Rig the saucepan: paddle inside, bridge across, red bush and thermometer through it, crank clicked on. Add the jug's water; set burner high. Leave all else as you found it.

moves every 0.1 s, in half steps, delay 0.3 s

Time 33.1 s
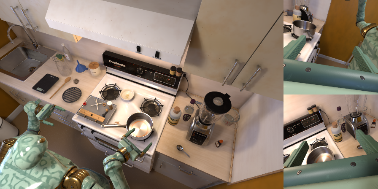C555 R501711326564529571574503433110e481748241 L360743373594507467468491406110e282804372

hold
R499496498 L499496498e492494501
R499486496e502492506 L499486498e477478501
R499472496e505482507 L499474498e467460498
R499460496e501468504 L497462497e464446495
R499454496e501458504 L497454497e466438496
R499444496e504450505 L499446498e471432503
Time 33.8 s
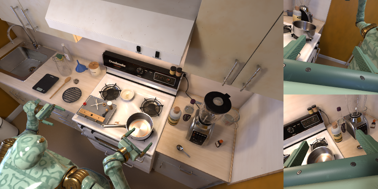C555 R501709326564529571574504433110e482747242 L361741373594507467468491406110e280802372

R499446498e502450506 L500446500e477436502
R500452500e500454500 L500452500e481442497
R500456500e499456496 L500456500e482446492
R499456498e499456496 L499458498e482446492
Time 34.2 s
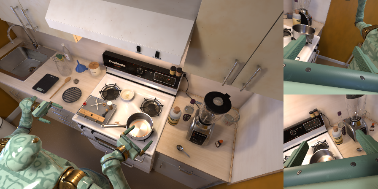C555 R500699326563529572574504433110e482739243 L360731373594507467468491406110e274789372

R499456498e499456496 L499456498e485446495
R500456500e499456498 L500456500e488446496
R500456500e499454498 L501456502e488446496
R500456500e499454496 L498456501e487446494
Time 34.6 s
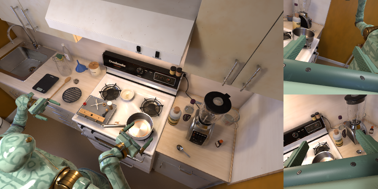C555 R500690326563529572574504433110e482729243 L360721373594507467468491406110e270777372

R500458500e499456496 L497458499e487448494
R500458500e499458498 L500460500e487450494
R500458500e499458498 L500458500e488448496
R500456500e499456498 L500456500e488446498
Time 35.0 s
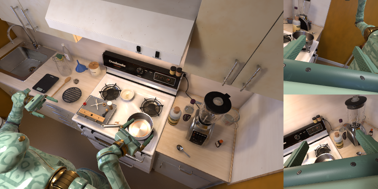C555 R500679326563530572574504433110e482717242 L360711373594507467468491406110e267762371

R500458500e499458498 L500458500e486446497
R500460500500502500500e500458500 L500460500e485446495
R500466500e499464498 L500466500e484448491
R500474500e499476498 L501476502e484456491
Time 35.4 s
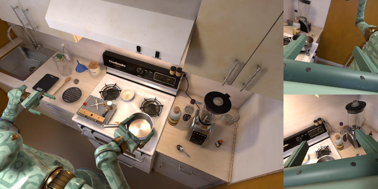C555 R501671326563529572574504433110e482708242 L360702373594507467468491406110e264751370

Le485472495
L500496500
hold
hold
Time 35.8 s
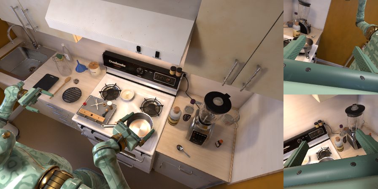C555 R501665326564529571574504433110e482702241 L361697373594507467468491406110e261743369

hold
hold
B501497500
B502491499
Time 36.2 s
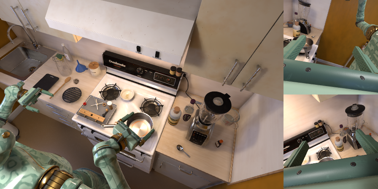C555 R501666326564530571574504433110e482702241 L361697373594507467468491406110e260742369

B505482499
B507474499
B509466498
B511459497
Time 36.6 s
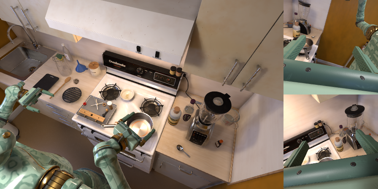C555 R502665326564529571574503432110e483702241 L362697373594507467468491406110e262742368

B513453497
B514448497
B515444497
B516441496
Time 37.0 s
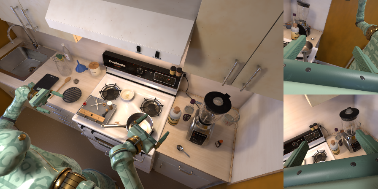C555 R521665322564529571573504432110e502702238 L382697370594507466467491406110e282742367

B516440496
B516440496
B516441497
B515444497
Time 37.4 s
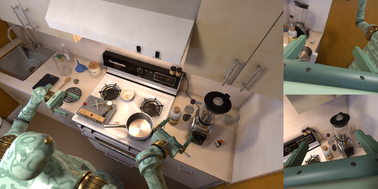C555 R544666318565530570572504431110e520702234 L405697367594507465466491406110e301742365

B514448497
B512453497
B510460497
B509467498
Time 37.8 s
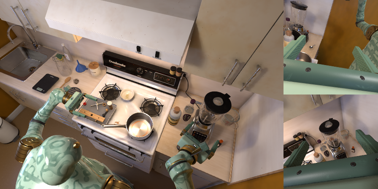C555 R572666313566530569572504430110e550702228 L434697363593507464465491407110e333742362

B507475498
L494500502 B505483499
hold
hold
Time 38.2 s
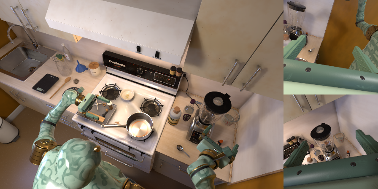C555 R586666309566530569571504430110e562702225 L448697361593507464465491407110e346742360

hold
hold
hold
hold
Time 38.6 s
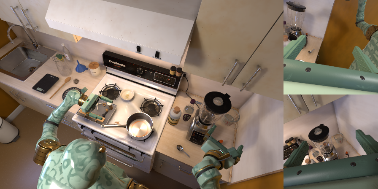C555 R588665309566529569571504430110e567702225 L450697361593507464464491407110e350742360

hold
hold
hold
hold
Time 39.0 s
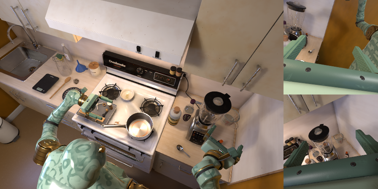C555 R589666309566530569571504430110e567702225 L451697361593507464464491407110e350742360

hold
hold
L500496500499500498500
L500488500498500494500e500500500
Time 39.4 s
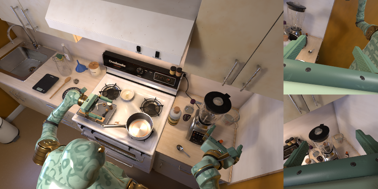C555 R589666309566530569571504430110e567702225 L450697361593507464464491407110e350742360

L501480502496500489500e496498500
L500470504493500483500e496498500
L499460509491500478500e497498499
L500452515489498472500e496498500
L499446524484494470500e495498498
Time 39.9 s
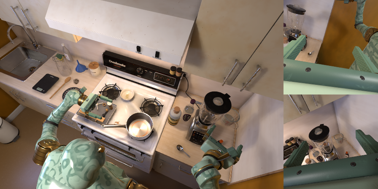C555 R589666309566530569571504430110e567702225 L451694361593501464464491407110e350742360

L495440536481490467500e495498498
L490434551477486464500e495498498
L488436567472480462500e495500498
L482442586466472462500e494500496
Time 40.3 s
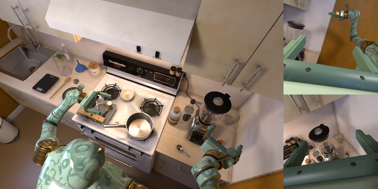C555 R589665309566530569571504430110e567702225 L450684365592479467464489407110e349741360

L480452607461466466500e494500496
L474468626457460472500e495500498
L469490641453454478500e495500498
L467518651449448486500
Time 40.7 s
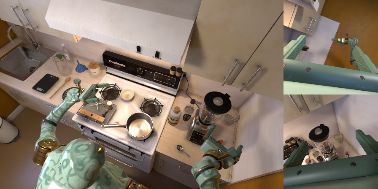C555 R589665309566530569571504430110e567702225 L447671380586451489475478406110e347740359

L464548654445446496500e497500497
L460578649442446506500e495498498
L460608638439448520500e495498498
L457632620438452529500e497500499
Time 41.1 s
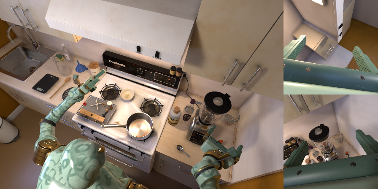C555 R589665309566530569571504430110e567702225 L441671410575444535501449414110e347740359

L457650594437458538500e497500499
L454660570438464546500e499500498
L453658544441472551500e502500499
L450652520446482554500e503502501
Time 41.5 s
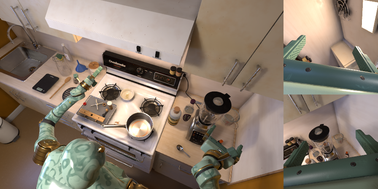C555 R589665309566530569571504430110e567702225 L433690434563472573531424444110e346739359

L449640501449490557500e504504500
L447626486454496557500e507504502
L449606475459502555500e510504503
L451592468463506553500e510504505
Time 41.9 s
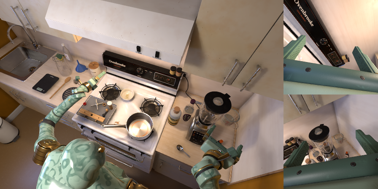C555 R589666309566530569571504430110e567702225 L423723445546525585566426486110e346740358

L455576466466510550500e510504505
L456564466468514545500e510504505
L459552467470516540500e510504503
L464540469475518534500e510504503
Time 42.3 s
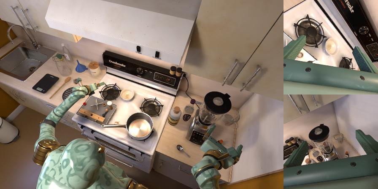C555 R589665309566530569571504430110e567702225 L412749439526567569592460504110e347741358

L470530473479516530500e510504503
L474524478484514524500e507504502
L478518483487512520500e505502502
L483514485489510515500e503502501
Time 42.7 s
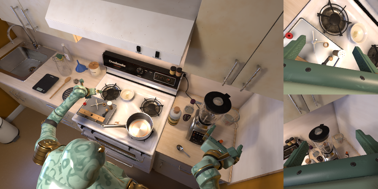C555 R589665309566530569571504430110e567702225 L404758433514583553599484498110e348742358

L490508491493508509500e503500501
L494502496e502500499
hold
hold
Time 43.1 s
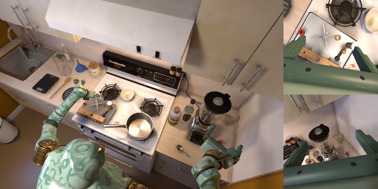C555 R589666309566530569571504430110e567702225 L400763429506590543599499489110e349743359

hold
L501514513500500500478
L498532529500498500460
L498548544500498500460
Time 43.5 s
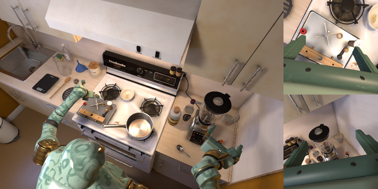C555 R589665309566530569571504430110e567702225 L399763428505591542599500488110e350743358

L497556548501498502475
L498560537
L497558520
L498554507
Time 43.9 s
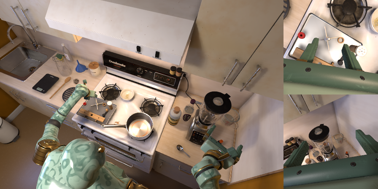C555 R589665309566530569571504430110e567702225 L399772436504591541599500489045e354745359

L498550501
L500540500
L500528500
hold
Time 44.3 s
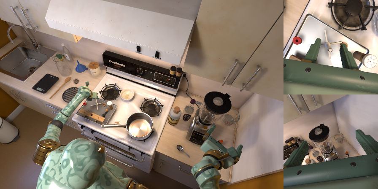C555 R589665309566530569571504430110e567702225 L399784439504591542599501489045e356748358

L500502500
hold
L500500500500500500460
L500500500499500498460
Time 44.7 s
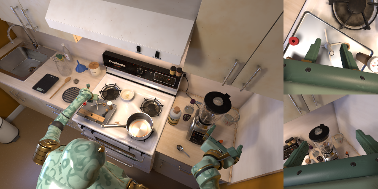C555 R589665309566530569571504430110e567702225 L399788439504591542599501489045e356749357

L500498500500500500467
L497498499
L499498498500500500500
hold
hold
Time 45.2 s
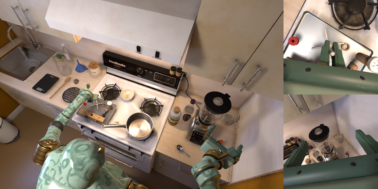C555 R589665309566530569571504430110e567702225 L399788439504591542599500489007e356749357

hold
L500476500
L500448500e502490510
L500412500e502480521
L503388497e503468529
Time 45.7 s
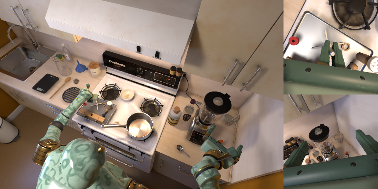C555 R589665309566530569571504430110e567702225 L399788439504591542599500489007e356749357

L517374489498506501500e508460536
L538380476498512501500
L574422454500524500500
L607466434500534500500
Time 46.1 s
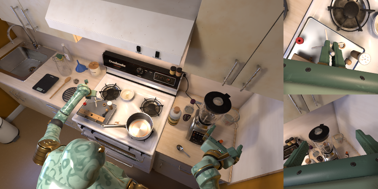C555 R589666309566530569571504430110e567702225 L399771439504591542599500489007e356745361

L624496423498538501500e550516506
L630502421498540501500e561520506
L630504421499540498500e564518505
L628504422499540498500e568514503
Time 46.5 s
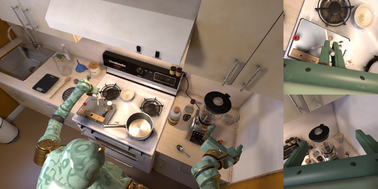C555 R589665309566530569571504430110e567702225 L416754428512591540596501471007e363741366

L626504421499540498500e574512503
L626504421500540500500e579510499
L626504421500540500500e586510494
L623502424499538498500e589506491
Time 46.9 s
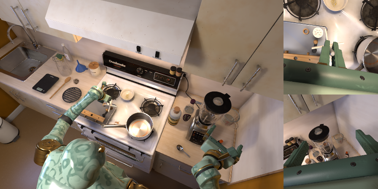C555 R589665309566530569571504430110e567702225 L440755414521591536585501448007e374744367

L615504427499532498500e587504485
L608504432499524498500e583500482
L599504435499514498500e580498479
L589506443499508498500e573496478
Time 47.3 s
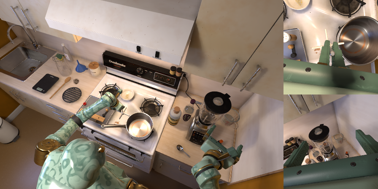C555 R589666309566530569571504430110e567702225 L467756398530591528567501426007e391745366

L572504454e560494478
L550502468e543496483
L526502483
hold
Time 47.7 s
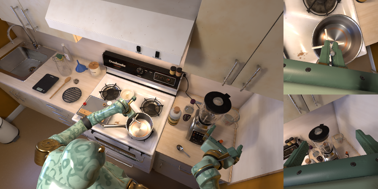C555 R589665309566530569571504430110e567702225 L490758383534591523557500418007e411744361

hold
hold
hold
hold
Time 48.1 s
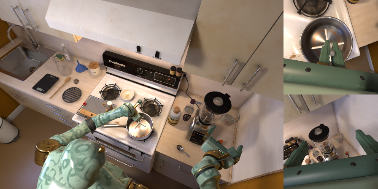C555 R589665309566530569571504430110e567702225 L495758380534591524557500418007e414744360

L500520500
L501542502
L501564502
L501574502
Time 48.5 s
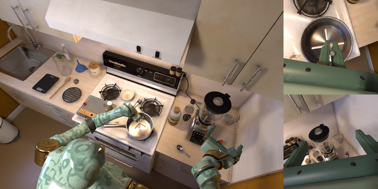C555 R589665309566530569571504430110e567702225 L495760380534591524557500418007e414745360

L501580502
L500576500
L499560498
L499542498
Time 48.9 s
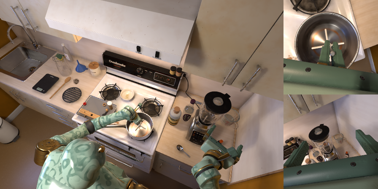C555 R589665309566530569571504430110e567702225 L496775381534591523557500418007e410750357

L500528500
L500520500
hold
L499502498
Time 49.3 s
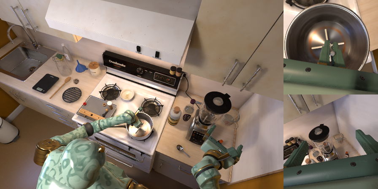C555 R589665309566530569571504430110e567702225 L496784381534591524557500418007e408753355

hold
hold
hold
hold
L500498500500500500533
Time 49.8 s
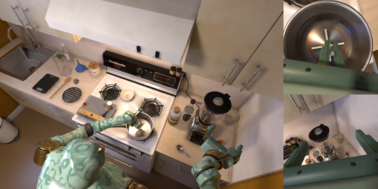C555 R589665309566530569571504430110e567702225 L496786381534591524557500418007e408754354

hold
hold
hold
hold
hold
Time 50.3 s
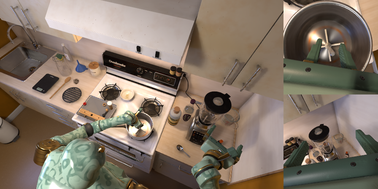C555 R589665309566530569571504430110e567702225 L496786381534591524557500418040e408754354

L497478499
L497450499e510490505
L493418503500496500500e517482510
L481402507500486500504
L443430520501464502500
L407470530499440503503
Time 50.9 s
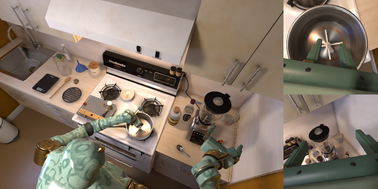C555 R589665309566530569571504430110e567702225 L495779381534591524557500418040e409753355

L384502537498426501500e450530492
L378514539498422501503e448534484
L377522538498422501500e450532481
L376520536499422503503e439512503
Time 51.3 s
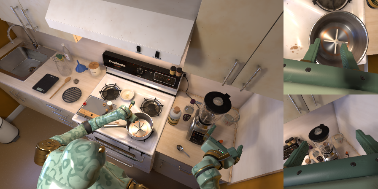C555 R589666309566530569571504430110e567702225 L482767385526591533579500439047e406751358

L376522536499422503500e418478537
L378522535498422501504e400444563
L376522534496420501500e393418568
L374522530496420501503e398404562
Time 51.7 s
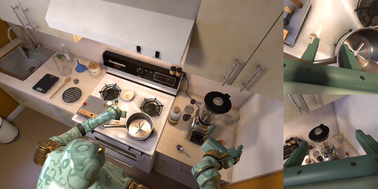C555 R589666309566530569571504430110e567702225 L454772394502591541600499497053e390755358

L374520530496420501500e408408545
L374520528496420501503
L375520527496422501500
L381526525496426501500
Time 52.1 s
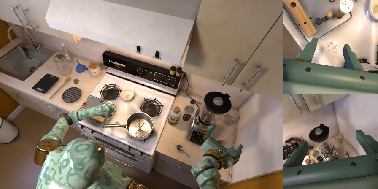C555 R589665309566529569571504430110e567702225 L432775399483591537590499545060e373742368

L394538525498440501500
L411550520500456500500
L439550513500478500500
L463540510500492500500
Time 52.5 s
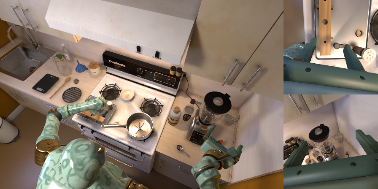C555 R589665309566530569571504430110e567702225 L406780405467592521553500585063e358732370

L484522504
hold
L500498500
hold
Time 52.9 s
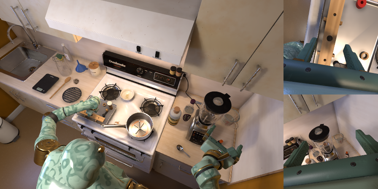C555 R589665309566530569571504430110e567702225 L395790408464592515540500592063e351734365

L498504501500502500495
L493522503
L487544505
L487556505
L491558504
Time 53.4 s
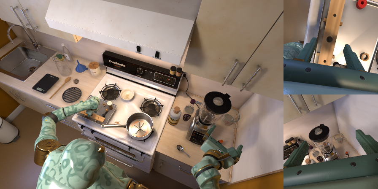C555 R589665309566530569571504430110e567702225 L394791408464592516541500591058e351735365

L496546501
L499532498
L499516498
hold
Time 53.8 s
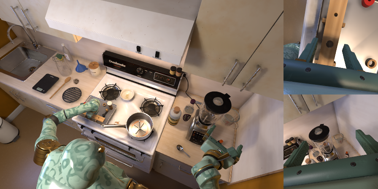C555 R589665309566530569571504430110e567702225 L392803409464592515541501591058e352740362

hold
L500498500
L500498500500500500460
L500498500500500500460
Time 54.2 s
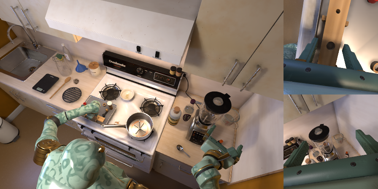C555 R589665309566530569571504430110e567702225 L392806409464592516541500591058e352741362

L500500500500500500460
L500500500500500500490
L500500500500500500490
L500500500500500500490
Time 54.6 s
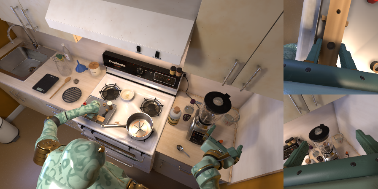C555 R589665309566530569571504430110e567702225 L392806409464592516541500591039e352741362

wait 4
L500476500
L502450499500502500500e491486504
L506422504500518500500e483476507
L512408508500536500500
L520408513500556500500
L528416517500570500500
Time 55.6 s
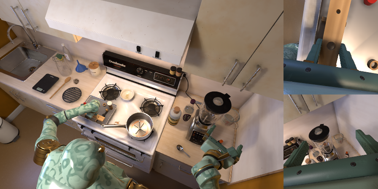C555 R589665309566530569571504430110e567702225 L392801409464592516541500591039e351739362

L530420516500576500500
L534422515501576502500
L551430504500576500500
L574440490500572500500
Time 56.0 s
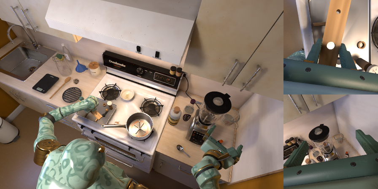C555 R589665309566530569571504430110e567702225 L396783412473592528572500570039e347733364

L603464472500562500500
L625484457500550500500
L634498447500542500500e589532525
L634500443500540500500e596532520
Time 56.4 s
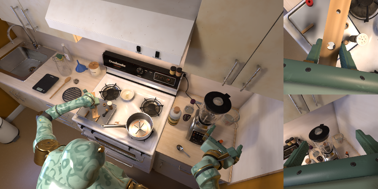C555 R588665309566529569571504430110e567702225 L407768413491592538598500522039e346729365

L636500442499538498500e603526515
L634500443499538498500e605520510
L634502443501536497500e607518503
L633502444501536497500e608516496
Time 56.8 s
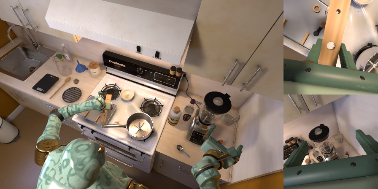C555 R589665309566530569571504430110e567702225 L438766401505592538599501485039e369735371

L626502448499530498500e607512488
L619502453499524498500
L611504459501514497500
L599506463501508497500
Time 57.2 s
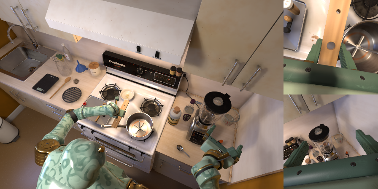C555 R589666309566530569571504430110e567702225 L463767391514592536593501462039e386738372

L578504474
L555504482
L529502491
hold
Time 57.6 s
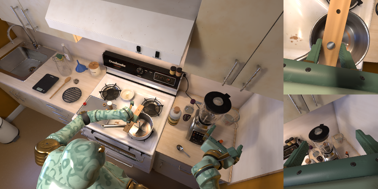C555 R589665309566530569571504430110e567702225 L487768382518592534587501451039e407737368

hold
hold
hold
hold
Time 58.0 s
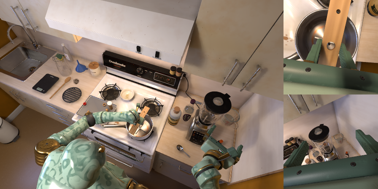C555 R589666309566530569571504430110e567702225 L494768379519592534587500451039e414737365

L498516501
L499532503
L500544500
L500548500
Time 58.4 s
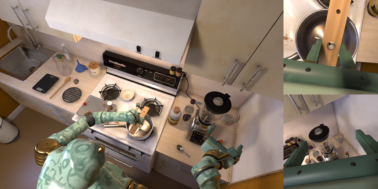C555 R589665309566530569571504430110e567702225 L494769380519592534587500451039e414737365

L500550500
L497548499
L497536499
L499524498
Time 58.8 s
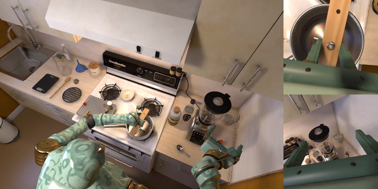C555 R589666309566530569571504430110e567702225 L494778380519592534587500451039e413740364

L500518500
L499514498
L499508498
hold
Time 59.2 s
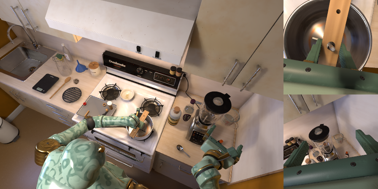C555 R589665309566530569571504430110e567702225 L494786380519592534587500451039e412743362

hold
L500498500
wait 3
L497500499500500500519
hold
L500500500
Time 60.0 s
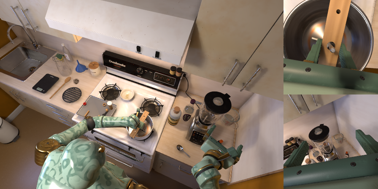C555 R589666309566530569571504430110e567702225 L494787380519592534587500451039e412744362

hold
L500498500
hold
hold
L499478498
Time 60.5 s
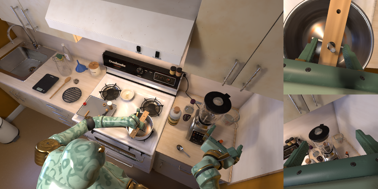C555 R589665309566530569571504430110e567702225 L494787380519592534587500451058e412744362

L497452499
L498418501
L489398504500498500500
L449416524501492502500
L404452544501486502497
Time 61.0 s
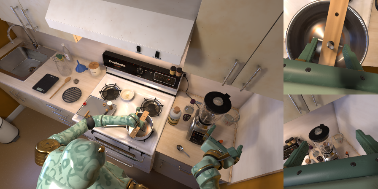C555 R589665309566530569571504430110e567702225 L494780380519592534587500451058e412742363

L374488558500482500500e396504530
L366508563500480500500e384512518
L364520564501478502500e381510508
L363522562501478502500e380504500
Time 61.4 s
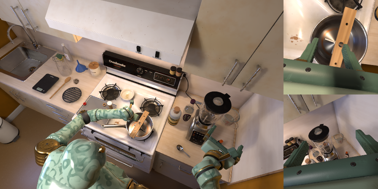C555 R589666309566530569571504430110e567702225 L481765386517592536590500457055e405736369

L363522562501478502500e380502491
L363520562501480502497e386496483
L363520562501480502500e390490477
L363520562500480500500e395484473
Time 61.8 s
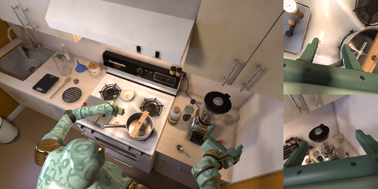C555 R589666309566530569571504430110e567702225 L453769399512591539596500471055e380738371

L365520562500480500500e402480470
L365520562501480502500
L365520562501478502500
L367518561502480499497
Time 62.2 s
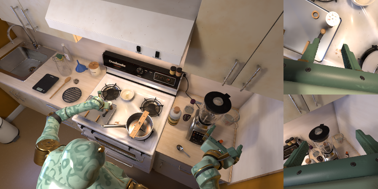C555 R589666309566530569571504430110e567702225 L424773412506591540599500485052e357736367

L369520560502480499500
L374522558502482499500
L391534549503486501500
L410546540503490501500
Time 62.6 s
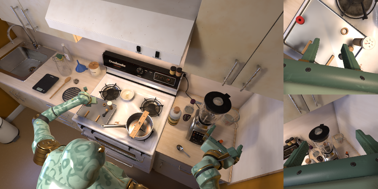C555 R589665309566530569571504430110e567702225 L396778425500591541600500500049e340731360

L439550526500494500500
L465542516
L486526508
hold
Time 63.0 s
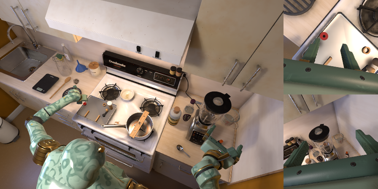C555 R589665309566530569571504430110e567702225 L374786435496591542600500509049e332727355

L501500497
hold
L500502500500500500495
L498522507
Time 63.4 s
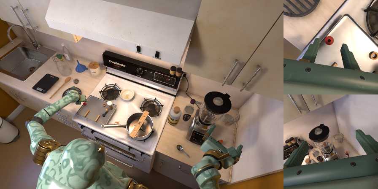C555 R589665309566530569571504430110e567702225 L371790436496591541600500510049e333729355

L499544513500500500495
L499558513
L499560509
L499548503
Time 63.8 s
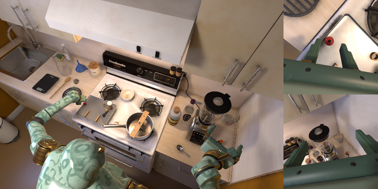C555 R589665309566530569571504430110e567702225 L371793437496591541600500510042e333730355

L500532500
L499516498
hold
hold
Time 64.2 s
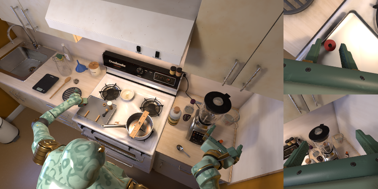C555 R589665309566530569571504430110e567702225 L371804439496591541600500510042e338735356

L500498500
L500498500500500500460
L500498500500500500460
L500500500502500499473
hold
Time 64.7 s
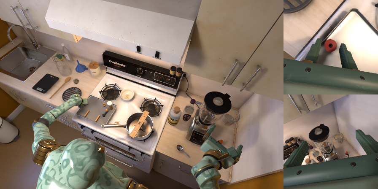C555 R589665309566530569571504430110e567702225 L371806439496591541600500509042e338736355

hold
hold
hold
hold
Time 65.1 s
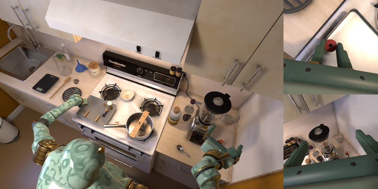C555 R589665309566530569571504430110e567702225 L371806439496591542600500510027e338736355

L500478500
L500452500
L500420500
L503398497498500501500
L521384487498504501500
L546388475498512501500
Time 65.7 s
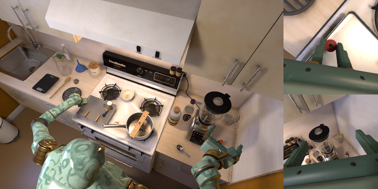C555 R589665309566530569571504430110e567702225 L371799439496591542600500510027e335732355

L578418458498520501500
L605452444498526501500
L619476436500528500500
L623484436499530498500
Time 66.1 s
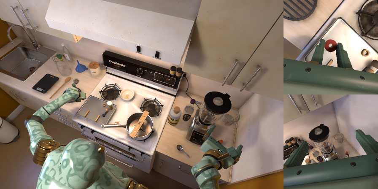C555 R589665309566529569571504430110e567702225 L377776435498591542600500504027e332725357

L624488434497532499500
L624486434500532500500
L623488435500530500500e566534526
L623488435500530500500
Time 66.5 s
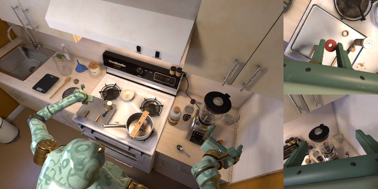C555 R589665309566530569571504430110e567702225 L402771423507591542599500483027e339728361

L623486435499530498500
L622486433499530498500
L622486433500530500500
L620488433500530500500
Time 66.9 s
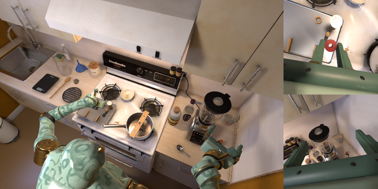C555 R589665309566530569571504430110e567702225 L428769409515591539592501462027e354734367

L618488434500530500500e600514514
L616488435499528498500e604512507
L610492440499522498500e601508499
L605498444499518498500e596504492
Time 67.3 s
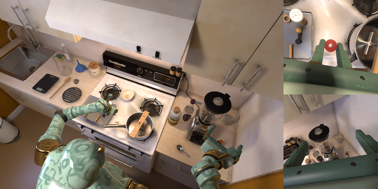C555 R589665309566530569571504430110e567702225 L451766397522591535584501445027e369736371

L595504447e589506486
L584508452499504498500
L567510463
L546508475
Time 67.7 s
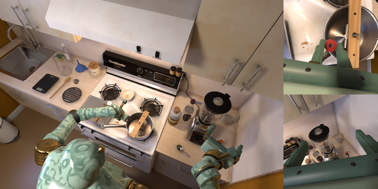C555 R589665309566530569571504430110e567702225 L477765383528591530572500431027e395738370

L523504487
hold
L500500500500500500500
L498500501
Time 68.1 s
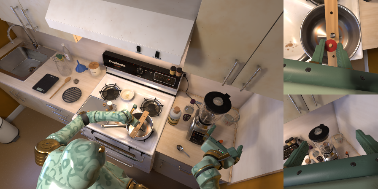C555 R589666309566530569571504430110e567702225 L489767376529591530572500430027e405738368

L501500502
L509500512
L517500521
L520502522
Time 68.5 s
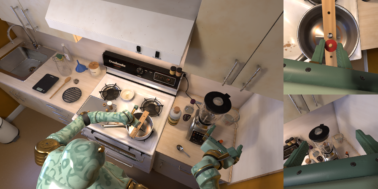C555 R589665309566530569571504430110e567702225 L490767375529591530572500430027e406738368

L515506518
L508512510
L501514502
L497518499
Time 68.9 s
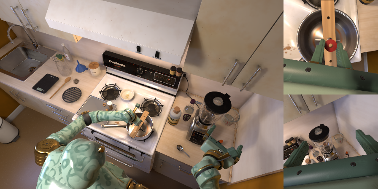C555 R589665309566530569571504430110e567702225 L494768379529591530572500430027e408737367

L500518500
L500524500
L502530499
L500532500
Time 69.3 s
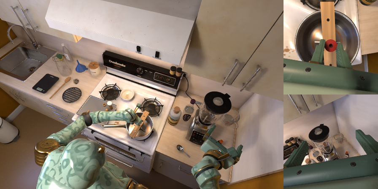C555 R589665309566530569571504430110e567702225 L494771380529591530572500430027e408739366

L500528500
L500524500
L499522498
L499520498
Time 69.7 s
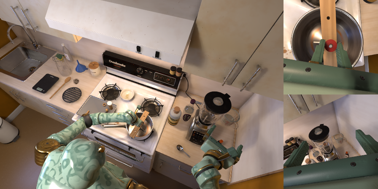C555 R589665309566530569571504430110e567702225 L494777380529591530572500430027e408742365

L500518500
L498510501
hold
hold
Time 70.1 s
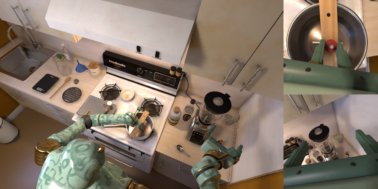C555 R589665309566530569571504430110e567702225 L494782380529591530572500430027e407743364

hold
hold
L500500500500500500500
hold
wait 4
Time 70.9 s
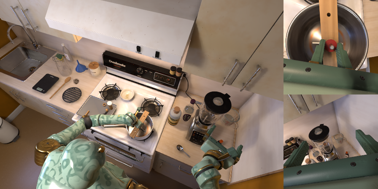C555 R589665309566530569571504430110e567702225 L495782380529591530572500430027e407743364

hold
hold
L500500500500500500515
hold
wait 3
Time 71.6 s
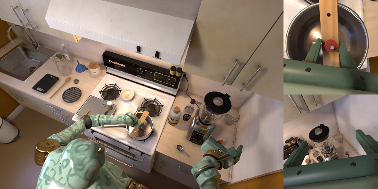C555 R589665309566530569571504430110e567702225 L495782380529591530572500430042e407743364

hold
L497478499
L496452500
L488418507498498501500
L473400519495494504506
L435418547488488509500
L400450574481480512505
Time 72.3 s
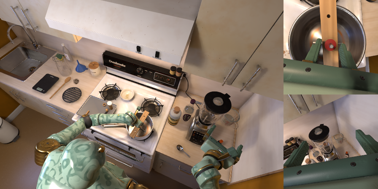C555 R589665309566530569571504430110e567702225 L494776380529591530572500430042e407739366

L378472589478476515500
L374480590478476515505e425466527
L374482588478476515500e429466521
L375482588478474515504e436462519
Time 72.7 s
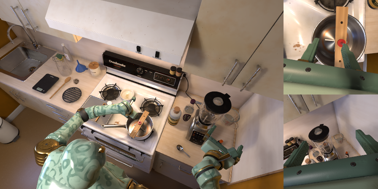C555 R589666309566530569571504430110e567702225 L482762389523594525577499437052e401732373

L375484588478474515500
L380494584478476515500
L397522573483482511500
L419554557488486509500
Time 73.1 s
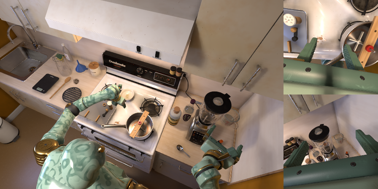C555 R589666309566530569571504430110e567702225 L453757410508599511589498454061e383722378

L446580538
L468590523499496503503
L482580514
L488560509
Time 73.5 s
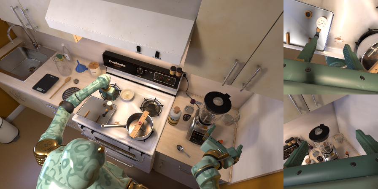C555 R589665309566530569571504430110e567702225 L433764424500600500594500465061e378723378

L495532504
hold
hold
hold
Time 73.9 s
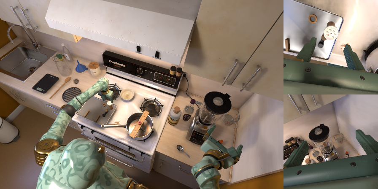C555 R589665309566530569571504430110e567702225 L429779427499600499594500466064e379729375

hold
hold
L502516506500500500493
L507534512500500500492
L506546510
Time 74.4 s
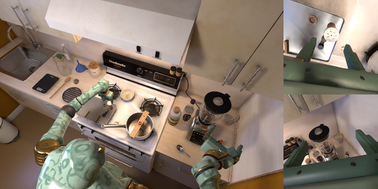C555 R589665309566530569571504430110e567702225 L429779427499600500594500466064e379730375

L505546507
L501538502
L500524500
L497512499502500499500
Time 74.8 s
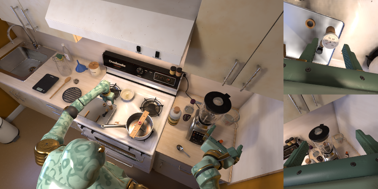C555 R589666309566530569571504430110e567702225 L430787428499600499594500466056e382731375

hold
L500500500
hold
hold
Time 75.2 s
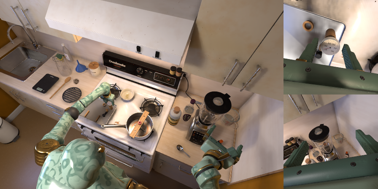C555 R589665309566530569571504430110e567702225 L430791429499600500594500466056e383733374

L500498500500500500460
L500498500500500500460
L499500498500500500460
L497500499500500500490
L497500499500500500490
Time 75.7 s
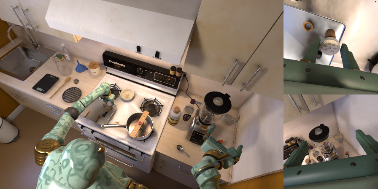C555 R589665309566530569571504430110e567702225 L430791429500600500594500466041e383733374

L500500500500500500490
L500500500
hold
hold
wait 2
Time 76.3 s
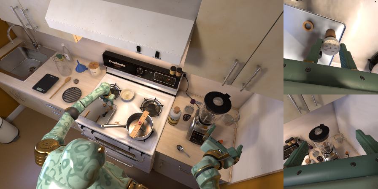C555 R589665309566530569571504430110e567702225 L430791429499600500594500466040e383733374

L500478500
L500454500
L500422500
L500400496
L506382489498502501500
L518384476498506501500
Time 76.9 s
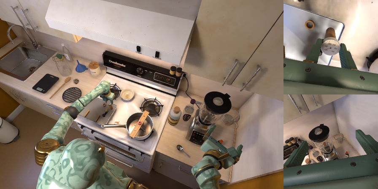C555 R589665309566530569571504430110e567702225 L430783429500600500594500466040e382730375

L545418446498514501500
L570458415498520501500
L582486397498524501500
L585494394498526501500
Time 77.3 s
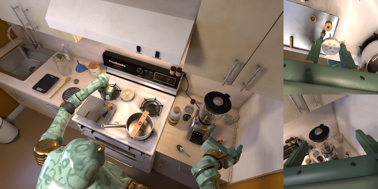C555 R589665309566530569571504430110e567702225 L433762425500600501593500463040e380723378

L585500394497526499500
L586500395497526499500
L584500396497524499500
L582498397500522500500e569504490
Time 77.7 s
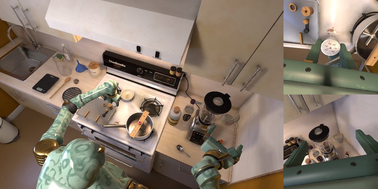C555 R589665309566530569571504430110e567702225 L450759405499600501585501448040e384721379

L578500403500518500500
L574504409498514501500
L567508418
L559510425499504498500
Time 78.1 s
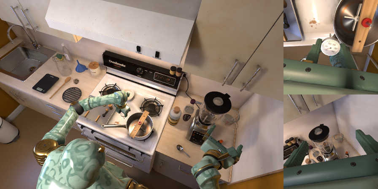C555 R589665309566530569571504430110e567702225 L468759384500600500575501434040e396721378

L546508441
L533504457
L517502478
hold
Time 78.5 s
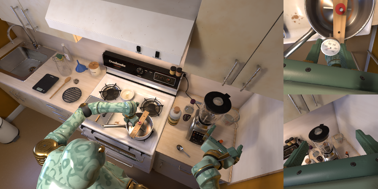C555 R589666309566530569571504430110e567702225 L482761366499600500572500430040e412722373

hold
hold
hold
L506506504
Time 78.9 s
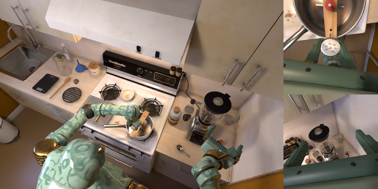C555 R589665309566530569571504430110e567702225 L485761363500600500572500430040e414722372

L509514507e509518490
L507518506
L501516504
L500514500
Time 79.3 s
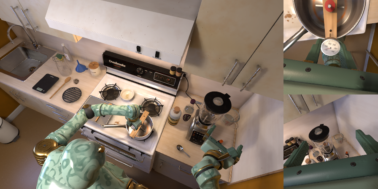C555 R589665309566530569571504430110e567702225 L485762364500600500572500430040e415722372

L500518500
L500528500
L500538500
L498546501
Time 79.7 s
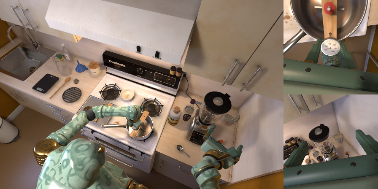C555 R589665309566530569571504430110e567702225 L486766364500600500572500430040e416726370

L498548501
L498540501
L500530500
L500524500
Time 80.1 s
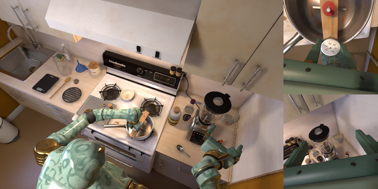C555 R589665309566530569571504430110e567702225 L486775365499600500572500430040e415731368

L500518500
L497510499
hold
hold
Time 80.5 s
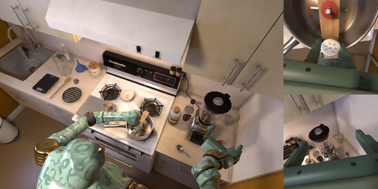C555 R589665309566530569571504430110e567702225 L486782365500600500572500430040e414736365

hold
L500500500500500500500
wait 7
L500500500500500500516
hold
hold
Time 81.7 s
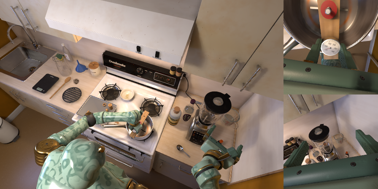C555 R589665309566530569571504430110e567702225 L486782365500600500572500430040e414737365

hold
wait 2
L497476499
L493454503500498500497
L465444520505496496500
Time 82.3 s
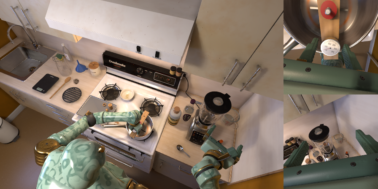C555 R589665309566530569571504430110e567702225 L486782365500600500571500430056e414737365

L434450541509494494500
L402476562513492490500
L383506574515490488495e367528516
L374522578516488487500e355540497
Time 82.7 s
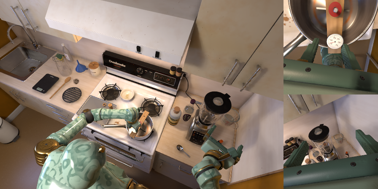C555 R589666309566530569571504430110e567702225 L482773367502600503573500432053e411732369

L374526578516488487500e355534482
L374524579516488487500e357524470
L374524579517488489495e364516461
L376524577517488489500
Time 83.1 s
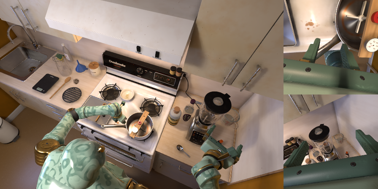C555 R589665309566530569571504430110e567702225 L458773383511598514578501437048e385736373

L382528572517488489500
L398540564513492490500
L419552551510494494500
L447554534
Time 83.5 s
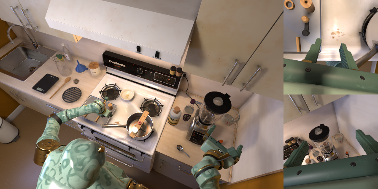C555 R589665309566530569571504430110e567702225 L432779399518595527583500444043e357739365

L469546519
L488528507
hold
L499500498
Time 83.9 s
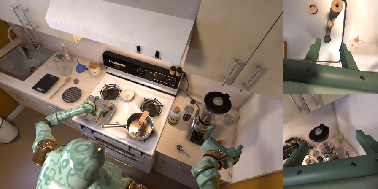C555 R588665309566530569571504430110e567702225 L416789408520592533585500447043e342738357

hold
hold
hold
L504522505499500498493
L508546510499500498491
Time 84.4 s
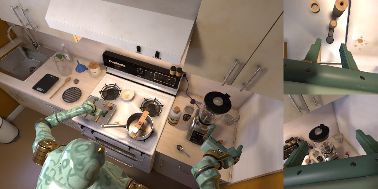C555 R589665309566530569571504430110e567702225 L415791409520592533585501447043e341738356

L508560510500500500500
L506558509
L503546503
L500532500
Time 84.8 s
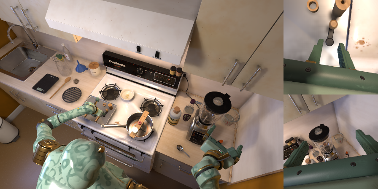C555 R589665309566530569571504430110e567702225 L416799410520592533585500447034e344742355

L499516498
hold
hold
hold
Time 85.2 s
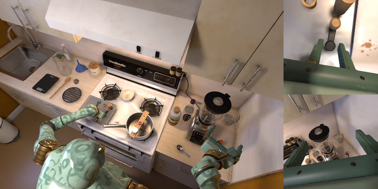C555 R589665309566530569571504430110e567702225 L417807411520592533585500447034e345745354

L498500501500500500466
hold
hold
hold
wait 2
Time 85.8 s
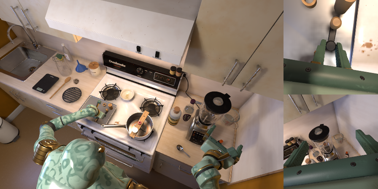C555 R589665309566530569571504430110e567702225 L417807411520592533585500447023e345745354

L500476500
L500450500
L500416500
L503392497e488466518
L510374494
L523374489498504501500
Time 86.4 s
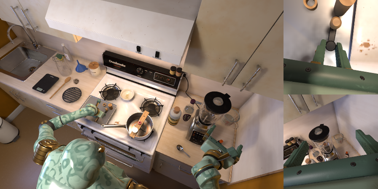C555 R589665309566530569571504430110e567702225 L417802411520592533585500447023e344743355

L559398475498506501500
L595430458500510500500
L619460447500512500500
L626478442500512500500
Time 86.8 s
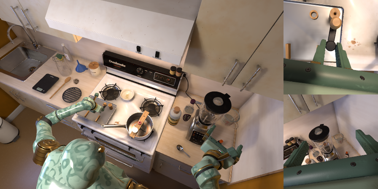C555 R589665309566529569571504430110e567702225 L419778410521592533584500447023e343735360

L627488441500512500500e614518528
L627490441500514500500e617516519
L626490442499514498500e618510511
L624490443499512498500e615504504
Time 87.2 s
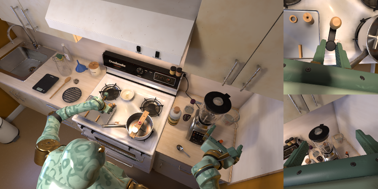C555 R589666309566530569571504430110e567702225 L442768400523592531580500440023e360736369

L618494445501510497500e612502495
L611498448502508499500e606500486
L601506452
L591510458499502498500
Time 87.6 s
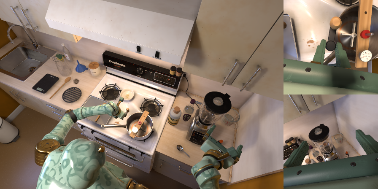C555 R589666309566530569571504430110e567702225 L471766386526592528574500432023e391738371

L572510465
L551508476
L525504488
hold
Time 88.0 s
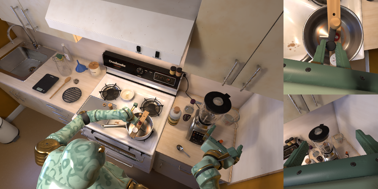C555 R589666309566530569571504430110e567702225 L492767377526592528572501430023e410737367

hold
hold
hold
hold
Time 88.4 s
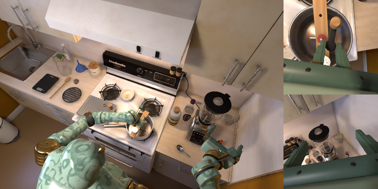C555 R589666309566530569571504430110e567702225 L497768375527592528572500430023e413737366

L494500513
L488500524
L486502529
L489504526
L493508516
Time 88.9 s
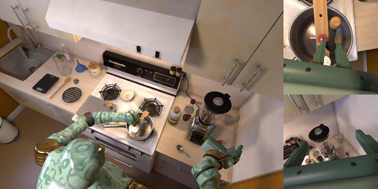C555 R589666309566530569571504430110e567702225 L497768375527592528572500430023e412737366

L497512503
L497514499
L498514501
L500514500
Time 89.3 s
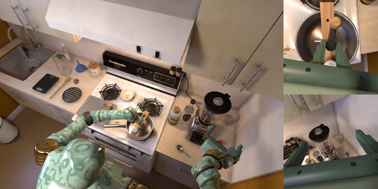C555 R589665309566530569571504430110e567702225 L495770381527592528572500430023e410737367

L500514500
L499512498
L499512498
L500516500
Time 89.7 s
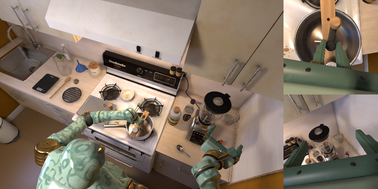C555 R589665309566530569571504430110e567702225 L495773381527592528572500430023e409739366

L498522501
L498528501
L498532501
L498530501
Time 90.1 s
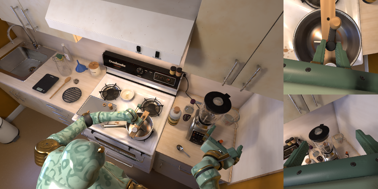C555 R588665308566529569571504430110e567702225 L495773381528592529572500430023e409739366

hold
hold
hold
L500516500
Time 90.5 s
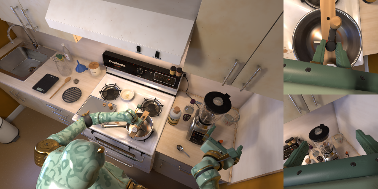C555 R588665308566529569571504430110e567702225 L495775381528591529572500430024e408740366

L500510500
L498504501
L498500501499500503513
hold
hold
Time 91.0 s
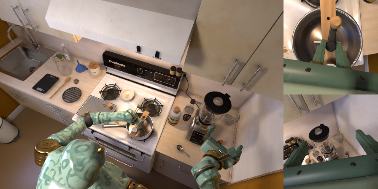C555 R589665309566530569571504430110e567702225 L495775381528592528572500430023e409740366

L499498498
hold
hold
hold
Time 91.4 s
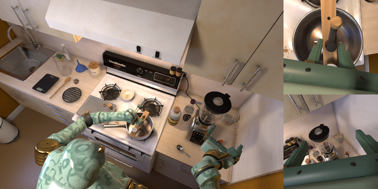C555 R589665309566530569571504430110e567702225 L494775381527592528572500430036e409740366

L500476500
L500448500e507482508
L501418504501500497500
L504400509504502494500
L514390531511508485500
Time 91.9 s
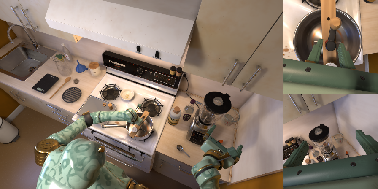C555 R589665309566530569571504430110e567702225 L495769381527592528572500430036e410737367

L523390553518514476500
L530392572525518464500
L535396583530520456500
L536398587533522453500
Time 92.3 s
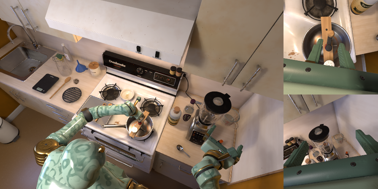C555 R589665309566530569571504430110e567702225 L497748387538586533568498426036e410729371

L536398587534522455500
L535400583532520455500
L532406576531520458500e491498504
L523426558525516464500e496500501
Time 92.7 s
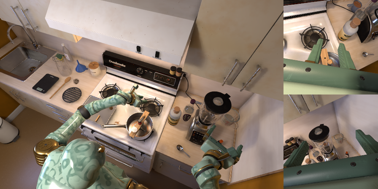C555 R589665309566530569571504430110e567702225 L505726404567562541555497416036e405726374

L514448540518510476500e498500501
L506474521509504486500
hold
L500500500
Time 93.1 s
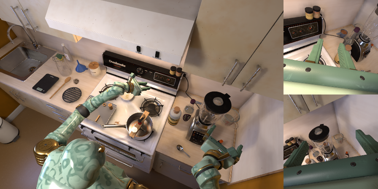C555 R589665309566530569571504430110e567702225 L510712416583539541545499411036e404725374

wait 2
R498500501
R494502507500496500500
R490502513503490501500
R485504517503486503500
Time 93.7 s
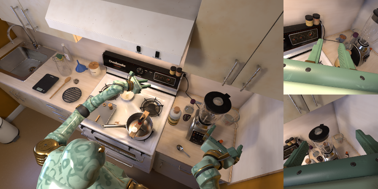C555 R589665309566530569571504430110e567702225 L511709418584534541544500410036e404726374

R479506523504482505500
R470506529507476506500
R462506534510472509500
R454506537513468510500e496512495
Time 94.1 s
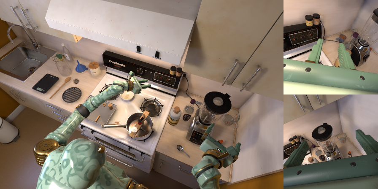C555 R586666312560529574576506435110e567703225 L511710418584534541544500410036e404726374

R446502538516464513500e495514493
R439496537520460518500e496522491
R431488533527456524500e495526493
R427480529531454529500e495526498
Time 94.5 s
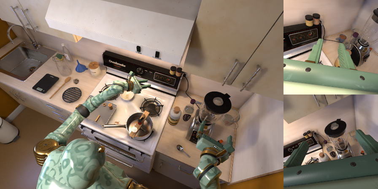C555 R578668319542527587587515453110e566706224 L511710418584534541544500410036e404725374

R426468519535456535500e493528494
R429456506540456542500e492530490
R438442494544456547500e492530490
R454428482547460555500e491528495
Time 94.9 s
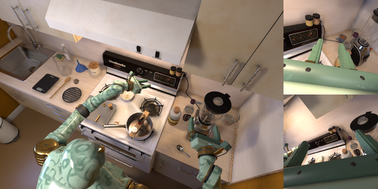C555 R566665326514516598592534481110e566709223 L511709418584534541544500410036e404725374

R475422469551464564500e489530494
R500418457553468569500e488532492
R533420448553474576500e487532490
R565428442552480583500e487530488
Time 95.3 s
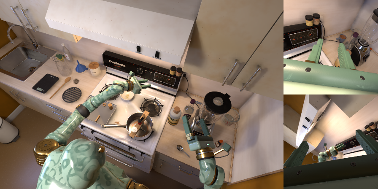C555 R553654325484485598575563522110e564714222 L511710418584534541544500410036e404726374

R594446437550486588500
R619470436547490591500e485532489
R637498438543496593500e484530493
R651532441537502595500e484528491
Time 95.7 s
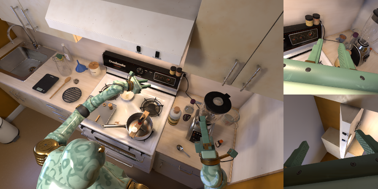C555 R562637314491438578521575563110e561721219 L511710418584534541544500410036e404726374

R653566446531508595500e483526490
R647596453525512596500
R632620459518514594500
R612640462512514590500
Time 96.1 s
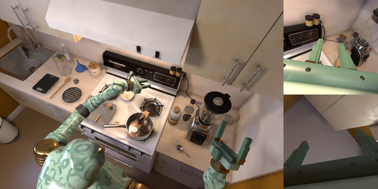C555 R590639301537427557475552582110e557727217 L511710418584534541544500410036e404726374

R589654465506516586500e482516488
R567660467500516582500e484512487
R543660468496514577500e485512489
R523652472491512570500e486512491
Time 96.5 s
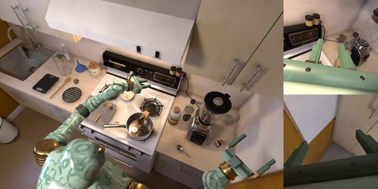C555 R614661294577455546460523589110e555731216 L511710418584534541544500410036e404726374

R507640474488512563500e488510492
R494626474488510556500
R483612474487508550500
R480594476487506544500
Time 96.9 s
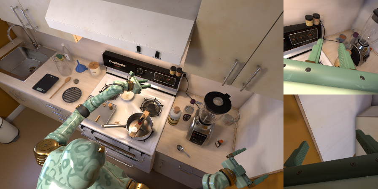C555 R624698287593508536463502593110e550735213 L511709418584534541544500410036e404725374

R477578479487504537500
R478564483488502530500
R482548486490502523500e497502497
R487534488493502516500e496506501
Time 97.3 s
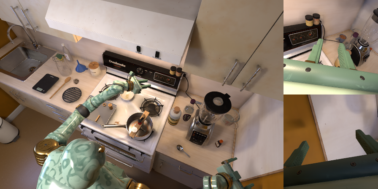C555 R621718282587539530468499595110e548737212 L511710418584534541544500410036e404726374

R491520493495500510500
R495510498498500505500
hold
hold
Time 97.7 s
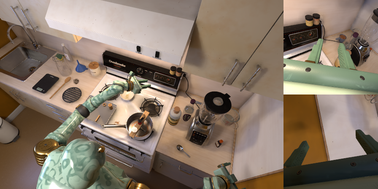C555 R617730279579556525469500595110e547738211 L511710418584534541544500410036e404726374

R499498498
hold
hold
Re497524520
R499498498e495546541
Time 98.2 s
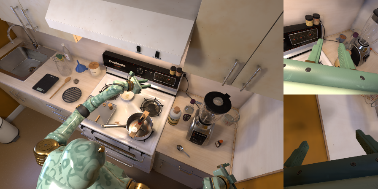C555 R616730279578557525469500595110e547738211 L511710418584534541544500410036e404726374

Re494554552
R501500497e494550556
Re492548561
Re491546566
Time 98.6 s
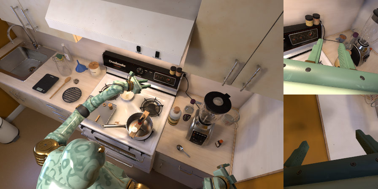C555 R616730279578557525469500595110e546745217 L511710418584534541544500410036e404726374

Re493538563
hold
hold
L499498498
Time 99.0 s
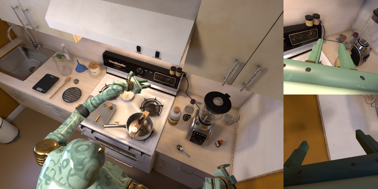C555 R616730279578557526469500595110e544754230 L511710418584534541544500410036e404726374

hold
hold
hold
B498498503
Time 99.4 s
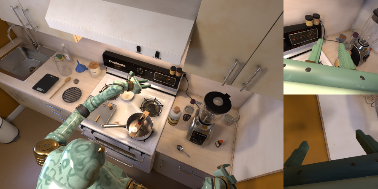C555 R617730279578557525469500595110e544755232 L511709418584534541544500410036e404726374

R499500498 B495496507
B492493512
B489489517
B486486523
B483483527
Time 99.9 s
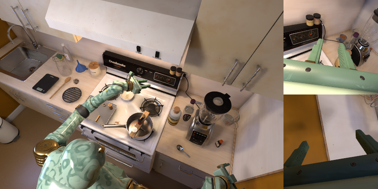C555 R617730280578557526468500595110e545755231 L509710418584534542545500411036e403725371

B481481531
B478478535
B476475539
B474473542
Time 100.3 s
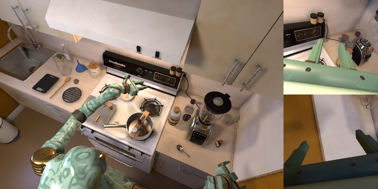C555 R619730284576557532461500592110e552755231 L502710414581534548551500414036e399725360

B472472545
B470470548
B469468550
B468467552
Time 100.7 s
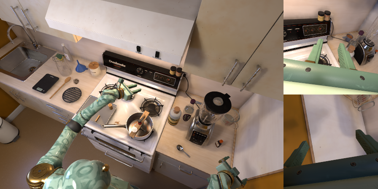C555 R622730291571557540451500587110e562755231 L491710407575534557561500420036e395726340

B468467553
B467466553
B467466553
B467466553
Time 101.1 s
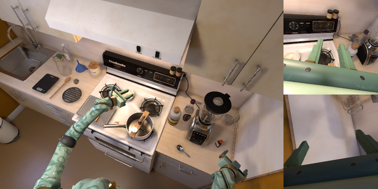C555 R624730300566557549440500580110e571755232 L479709398567534566570500429036e393726322

B468467552
B469468551
B470469550
B471470547
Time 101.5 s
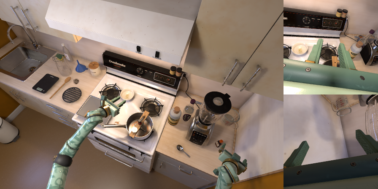C555 R626730312556557560427500568110e586755236 L466709383554534577582500442036e394726290

B472472544
B474474541
B477476538
B479479534
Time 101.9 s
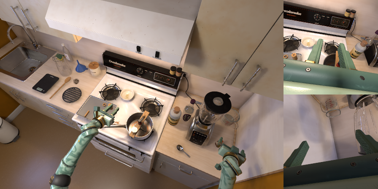C555 R625730322547557567418500557110e597755241 L457709369543534584589500455036e399726268

B481482529
B484484525
B487487520
B490490516
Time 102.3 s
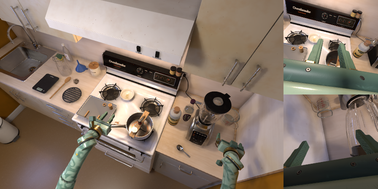C555 R624730329540557571413500549110e602755245 L452709360534534587593500463036e403726256

B494494511
B497497506
hold
hold
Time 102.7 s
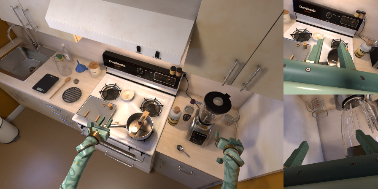C555 R623730333536557574410500544110e607755248 L449709353529534589595500469036e407726246

hold
hold
R500506500e500508500 L500508500e491498499
R500518500e500520500 L500520500e482502498
R500532500e500532500 L497532499e478512500
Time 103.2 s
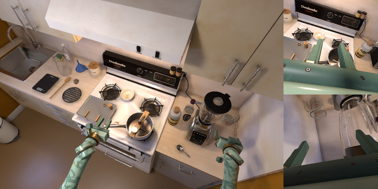C555 R622730334535557574410500543110e607755249 L448710352528534590595500470036e407726245

R498542501e499542498 L500542500e480524499
R498552501e496548495 L500554500e480530499
R500552500e496548495 L500554500e483532500
R499546498e497544499 L499544498e486532501
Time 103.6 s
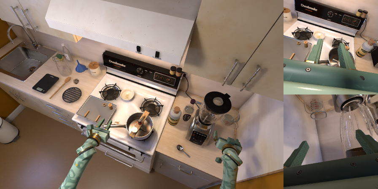C555 R622734334535557574410500543110e607759249 L448714352528534590596500470036e405727244

R499540498e501542502 L499540498e488532503
R500540500e501542502 L500542500e489534504
R500542500e501542502 L500544500e489536504
R500542500e500542500 L500544500e489536504
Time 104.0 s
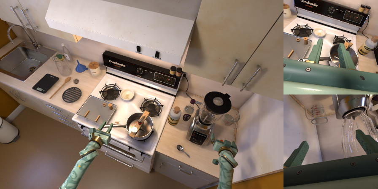C555 R622745334535557574410500543110e606769248 L448724352528534590596500470036e401733244

R499542498e500542500 L499542498e489534504
R499542498e502542499 L499540498e489534504
R500544500e502542499 L499544498e487536505
R500544500e502542499 L500544500e487536505
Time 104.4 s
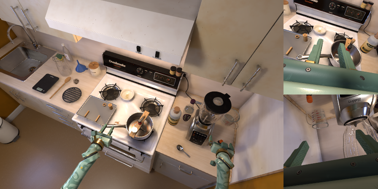C555 R622755334535557574410500543110e606780248 L448735353528534590596500470036e398743245

R500540500e503540501 L500540500e488534507
R499540498e504540499 L501540497e488532507
R499538498e506538498 L501538497e485530506
R501532497e509534501 L501532497e486526508
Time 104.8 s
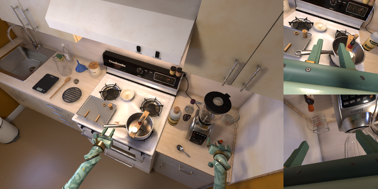C555 R622763334535557574410500543110e607787247 L448743352528534590596500470036e396749246

R502520499e511522500 L501518497e488512507
Re509506496 Le491496504
hold
R499500496
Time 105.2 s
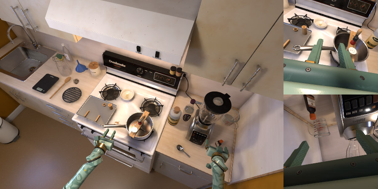C555 R622772334535557574410500543110e608796247 L448752352528534590596500470036e392756248

hold
hold
R523512499500500504460
R549526500500500511460
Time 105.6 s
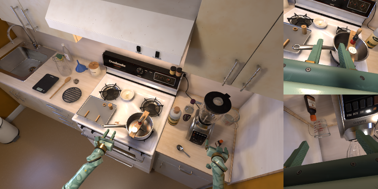C555 R622772334535557574410500543110e609795247 L449751352528534590596500470036e391754248

R576542502500500517460
R588550506499500520472
R579546505500500517500
R556532501503500512500
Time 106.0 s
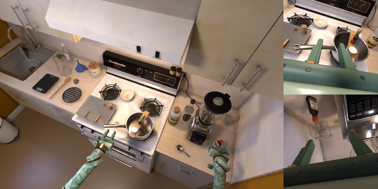C555 R629776334532559574410495543057e608797245 L448752352528534590596500470036e391755248

R530516499
hold
hold
hold
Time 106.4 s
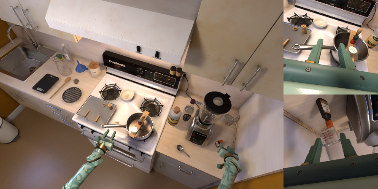C555 R643785335524562574411485542042e607798245 L449752352528534590595500470036e391755248

B501499500
B504497500
B509495500
R501502502 B513493499
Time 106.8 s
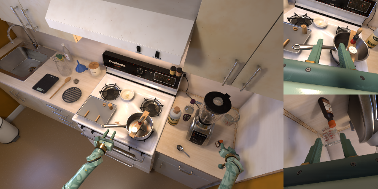C555 R644785335525562574411485542042e607798245 L448752352528534590596500470036e391755248

R501502502498500501500 B518490499
B522488499
B524487499
B527485499
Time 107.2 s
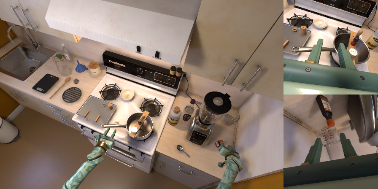C555 R644785339525562574411485542042e607798249 L449752356528534590595500470036e392755251

B529484499
B530483498
B529483498
B529484498
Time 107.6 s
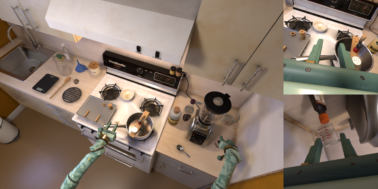C555 R646785351525563574411485543042e610797264 L451751369528534590595500470036e394755267

R499498498 B527485499
B525486499
B522488499
B518490499
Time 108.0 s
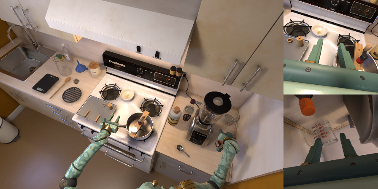C555 R649785363525563574411485543042e611797274 L454752382529534590595500469036e395755278

B514492499
B509495499
B504498500
hold
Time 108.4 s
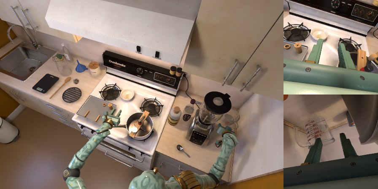C555 R650785374526563573411485544042e613797284 L455752393529534589595500469036e397755289

hold
hold
hold
R512494508493490494500
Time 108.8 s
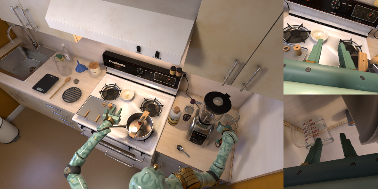C555 R651785376526563574411485544042e613797287 L456752395529534589595500469036e397755291

R526490516485478489500
R538488526479464485500
R544490534476456482500
R541490540477452481500
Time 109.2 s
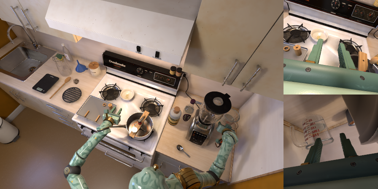C555 R652784377524564573409489540042e616794288 L456752395529534589595500469036e397755291

R534494538480452482500
R527496530483460485500
R518498523489470489500
R509500512495484493500
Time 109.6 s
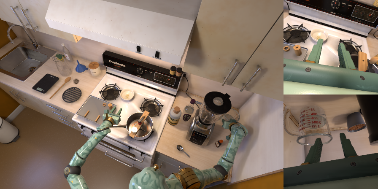C555 R660783383512573567401503514042e624782294 L456752395529534589595500469036e397755291

hold
R500498500500500500500
hold
hold
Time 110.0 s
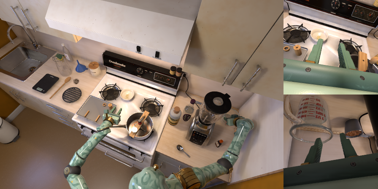C555 R664784389503578562401511490042e627772300 L456752395529534589595500469036e397755291

R504518509
R505536519
R505548528
R505548528
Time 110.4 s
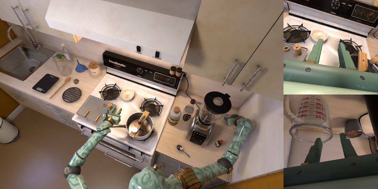C555 R664783389502578562401511490042e627772301 L456752395529534589595500469036e397755291

R504544526
R501540525
R501534523
R502526521
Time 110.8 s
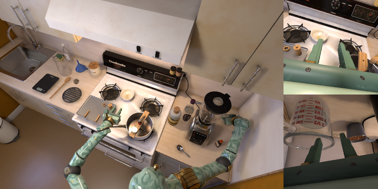C555 R665794395502579562401511490042e626772304 L456752395529534589595500469036e397755291

R503514512
hold
hold
R499498498500502500460
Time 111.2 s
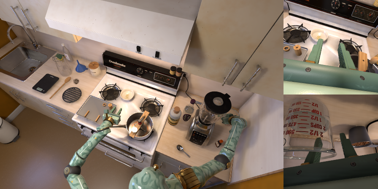C555 R665800399502578562401511490042e625772306 L456752395529534589595500469036e397755291

R499500498500502500460
R499500498500500500467
hold
hold
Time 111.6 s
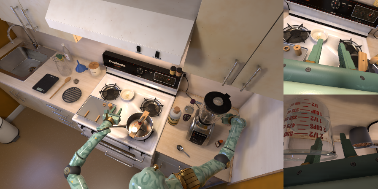C555 R665801400503578562401511490033e625772307 L456752395529534589595500469036e397755291

hold
hold
R497482497500498500500
R491464493500496500500
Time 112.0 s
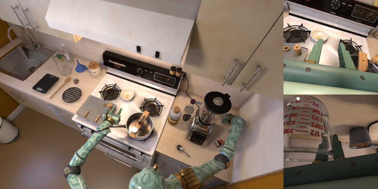C555 R665800400503579562401512490011e625772307 L456752395529534589595500469036e397755291

R482444486502490499500
R468436474503486497500
R462436463503482497500
R459442456503482497500
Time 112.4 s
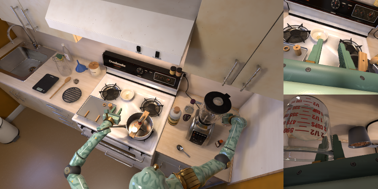C555 R665799399501579561401510489011e625771306 L456752396529534589595500469036e397755291

R459444450501484497500
R459444445501488497500
R461442440
R464440437503500497500
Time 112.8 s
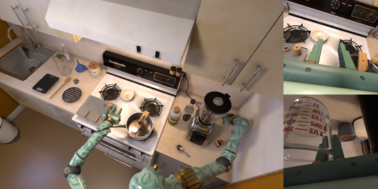C555 R658788392494579562403510478010e626773302 L456752395529534589595500469036e397755291

R473438436501506497500
R477436436501512497500
R483436436501518497500
R490436437503522497500
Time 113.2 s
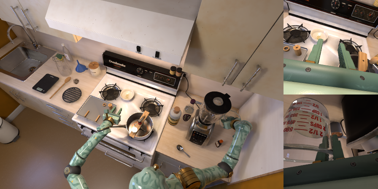C555 R649776378493579561403510476010e628775292 L456752395529534589595500469036e397755291

R497442448503520497500
R499456464501516497500
R499472481501510497500
hold
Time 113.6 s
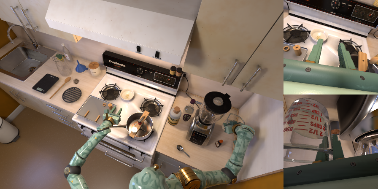C555 R647765367501579561401510488010e630774286 L456752395529534589595500469036e397755291

R500488496
hold
R499490496500500496500
hold
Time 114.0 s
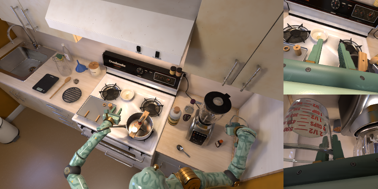C555 R647760362505579561401510497010e631771283 L456752395529534589595500469036e397755291

R499494498500500496500
R499494498
hold
hold
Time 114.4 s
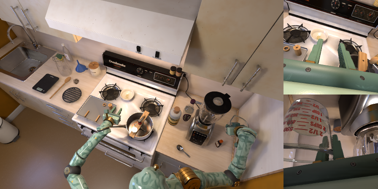C555 R647760362506579561401510497010e631771283 L456752395529534589595500469036e397755291

R499494496500500496500
hold
hold
hold
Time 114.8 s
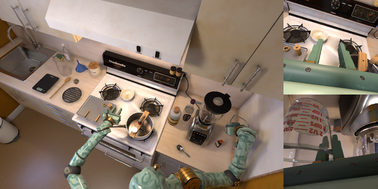C555 R647760362506579562401511497010e631771283 L456752395529534589595500469036e397755291

hold
hold
hold
hold
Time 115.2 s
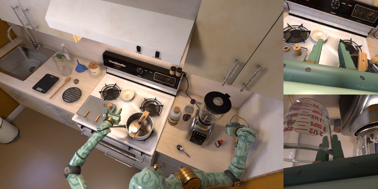C555 R647760362507579562401511497010e631771283 L456752395529534589595500469036e397755291

hold
hold
hold
hold
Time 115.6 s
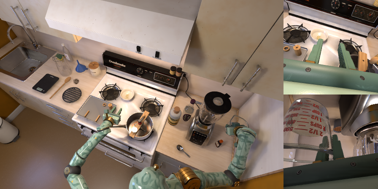C555 R647760362507579561401511497010e631771283 L456752395529534589595500469036e397755291

B499505500
B497514501
B495524501
B494533502
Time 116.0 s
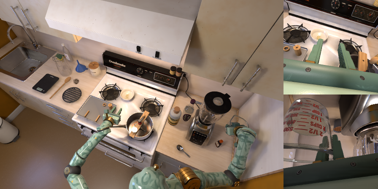C555 R647760362507579561401511497010e631771283 L456752395529534589595500469036e397755291

B492541502
B490548503
B489553503
B489555503
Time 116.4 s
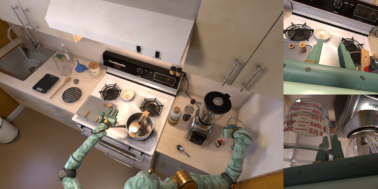C555 R637760356506579562401511496010e619771276 L446752389528534590595500470036e385755283

B489556503
B489555503
B489551503
B490546503
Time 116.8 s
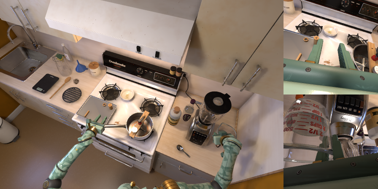C555 R620760346506579562401511495010e605771267 L428752377528534590595500470036e371755273

B492539502
B494531501
B496521501
B498511501
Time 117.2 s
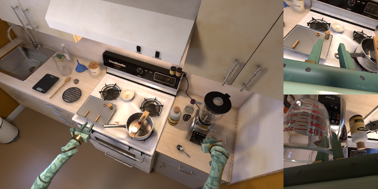C555 R600759335505578562401511495010e586771256 L408752364527534590596500471036e352755260

hold
hold
hold
hold
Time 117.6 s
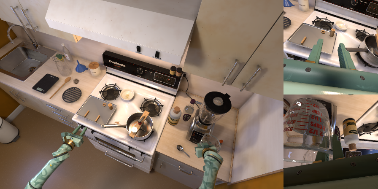C555 R591759330505578562401511494010e578771251 L399752359527534590596500471036e344755254

R478482504499488496500
R456470515496474495500
R429456528494466496500
R407450537493466494500
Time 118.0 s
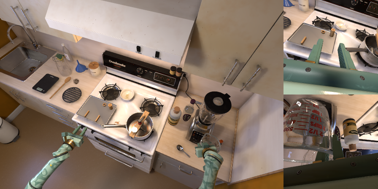C555 R592760330505579562401511494010e578770252 L400752359527534590596500471036e344755254

R391452541493464494500
R386458543493464494500
R386472545493462492500
R387484547492462490500
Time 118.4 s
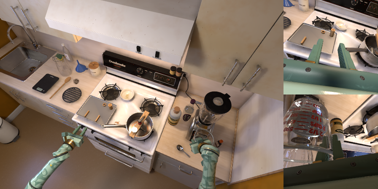C555 R579753336493581558404511473010e580762257 L400752359527534590596500471036e344755254

R390500548491460488500
R395512545488458485500
R411524541486458480500
R427532537486462475500
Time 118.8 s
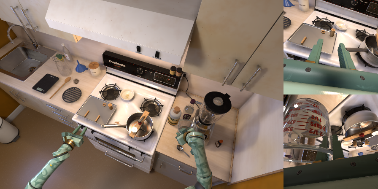C555 R552748347480586547418511444010e579746271 L400752359527534590596500472036e344755254

R442538533485466472500
R453540529486468469500
R465542527487470466500
R475540523487472462500
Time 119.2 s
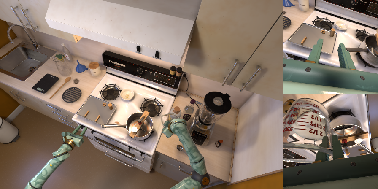C555 R535754355478592532438512423010e575737281 L400752359527534590596500472036e344755254

R485538521488476459500
R488534520491478461500
R493530516492482464500
R498520512494486468500
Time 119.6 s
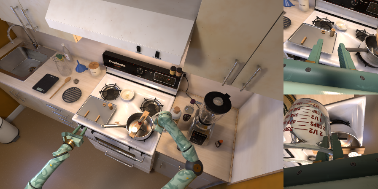C555 R527764361494598516460513409010e566728293 L400752359527534590596500472036e344755254

R500508506e481486512
R501498502503498492500e494492502
hold
hold
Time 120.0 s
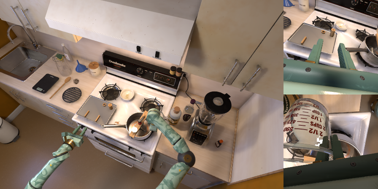C555 R525772365518598508478512403010e555723301 L400752359527534590596500472036e344755254

hold
R499492498
R500490496
hold
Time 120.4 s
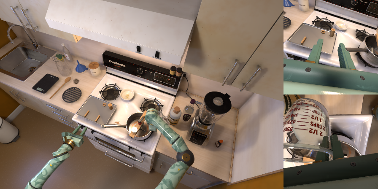C555 R525772365519598509478513403010e556723301 L400752359527534590596500471036e344755254

R499490496
hold
hold
hold
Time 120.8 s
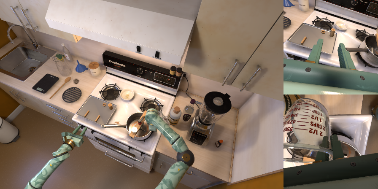C555 R525772365519598509478513403010e556723301 L400752359527534590596500471036e344755254

hold
hold
hold
hold
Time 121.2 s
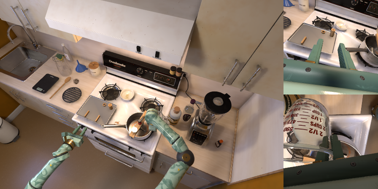C555 R525771365519598509478513403010e556723301 L400752359527534590596500471036e344755254

hold
hold
R501496497502496488500
R504500499501494480500
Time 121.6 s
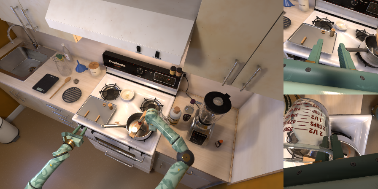C555 R525771365519598509478513403010e556723301 L400752359527534590596500471036e344755254

R502500499498492479500
R502500499498492479500
R502498499500492478500
R501496497501492480500
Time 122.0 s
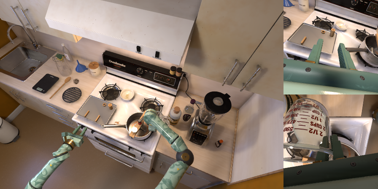C555 R526772365525596509481514403010e554722302 L400752359527534590596500471036e344755254

R499494498499494481500
R500496500499494481500
R501494502502492482500
R500494500502492482500
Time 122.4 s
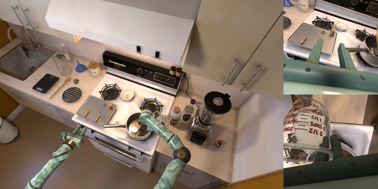C555 R526773365537593509489514402010e551721304 L400752359527534590596500471036e344755254

R498492501502494482500
R497492503502494482500
R497492503502492482500
R499492503502492482500
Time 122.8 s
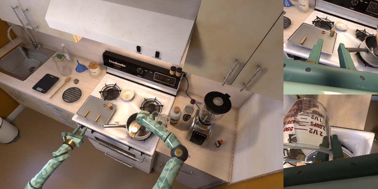C555 R526773366547588509495513401010e547719306 L400752359527534590596500471036e344755254

R498492501502494484500
R498490501502494484500
R498490501502492484500e480488508
R497488503502492482500e479486506
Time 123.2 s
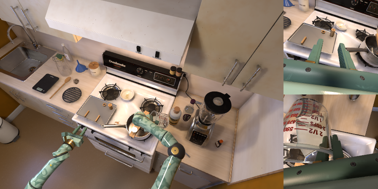C555 R526773367556582511502512401010e543718308 L400752359527534590596500471036e344755254

R496488501504494483500e479486506
R496488501504494483500e483490505
R498488501504492483500e486492503
R498488501502492482500
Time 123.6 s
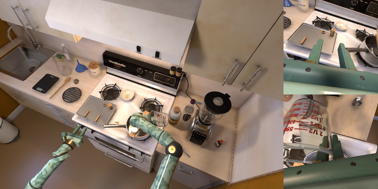C555 R526772368565575514509511401010e539716310 L400752359527534590596500471036e344755254

R496486501503494481500
R496484501503494481500
R496484501504492483500
R496484501503492481500
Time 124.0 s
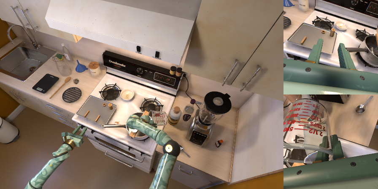C555 R525771368571568518515510402010e537715310 L400752359527534590596500471036e344755254

R496482501505492481500
R496482501505492479500
R496480501505490479500
R496478501506490478500
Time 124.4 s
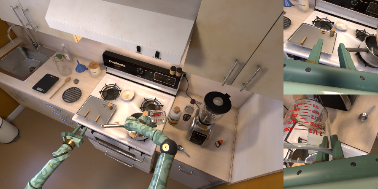C555 R525768369578558522521509403010e533713311 L400752359527534590596500471036e344755254

R496474501506490478500
R496476500505492479500
R496484500505494485500
hold
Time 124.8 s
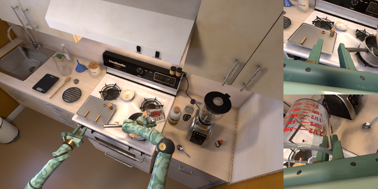C555 R524765370584546529529508405010e529711312 L400752359527534590596500471036e344755254

hold
R501496497
hold
hold
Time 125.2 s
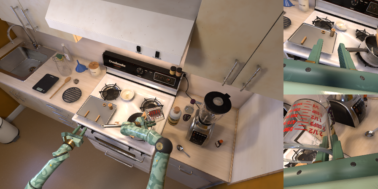C555 R523762370587536534534506406010e527710312 L400752359527534590596500471036e344755254

hold
hold
hold
hold
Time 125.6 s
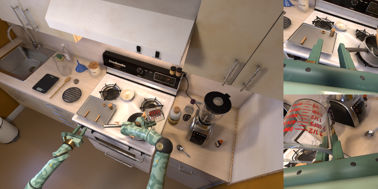C555 R524762370587537534534506406010e527710312 L400752359527534590596500471036e344755254

hold
hold
hold
hold
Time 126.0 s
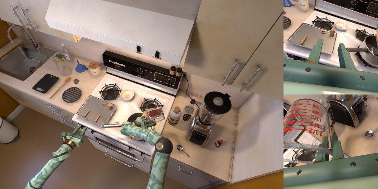C555 R524762370587537534534506406010e527710312 L400752359527534590596500471036e344755254

hold
hold
hold
hold
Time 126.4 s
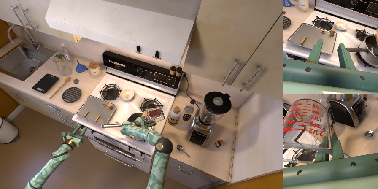C555 R524762370587537534534506406010e527710312 L400752359527534590596500471036e344755254

hold
hold
hold
hold
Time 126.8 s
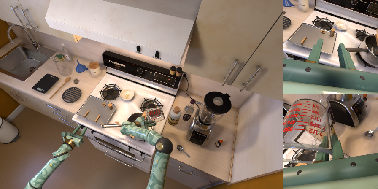C555 R524762370587537534534506406010e527710312 L400752359527534590596500471036e344755254

hold
hold
hold
R503510497499506513500e515512500
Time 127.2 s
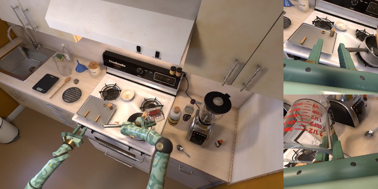C555 R524762370587537534534506406010e527710312 L400752359527534590596500471036e344755254

R506524493496514529500e528520500
R509534490496522545500
R508534488497526553500
R508528486499528558500
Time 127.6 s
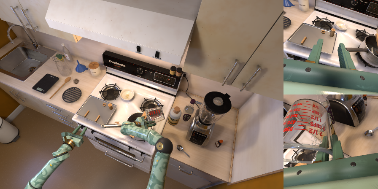C555 R524763370586540532532507406010e528711312 L400752359527534590596500471036e344755254

R507518484502528559500
R506506483506528558500e566520472
R503498481507528557500
R502488482512528558500
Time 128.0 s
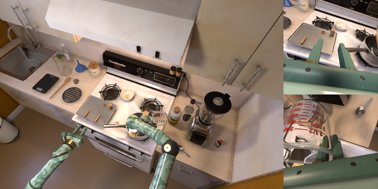C555 R526771368569571515511511401010e537714310 L400752359527534590596500471036e344755254

R501474480514528557500
R506456476518528555500
R513442473519528553500
R522434470520532552500
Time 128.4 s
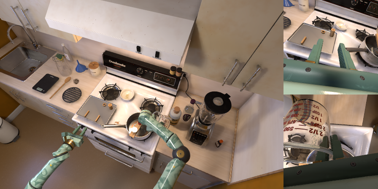C555 R526773364534594508484514402009e552719303 L400752359527534590596500471036e344755254

R533432468523536547500
R550434463525542542500
R567436458525546537500
R589446452522548530500
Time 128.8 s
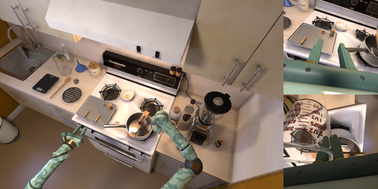C555 R529763359496598517458514411009e567726290 L400752359527534590596500471036e344755254

R604458448521548520500e522582446
R615478448518548512500e514570449
R620494449514544508500
R620510451512542504500
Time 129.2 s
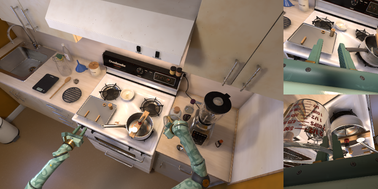C555 R542751351478589539427511432009e577744277 L400752359527534590596500471036e344755254

R621522452512540502500
R614532451511540500500
R602536453510538498500
R577528461507536497500
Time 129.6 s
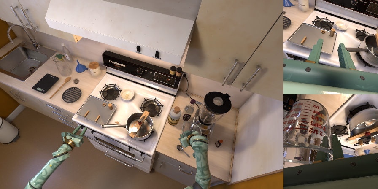C555 R569750340488582556407510465009e579763263 L400752359527534590596500471036e344755254

R551518471505530496500
R526506483503518497500
hold
hold
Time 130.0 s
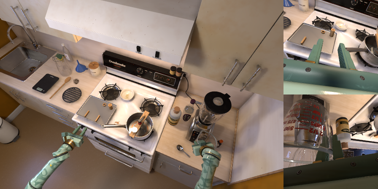C555 R588757331503578562401510492009e576774257 L400752359527534590596500471036e344755254

R499494498
R499496496499500496500
B501495500
R499494498 B503487499
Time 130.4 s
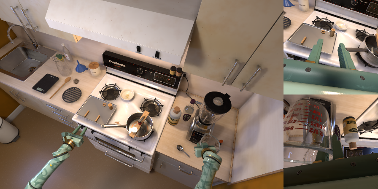C555 R590758330506578563401510497009e576774256 L400752359527534590596500471036e344755254

B505477498
B506467497
B508459497
B509453497
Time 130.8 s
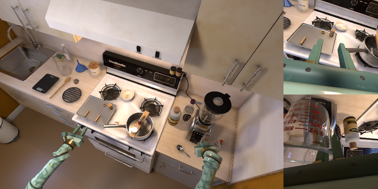C555 R592758331507578562401511497009e578774257 L401752360527534590596500471036e346755255

B510449497
B511446496
B511445496
B511446496
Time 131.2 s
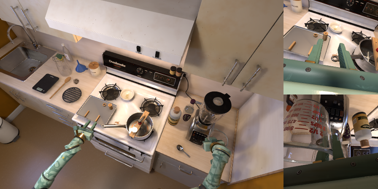C555 R610758341507578562401511498009e597774269 L419752372528534590596500470036e365755269

B510449497
B509454497
B508461497
B506469497
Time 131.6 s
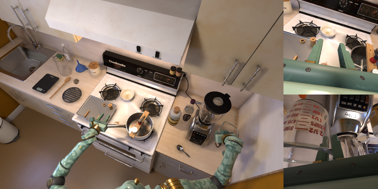C555 R631758352508578562401511499009e617774280 L441752385529534589595500469036e384755283

B504478498
B502488499
hold
hold
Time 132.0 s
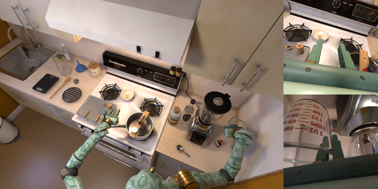C555 R644759359508578562401511500009e627774286 L454752394529534589595500469036e395755290

hold
hold
R501500502499498498500
R499512513499490498500
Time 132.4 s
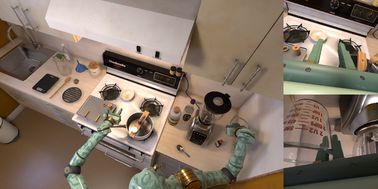C555 R646758360509578562401511500009e629774287 L456752395530534589595500469036e397755292

R498526529499480496500
R503544546497474497500
R509554555495474498500
R515554559494478496500
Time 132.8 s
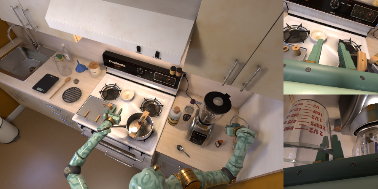C555 R646760362505578562401511495009e628775289 L456752395530534589595500468036e397755292

R521552558494482496500e483504550
R526548556496490495500
R530546555496496495500
R535542551494502496500
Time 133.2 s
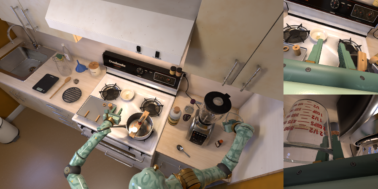C555 R648772375494581559404511475009e625777298 L456752395530534589595500469036e397755292

R538538547494504496500
R536536542496508495500
R534534538496512495500
R531534531496514495500
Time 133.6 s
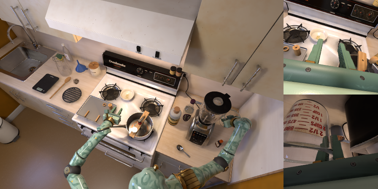C555 R653782385493583555405511471009e624775305 L456752395530534589595500469036e397755292

R530530527499514496500
R525528520501512497500
R520526513501510497500
R514524508501508497500
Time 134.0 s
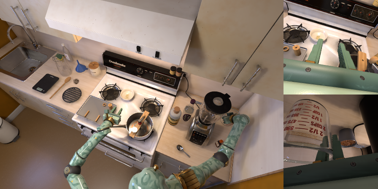C555 R661792394498586552403511478009e623770311 L456752395530534589595500469036e397755292

R509522505501506497500
R505518502
R502512499
R501506497
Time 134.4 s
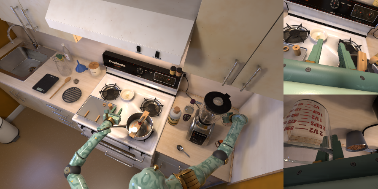C555 R665799398501585552402511484009e622770312 L456752395530534589595500468036e397755292

hold
hold
hold
R502498499501500497500
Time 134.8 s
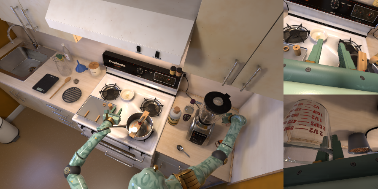C555 R665801398503585553402512485009e622770312 L456752395530534589595500468036e397755292

hold
hold
hold
R499496498
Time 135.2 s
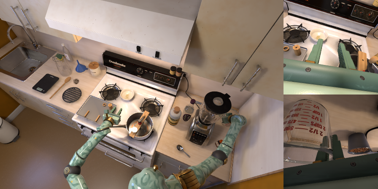C555 R665801398503585553402513485009e622771312 L456752395530534589595500468036e397755292

hold
hold
hold
hold
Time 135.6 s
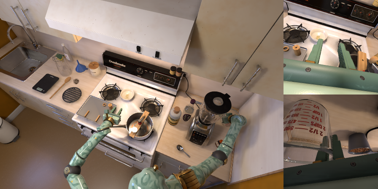C555 R665801398503585553402513485009e622771312 L456752395530534589595500468036e397755292

R500498500500500500533
hold
hold
hold
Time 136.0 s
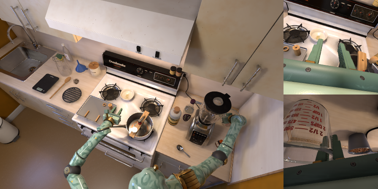C555 R665801398503585553402513485009e622771312 L456752395530534589595500468036e397755292

R500492494501502502500
R498480484506502504500
R497462475510504503500
R498448468512504502500
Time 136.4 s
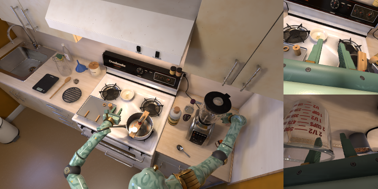C555 R665801398503585553402513485042e622771312 L456752395530534589595500468036e397755292

R498438467512504502500
R497438465510502503500
R495450470508506503500
R490470474508514503500
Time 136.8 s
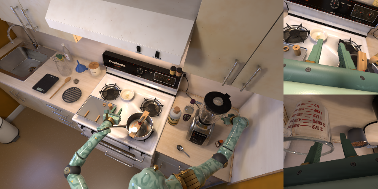C555 R665794393503582558401512488042e623774308 L456752395530534589595500468036e397755292

R481488473512526508500
R471496464517540515500
R462502457523550519500
R455506457526552522500
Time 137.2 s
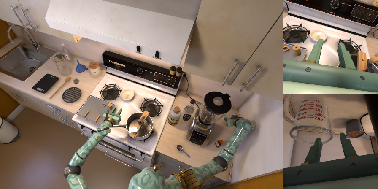C555 R663783386506577564401510497042e622780303 L456752395530534589595500468036e397755292

R456510464525546520500
R462510474522536517500
R474508484515522511500
R488504492507510506500
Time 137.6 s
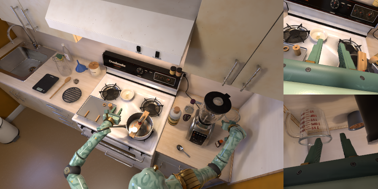C555 R656783379519568571404497528042e615793296 L456752395530534589595500468036e397755292

hold
hold
hold
hold
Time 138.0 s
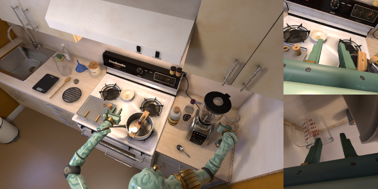C555 R651785375527562574412485545042e607801293 L456752395530534589595500468036e397755292

R500500500
R501502502
hold
hold
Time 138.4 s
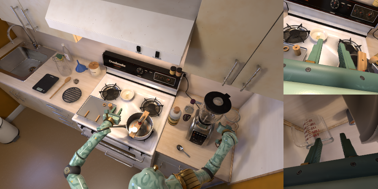C555 R651785375526562574412485544042e607801293 L456752395530534589595500468036e397755292

hold
B497502500
B488509501
B478517502
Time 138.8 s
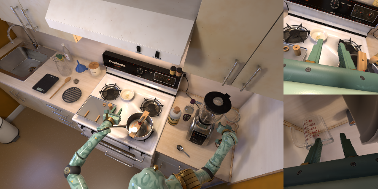C555 R651785375526562574412485544042e607801293 L456752395530534589595500468036e397755292

B471522503
B471523503
B477519503
B487510502
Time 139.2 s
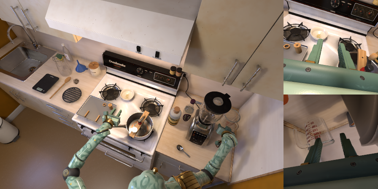C555 R649786371526563573412485544042e605801288 L455752390529534589595500469036e395755286

hold
hold
hold
hold
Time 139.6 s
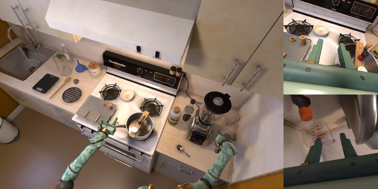C555 R644785359526562574411485543042e601801277 L449751377529534590595500470036e392755273

hold
hold
hold
hold
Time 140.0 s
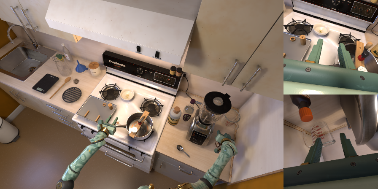C555 R644785359526562574411485543042e601801277 L449752377529534590595500470036e392755273

hold
L503518486504500499500
L508540471506502498497
L513568452509504496500
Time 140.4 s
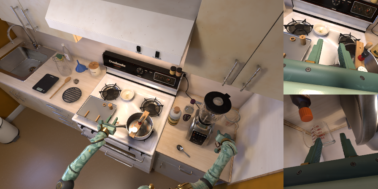C555 R644785360526562574411485543042e601801277 L450752377529534590595500470036e392755273

L516586438513504495500
L520600430515504494500
L522604425515506494500e502614422
L522608425515506494500
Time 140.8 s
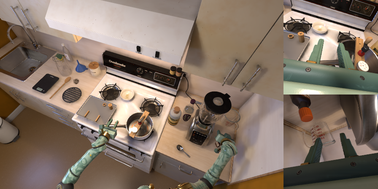C555 R644785360525562574411485543042e601801277 L451760372530530590595500468033e389762269

L522608425516506492497
L522606425516506492500
L519606424517504493500
L521606427517504493500
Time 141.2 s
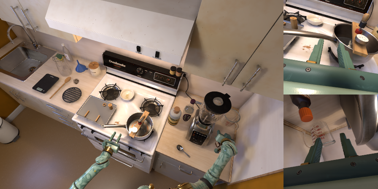C555 R644785360525562574411485543042e601801277 L455781357534519592594500465033e389785253

L521608434515504494500
L521604451511502496500
L522602468507502497497
L522596485506502498497
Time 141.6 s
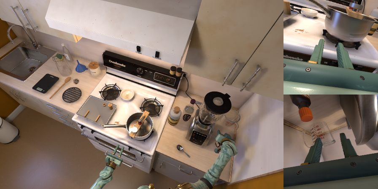C555 R644785360525562574411485543042e601801277 L460807339539505592592499461030e402808225

L521590498
L517572506
L513552506
L505528502
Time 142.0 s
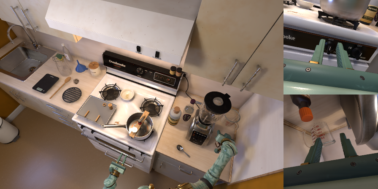C555 R644785360525562574411485543042e601801277 L465825333541500591591500459027e417816216

L502510499
L500500500
hold
hold
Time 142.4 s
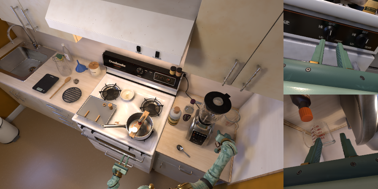C555 R644785360526562574411485543042e601801277 L467837334541500591591500459027e428819216

hold
L507496517
L513494534
L517494543
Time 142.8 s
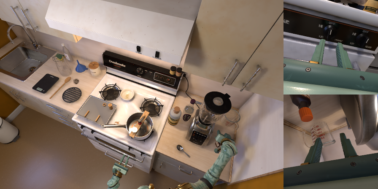C555 R644785360526562574411485543042e601801277 L468837334541500591591500459027e428819216

L519494542
L517496538
L515498533
L510498526
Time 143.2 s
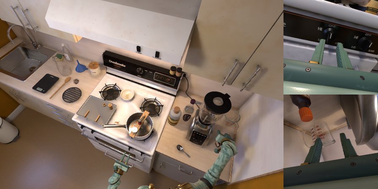C555 R644785360526562574411485543042e601801277 L470836340541500591591499459027e430819221

L507498517e502494521
L503500507e500496511
L501500502e499498503
hold
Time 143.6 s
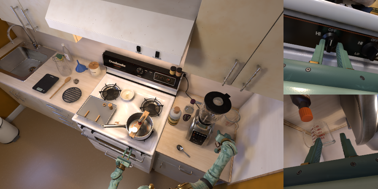C555 R644785360526562574411485543042e601801277 L473836347541500591591499459027e433818229

hold
hold
L500498500501500502473
hold
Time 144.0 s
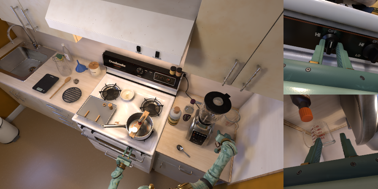C555 R644785360525562574411485543042e601801277 L473836348541500591591499459027e433818230

L504500499500500500500
hold
hold
hold
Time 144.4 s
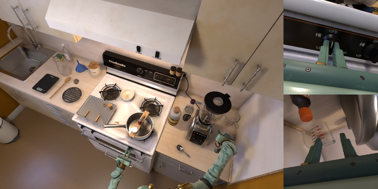C555 R644785360526562574411485543042e601801277 L473836348541500591591500459011e433818230

L503500497494500485500
L503500497486500469500
L504500499480500454500
L504500499476500445500
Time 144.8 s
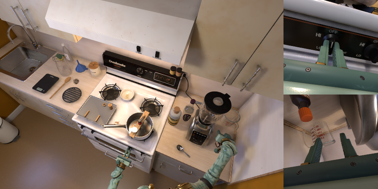C555 R644785360526562574411485543042e601801277 L473836348541500591591499459011e433817230

L504500499475500441500
L504500499474500439500
L504500499472500440500
L504500499472500440500
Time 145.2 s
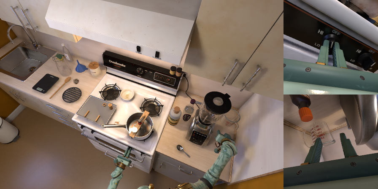C555 R644785360526562574411485543042e601801277 L473836348541500591585463462011e431817231

L504500499474500439500
L504500499475500441500
L504500499479502452500
L504500499484502465500
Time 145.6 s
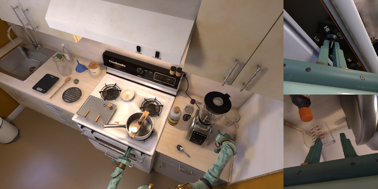C555 R644785360526562574411485543042e601801277 L473836348540500592560425474011e429817231

L504500499492502480500
hold
hold
L500500500500500500500
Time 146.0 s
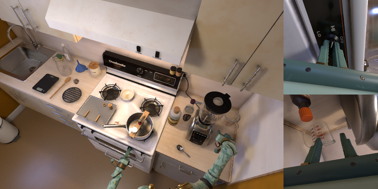C555 R644785360526562574411485543042e601801277 L473836348540500592534407485011e428817232

hold
hold
hold
hold
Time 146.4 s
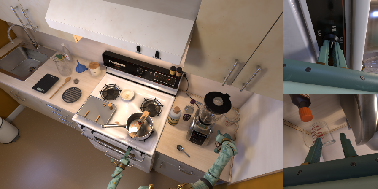C555 R644785360526562574411485543042e601801277 L473836348540500592533407486011e428816232

hold
hold
hold
L500500500500500500519
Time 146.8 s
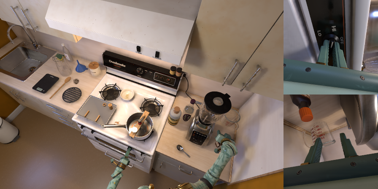C555 R644785360526562574411485543042e601801277 L473836348540500592533407486011e428817232

hold
hold
L495498487
L489498468
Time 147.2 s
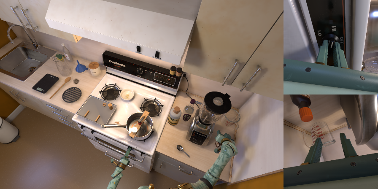C555 R644785360526562574411485543042e601801277 L473836348540500592533407486028e428817232

L481500447
L471498432
L466498423
L465498421
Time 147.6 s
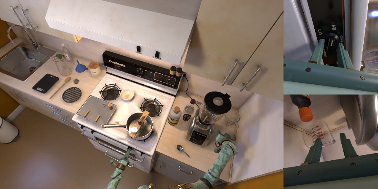C555 R644785360525562574411485543042e601801277 L472836345540500592533407486030e427817229

L471500432
L478500449
L488498470
L495498487
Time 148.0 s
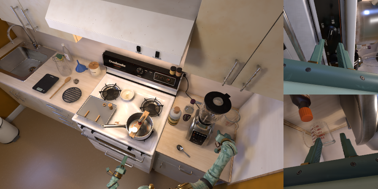C555 R644785360525562574411485543042e601801277 L465836330540501592533407486030e421817214

L499500498
hold
hold
hold
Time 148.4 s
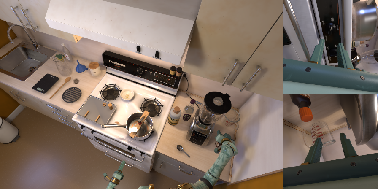C555 R644785360526562574411485543042e601801277 L462836323540500592533407486030e418816206

hold
hold
hold
hold
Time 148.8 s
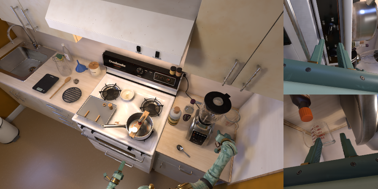C555 R644785360526562574411485543042e601801277 L462836323540500592533407486030e418816207

hold
hold
hold
hold
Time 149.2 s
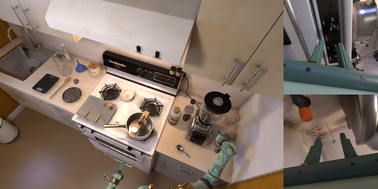C555 R644785360526562574411485543042e601801277 L462836323540500592533407486030e418816207

hold
hold
hold
hold
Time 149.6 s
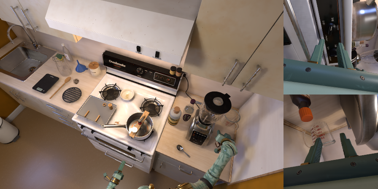C555 R644785360526562574411485543042e601801277 L462836323540500592533407486030e418816207

hold
hold
hold
hold
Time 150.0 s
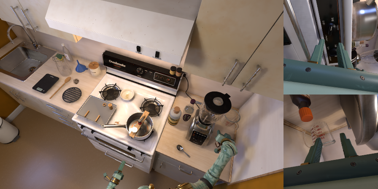C555 R644785360526562574411485543042e601801277 L462836323540500592533407486030e418816207

done
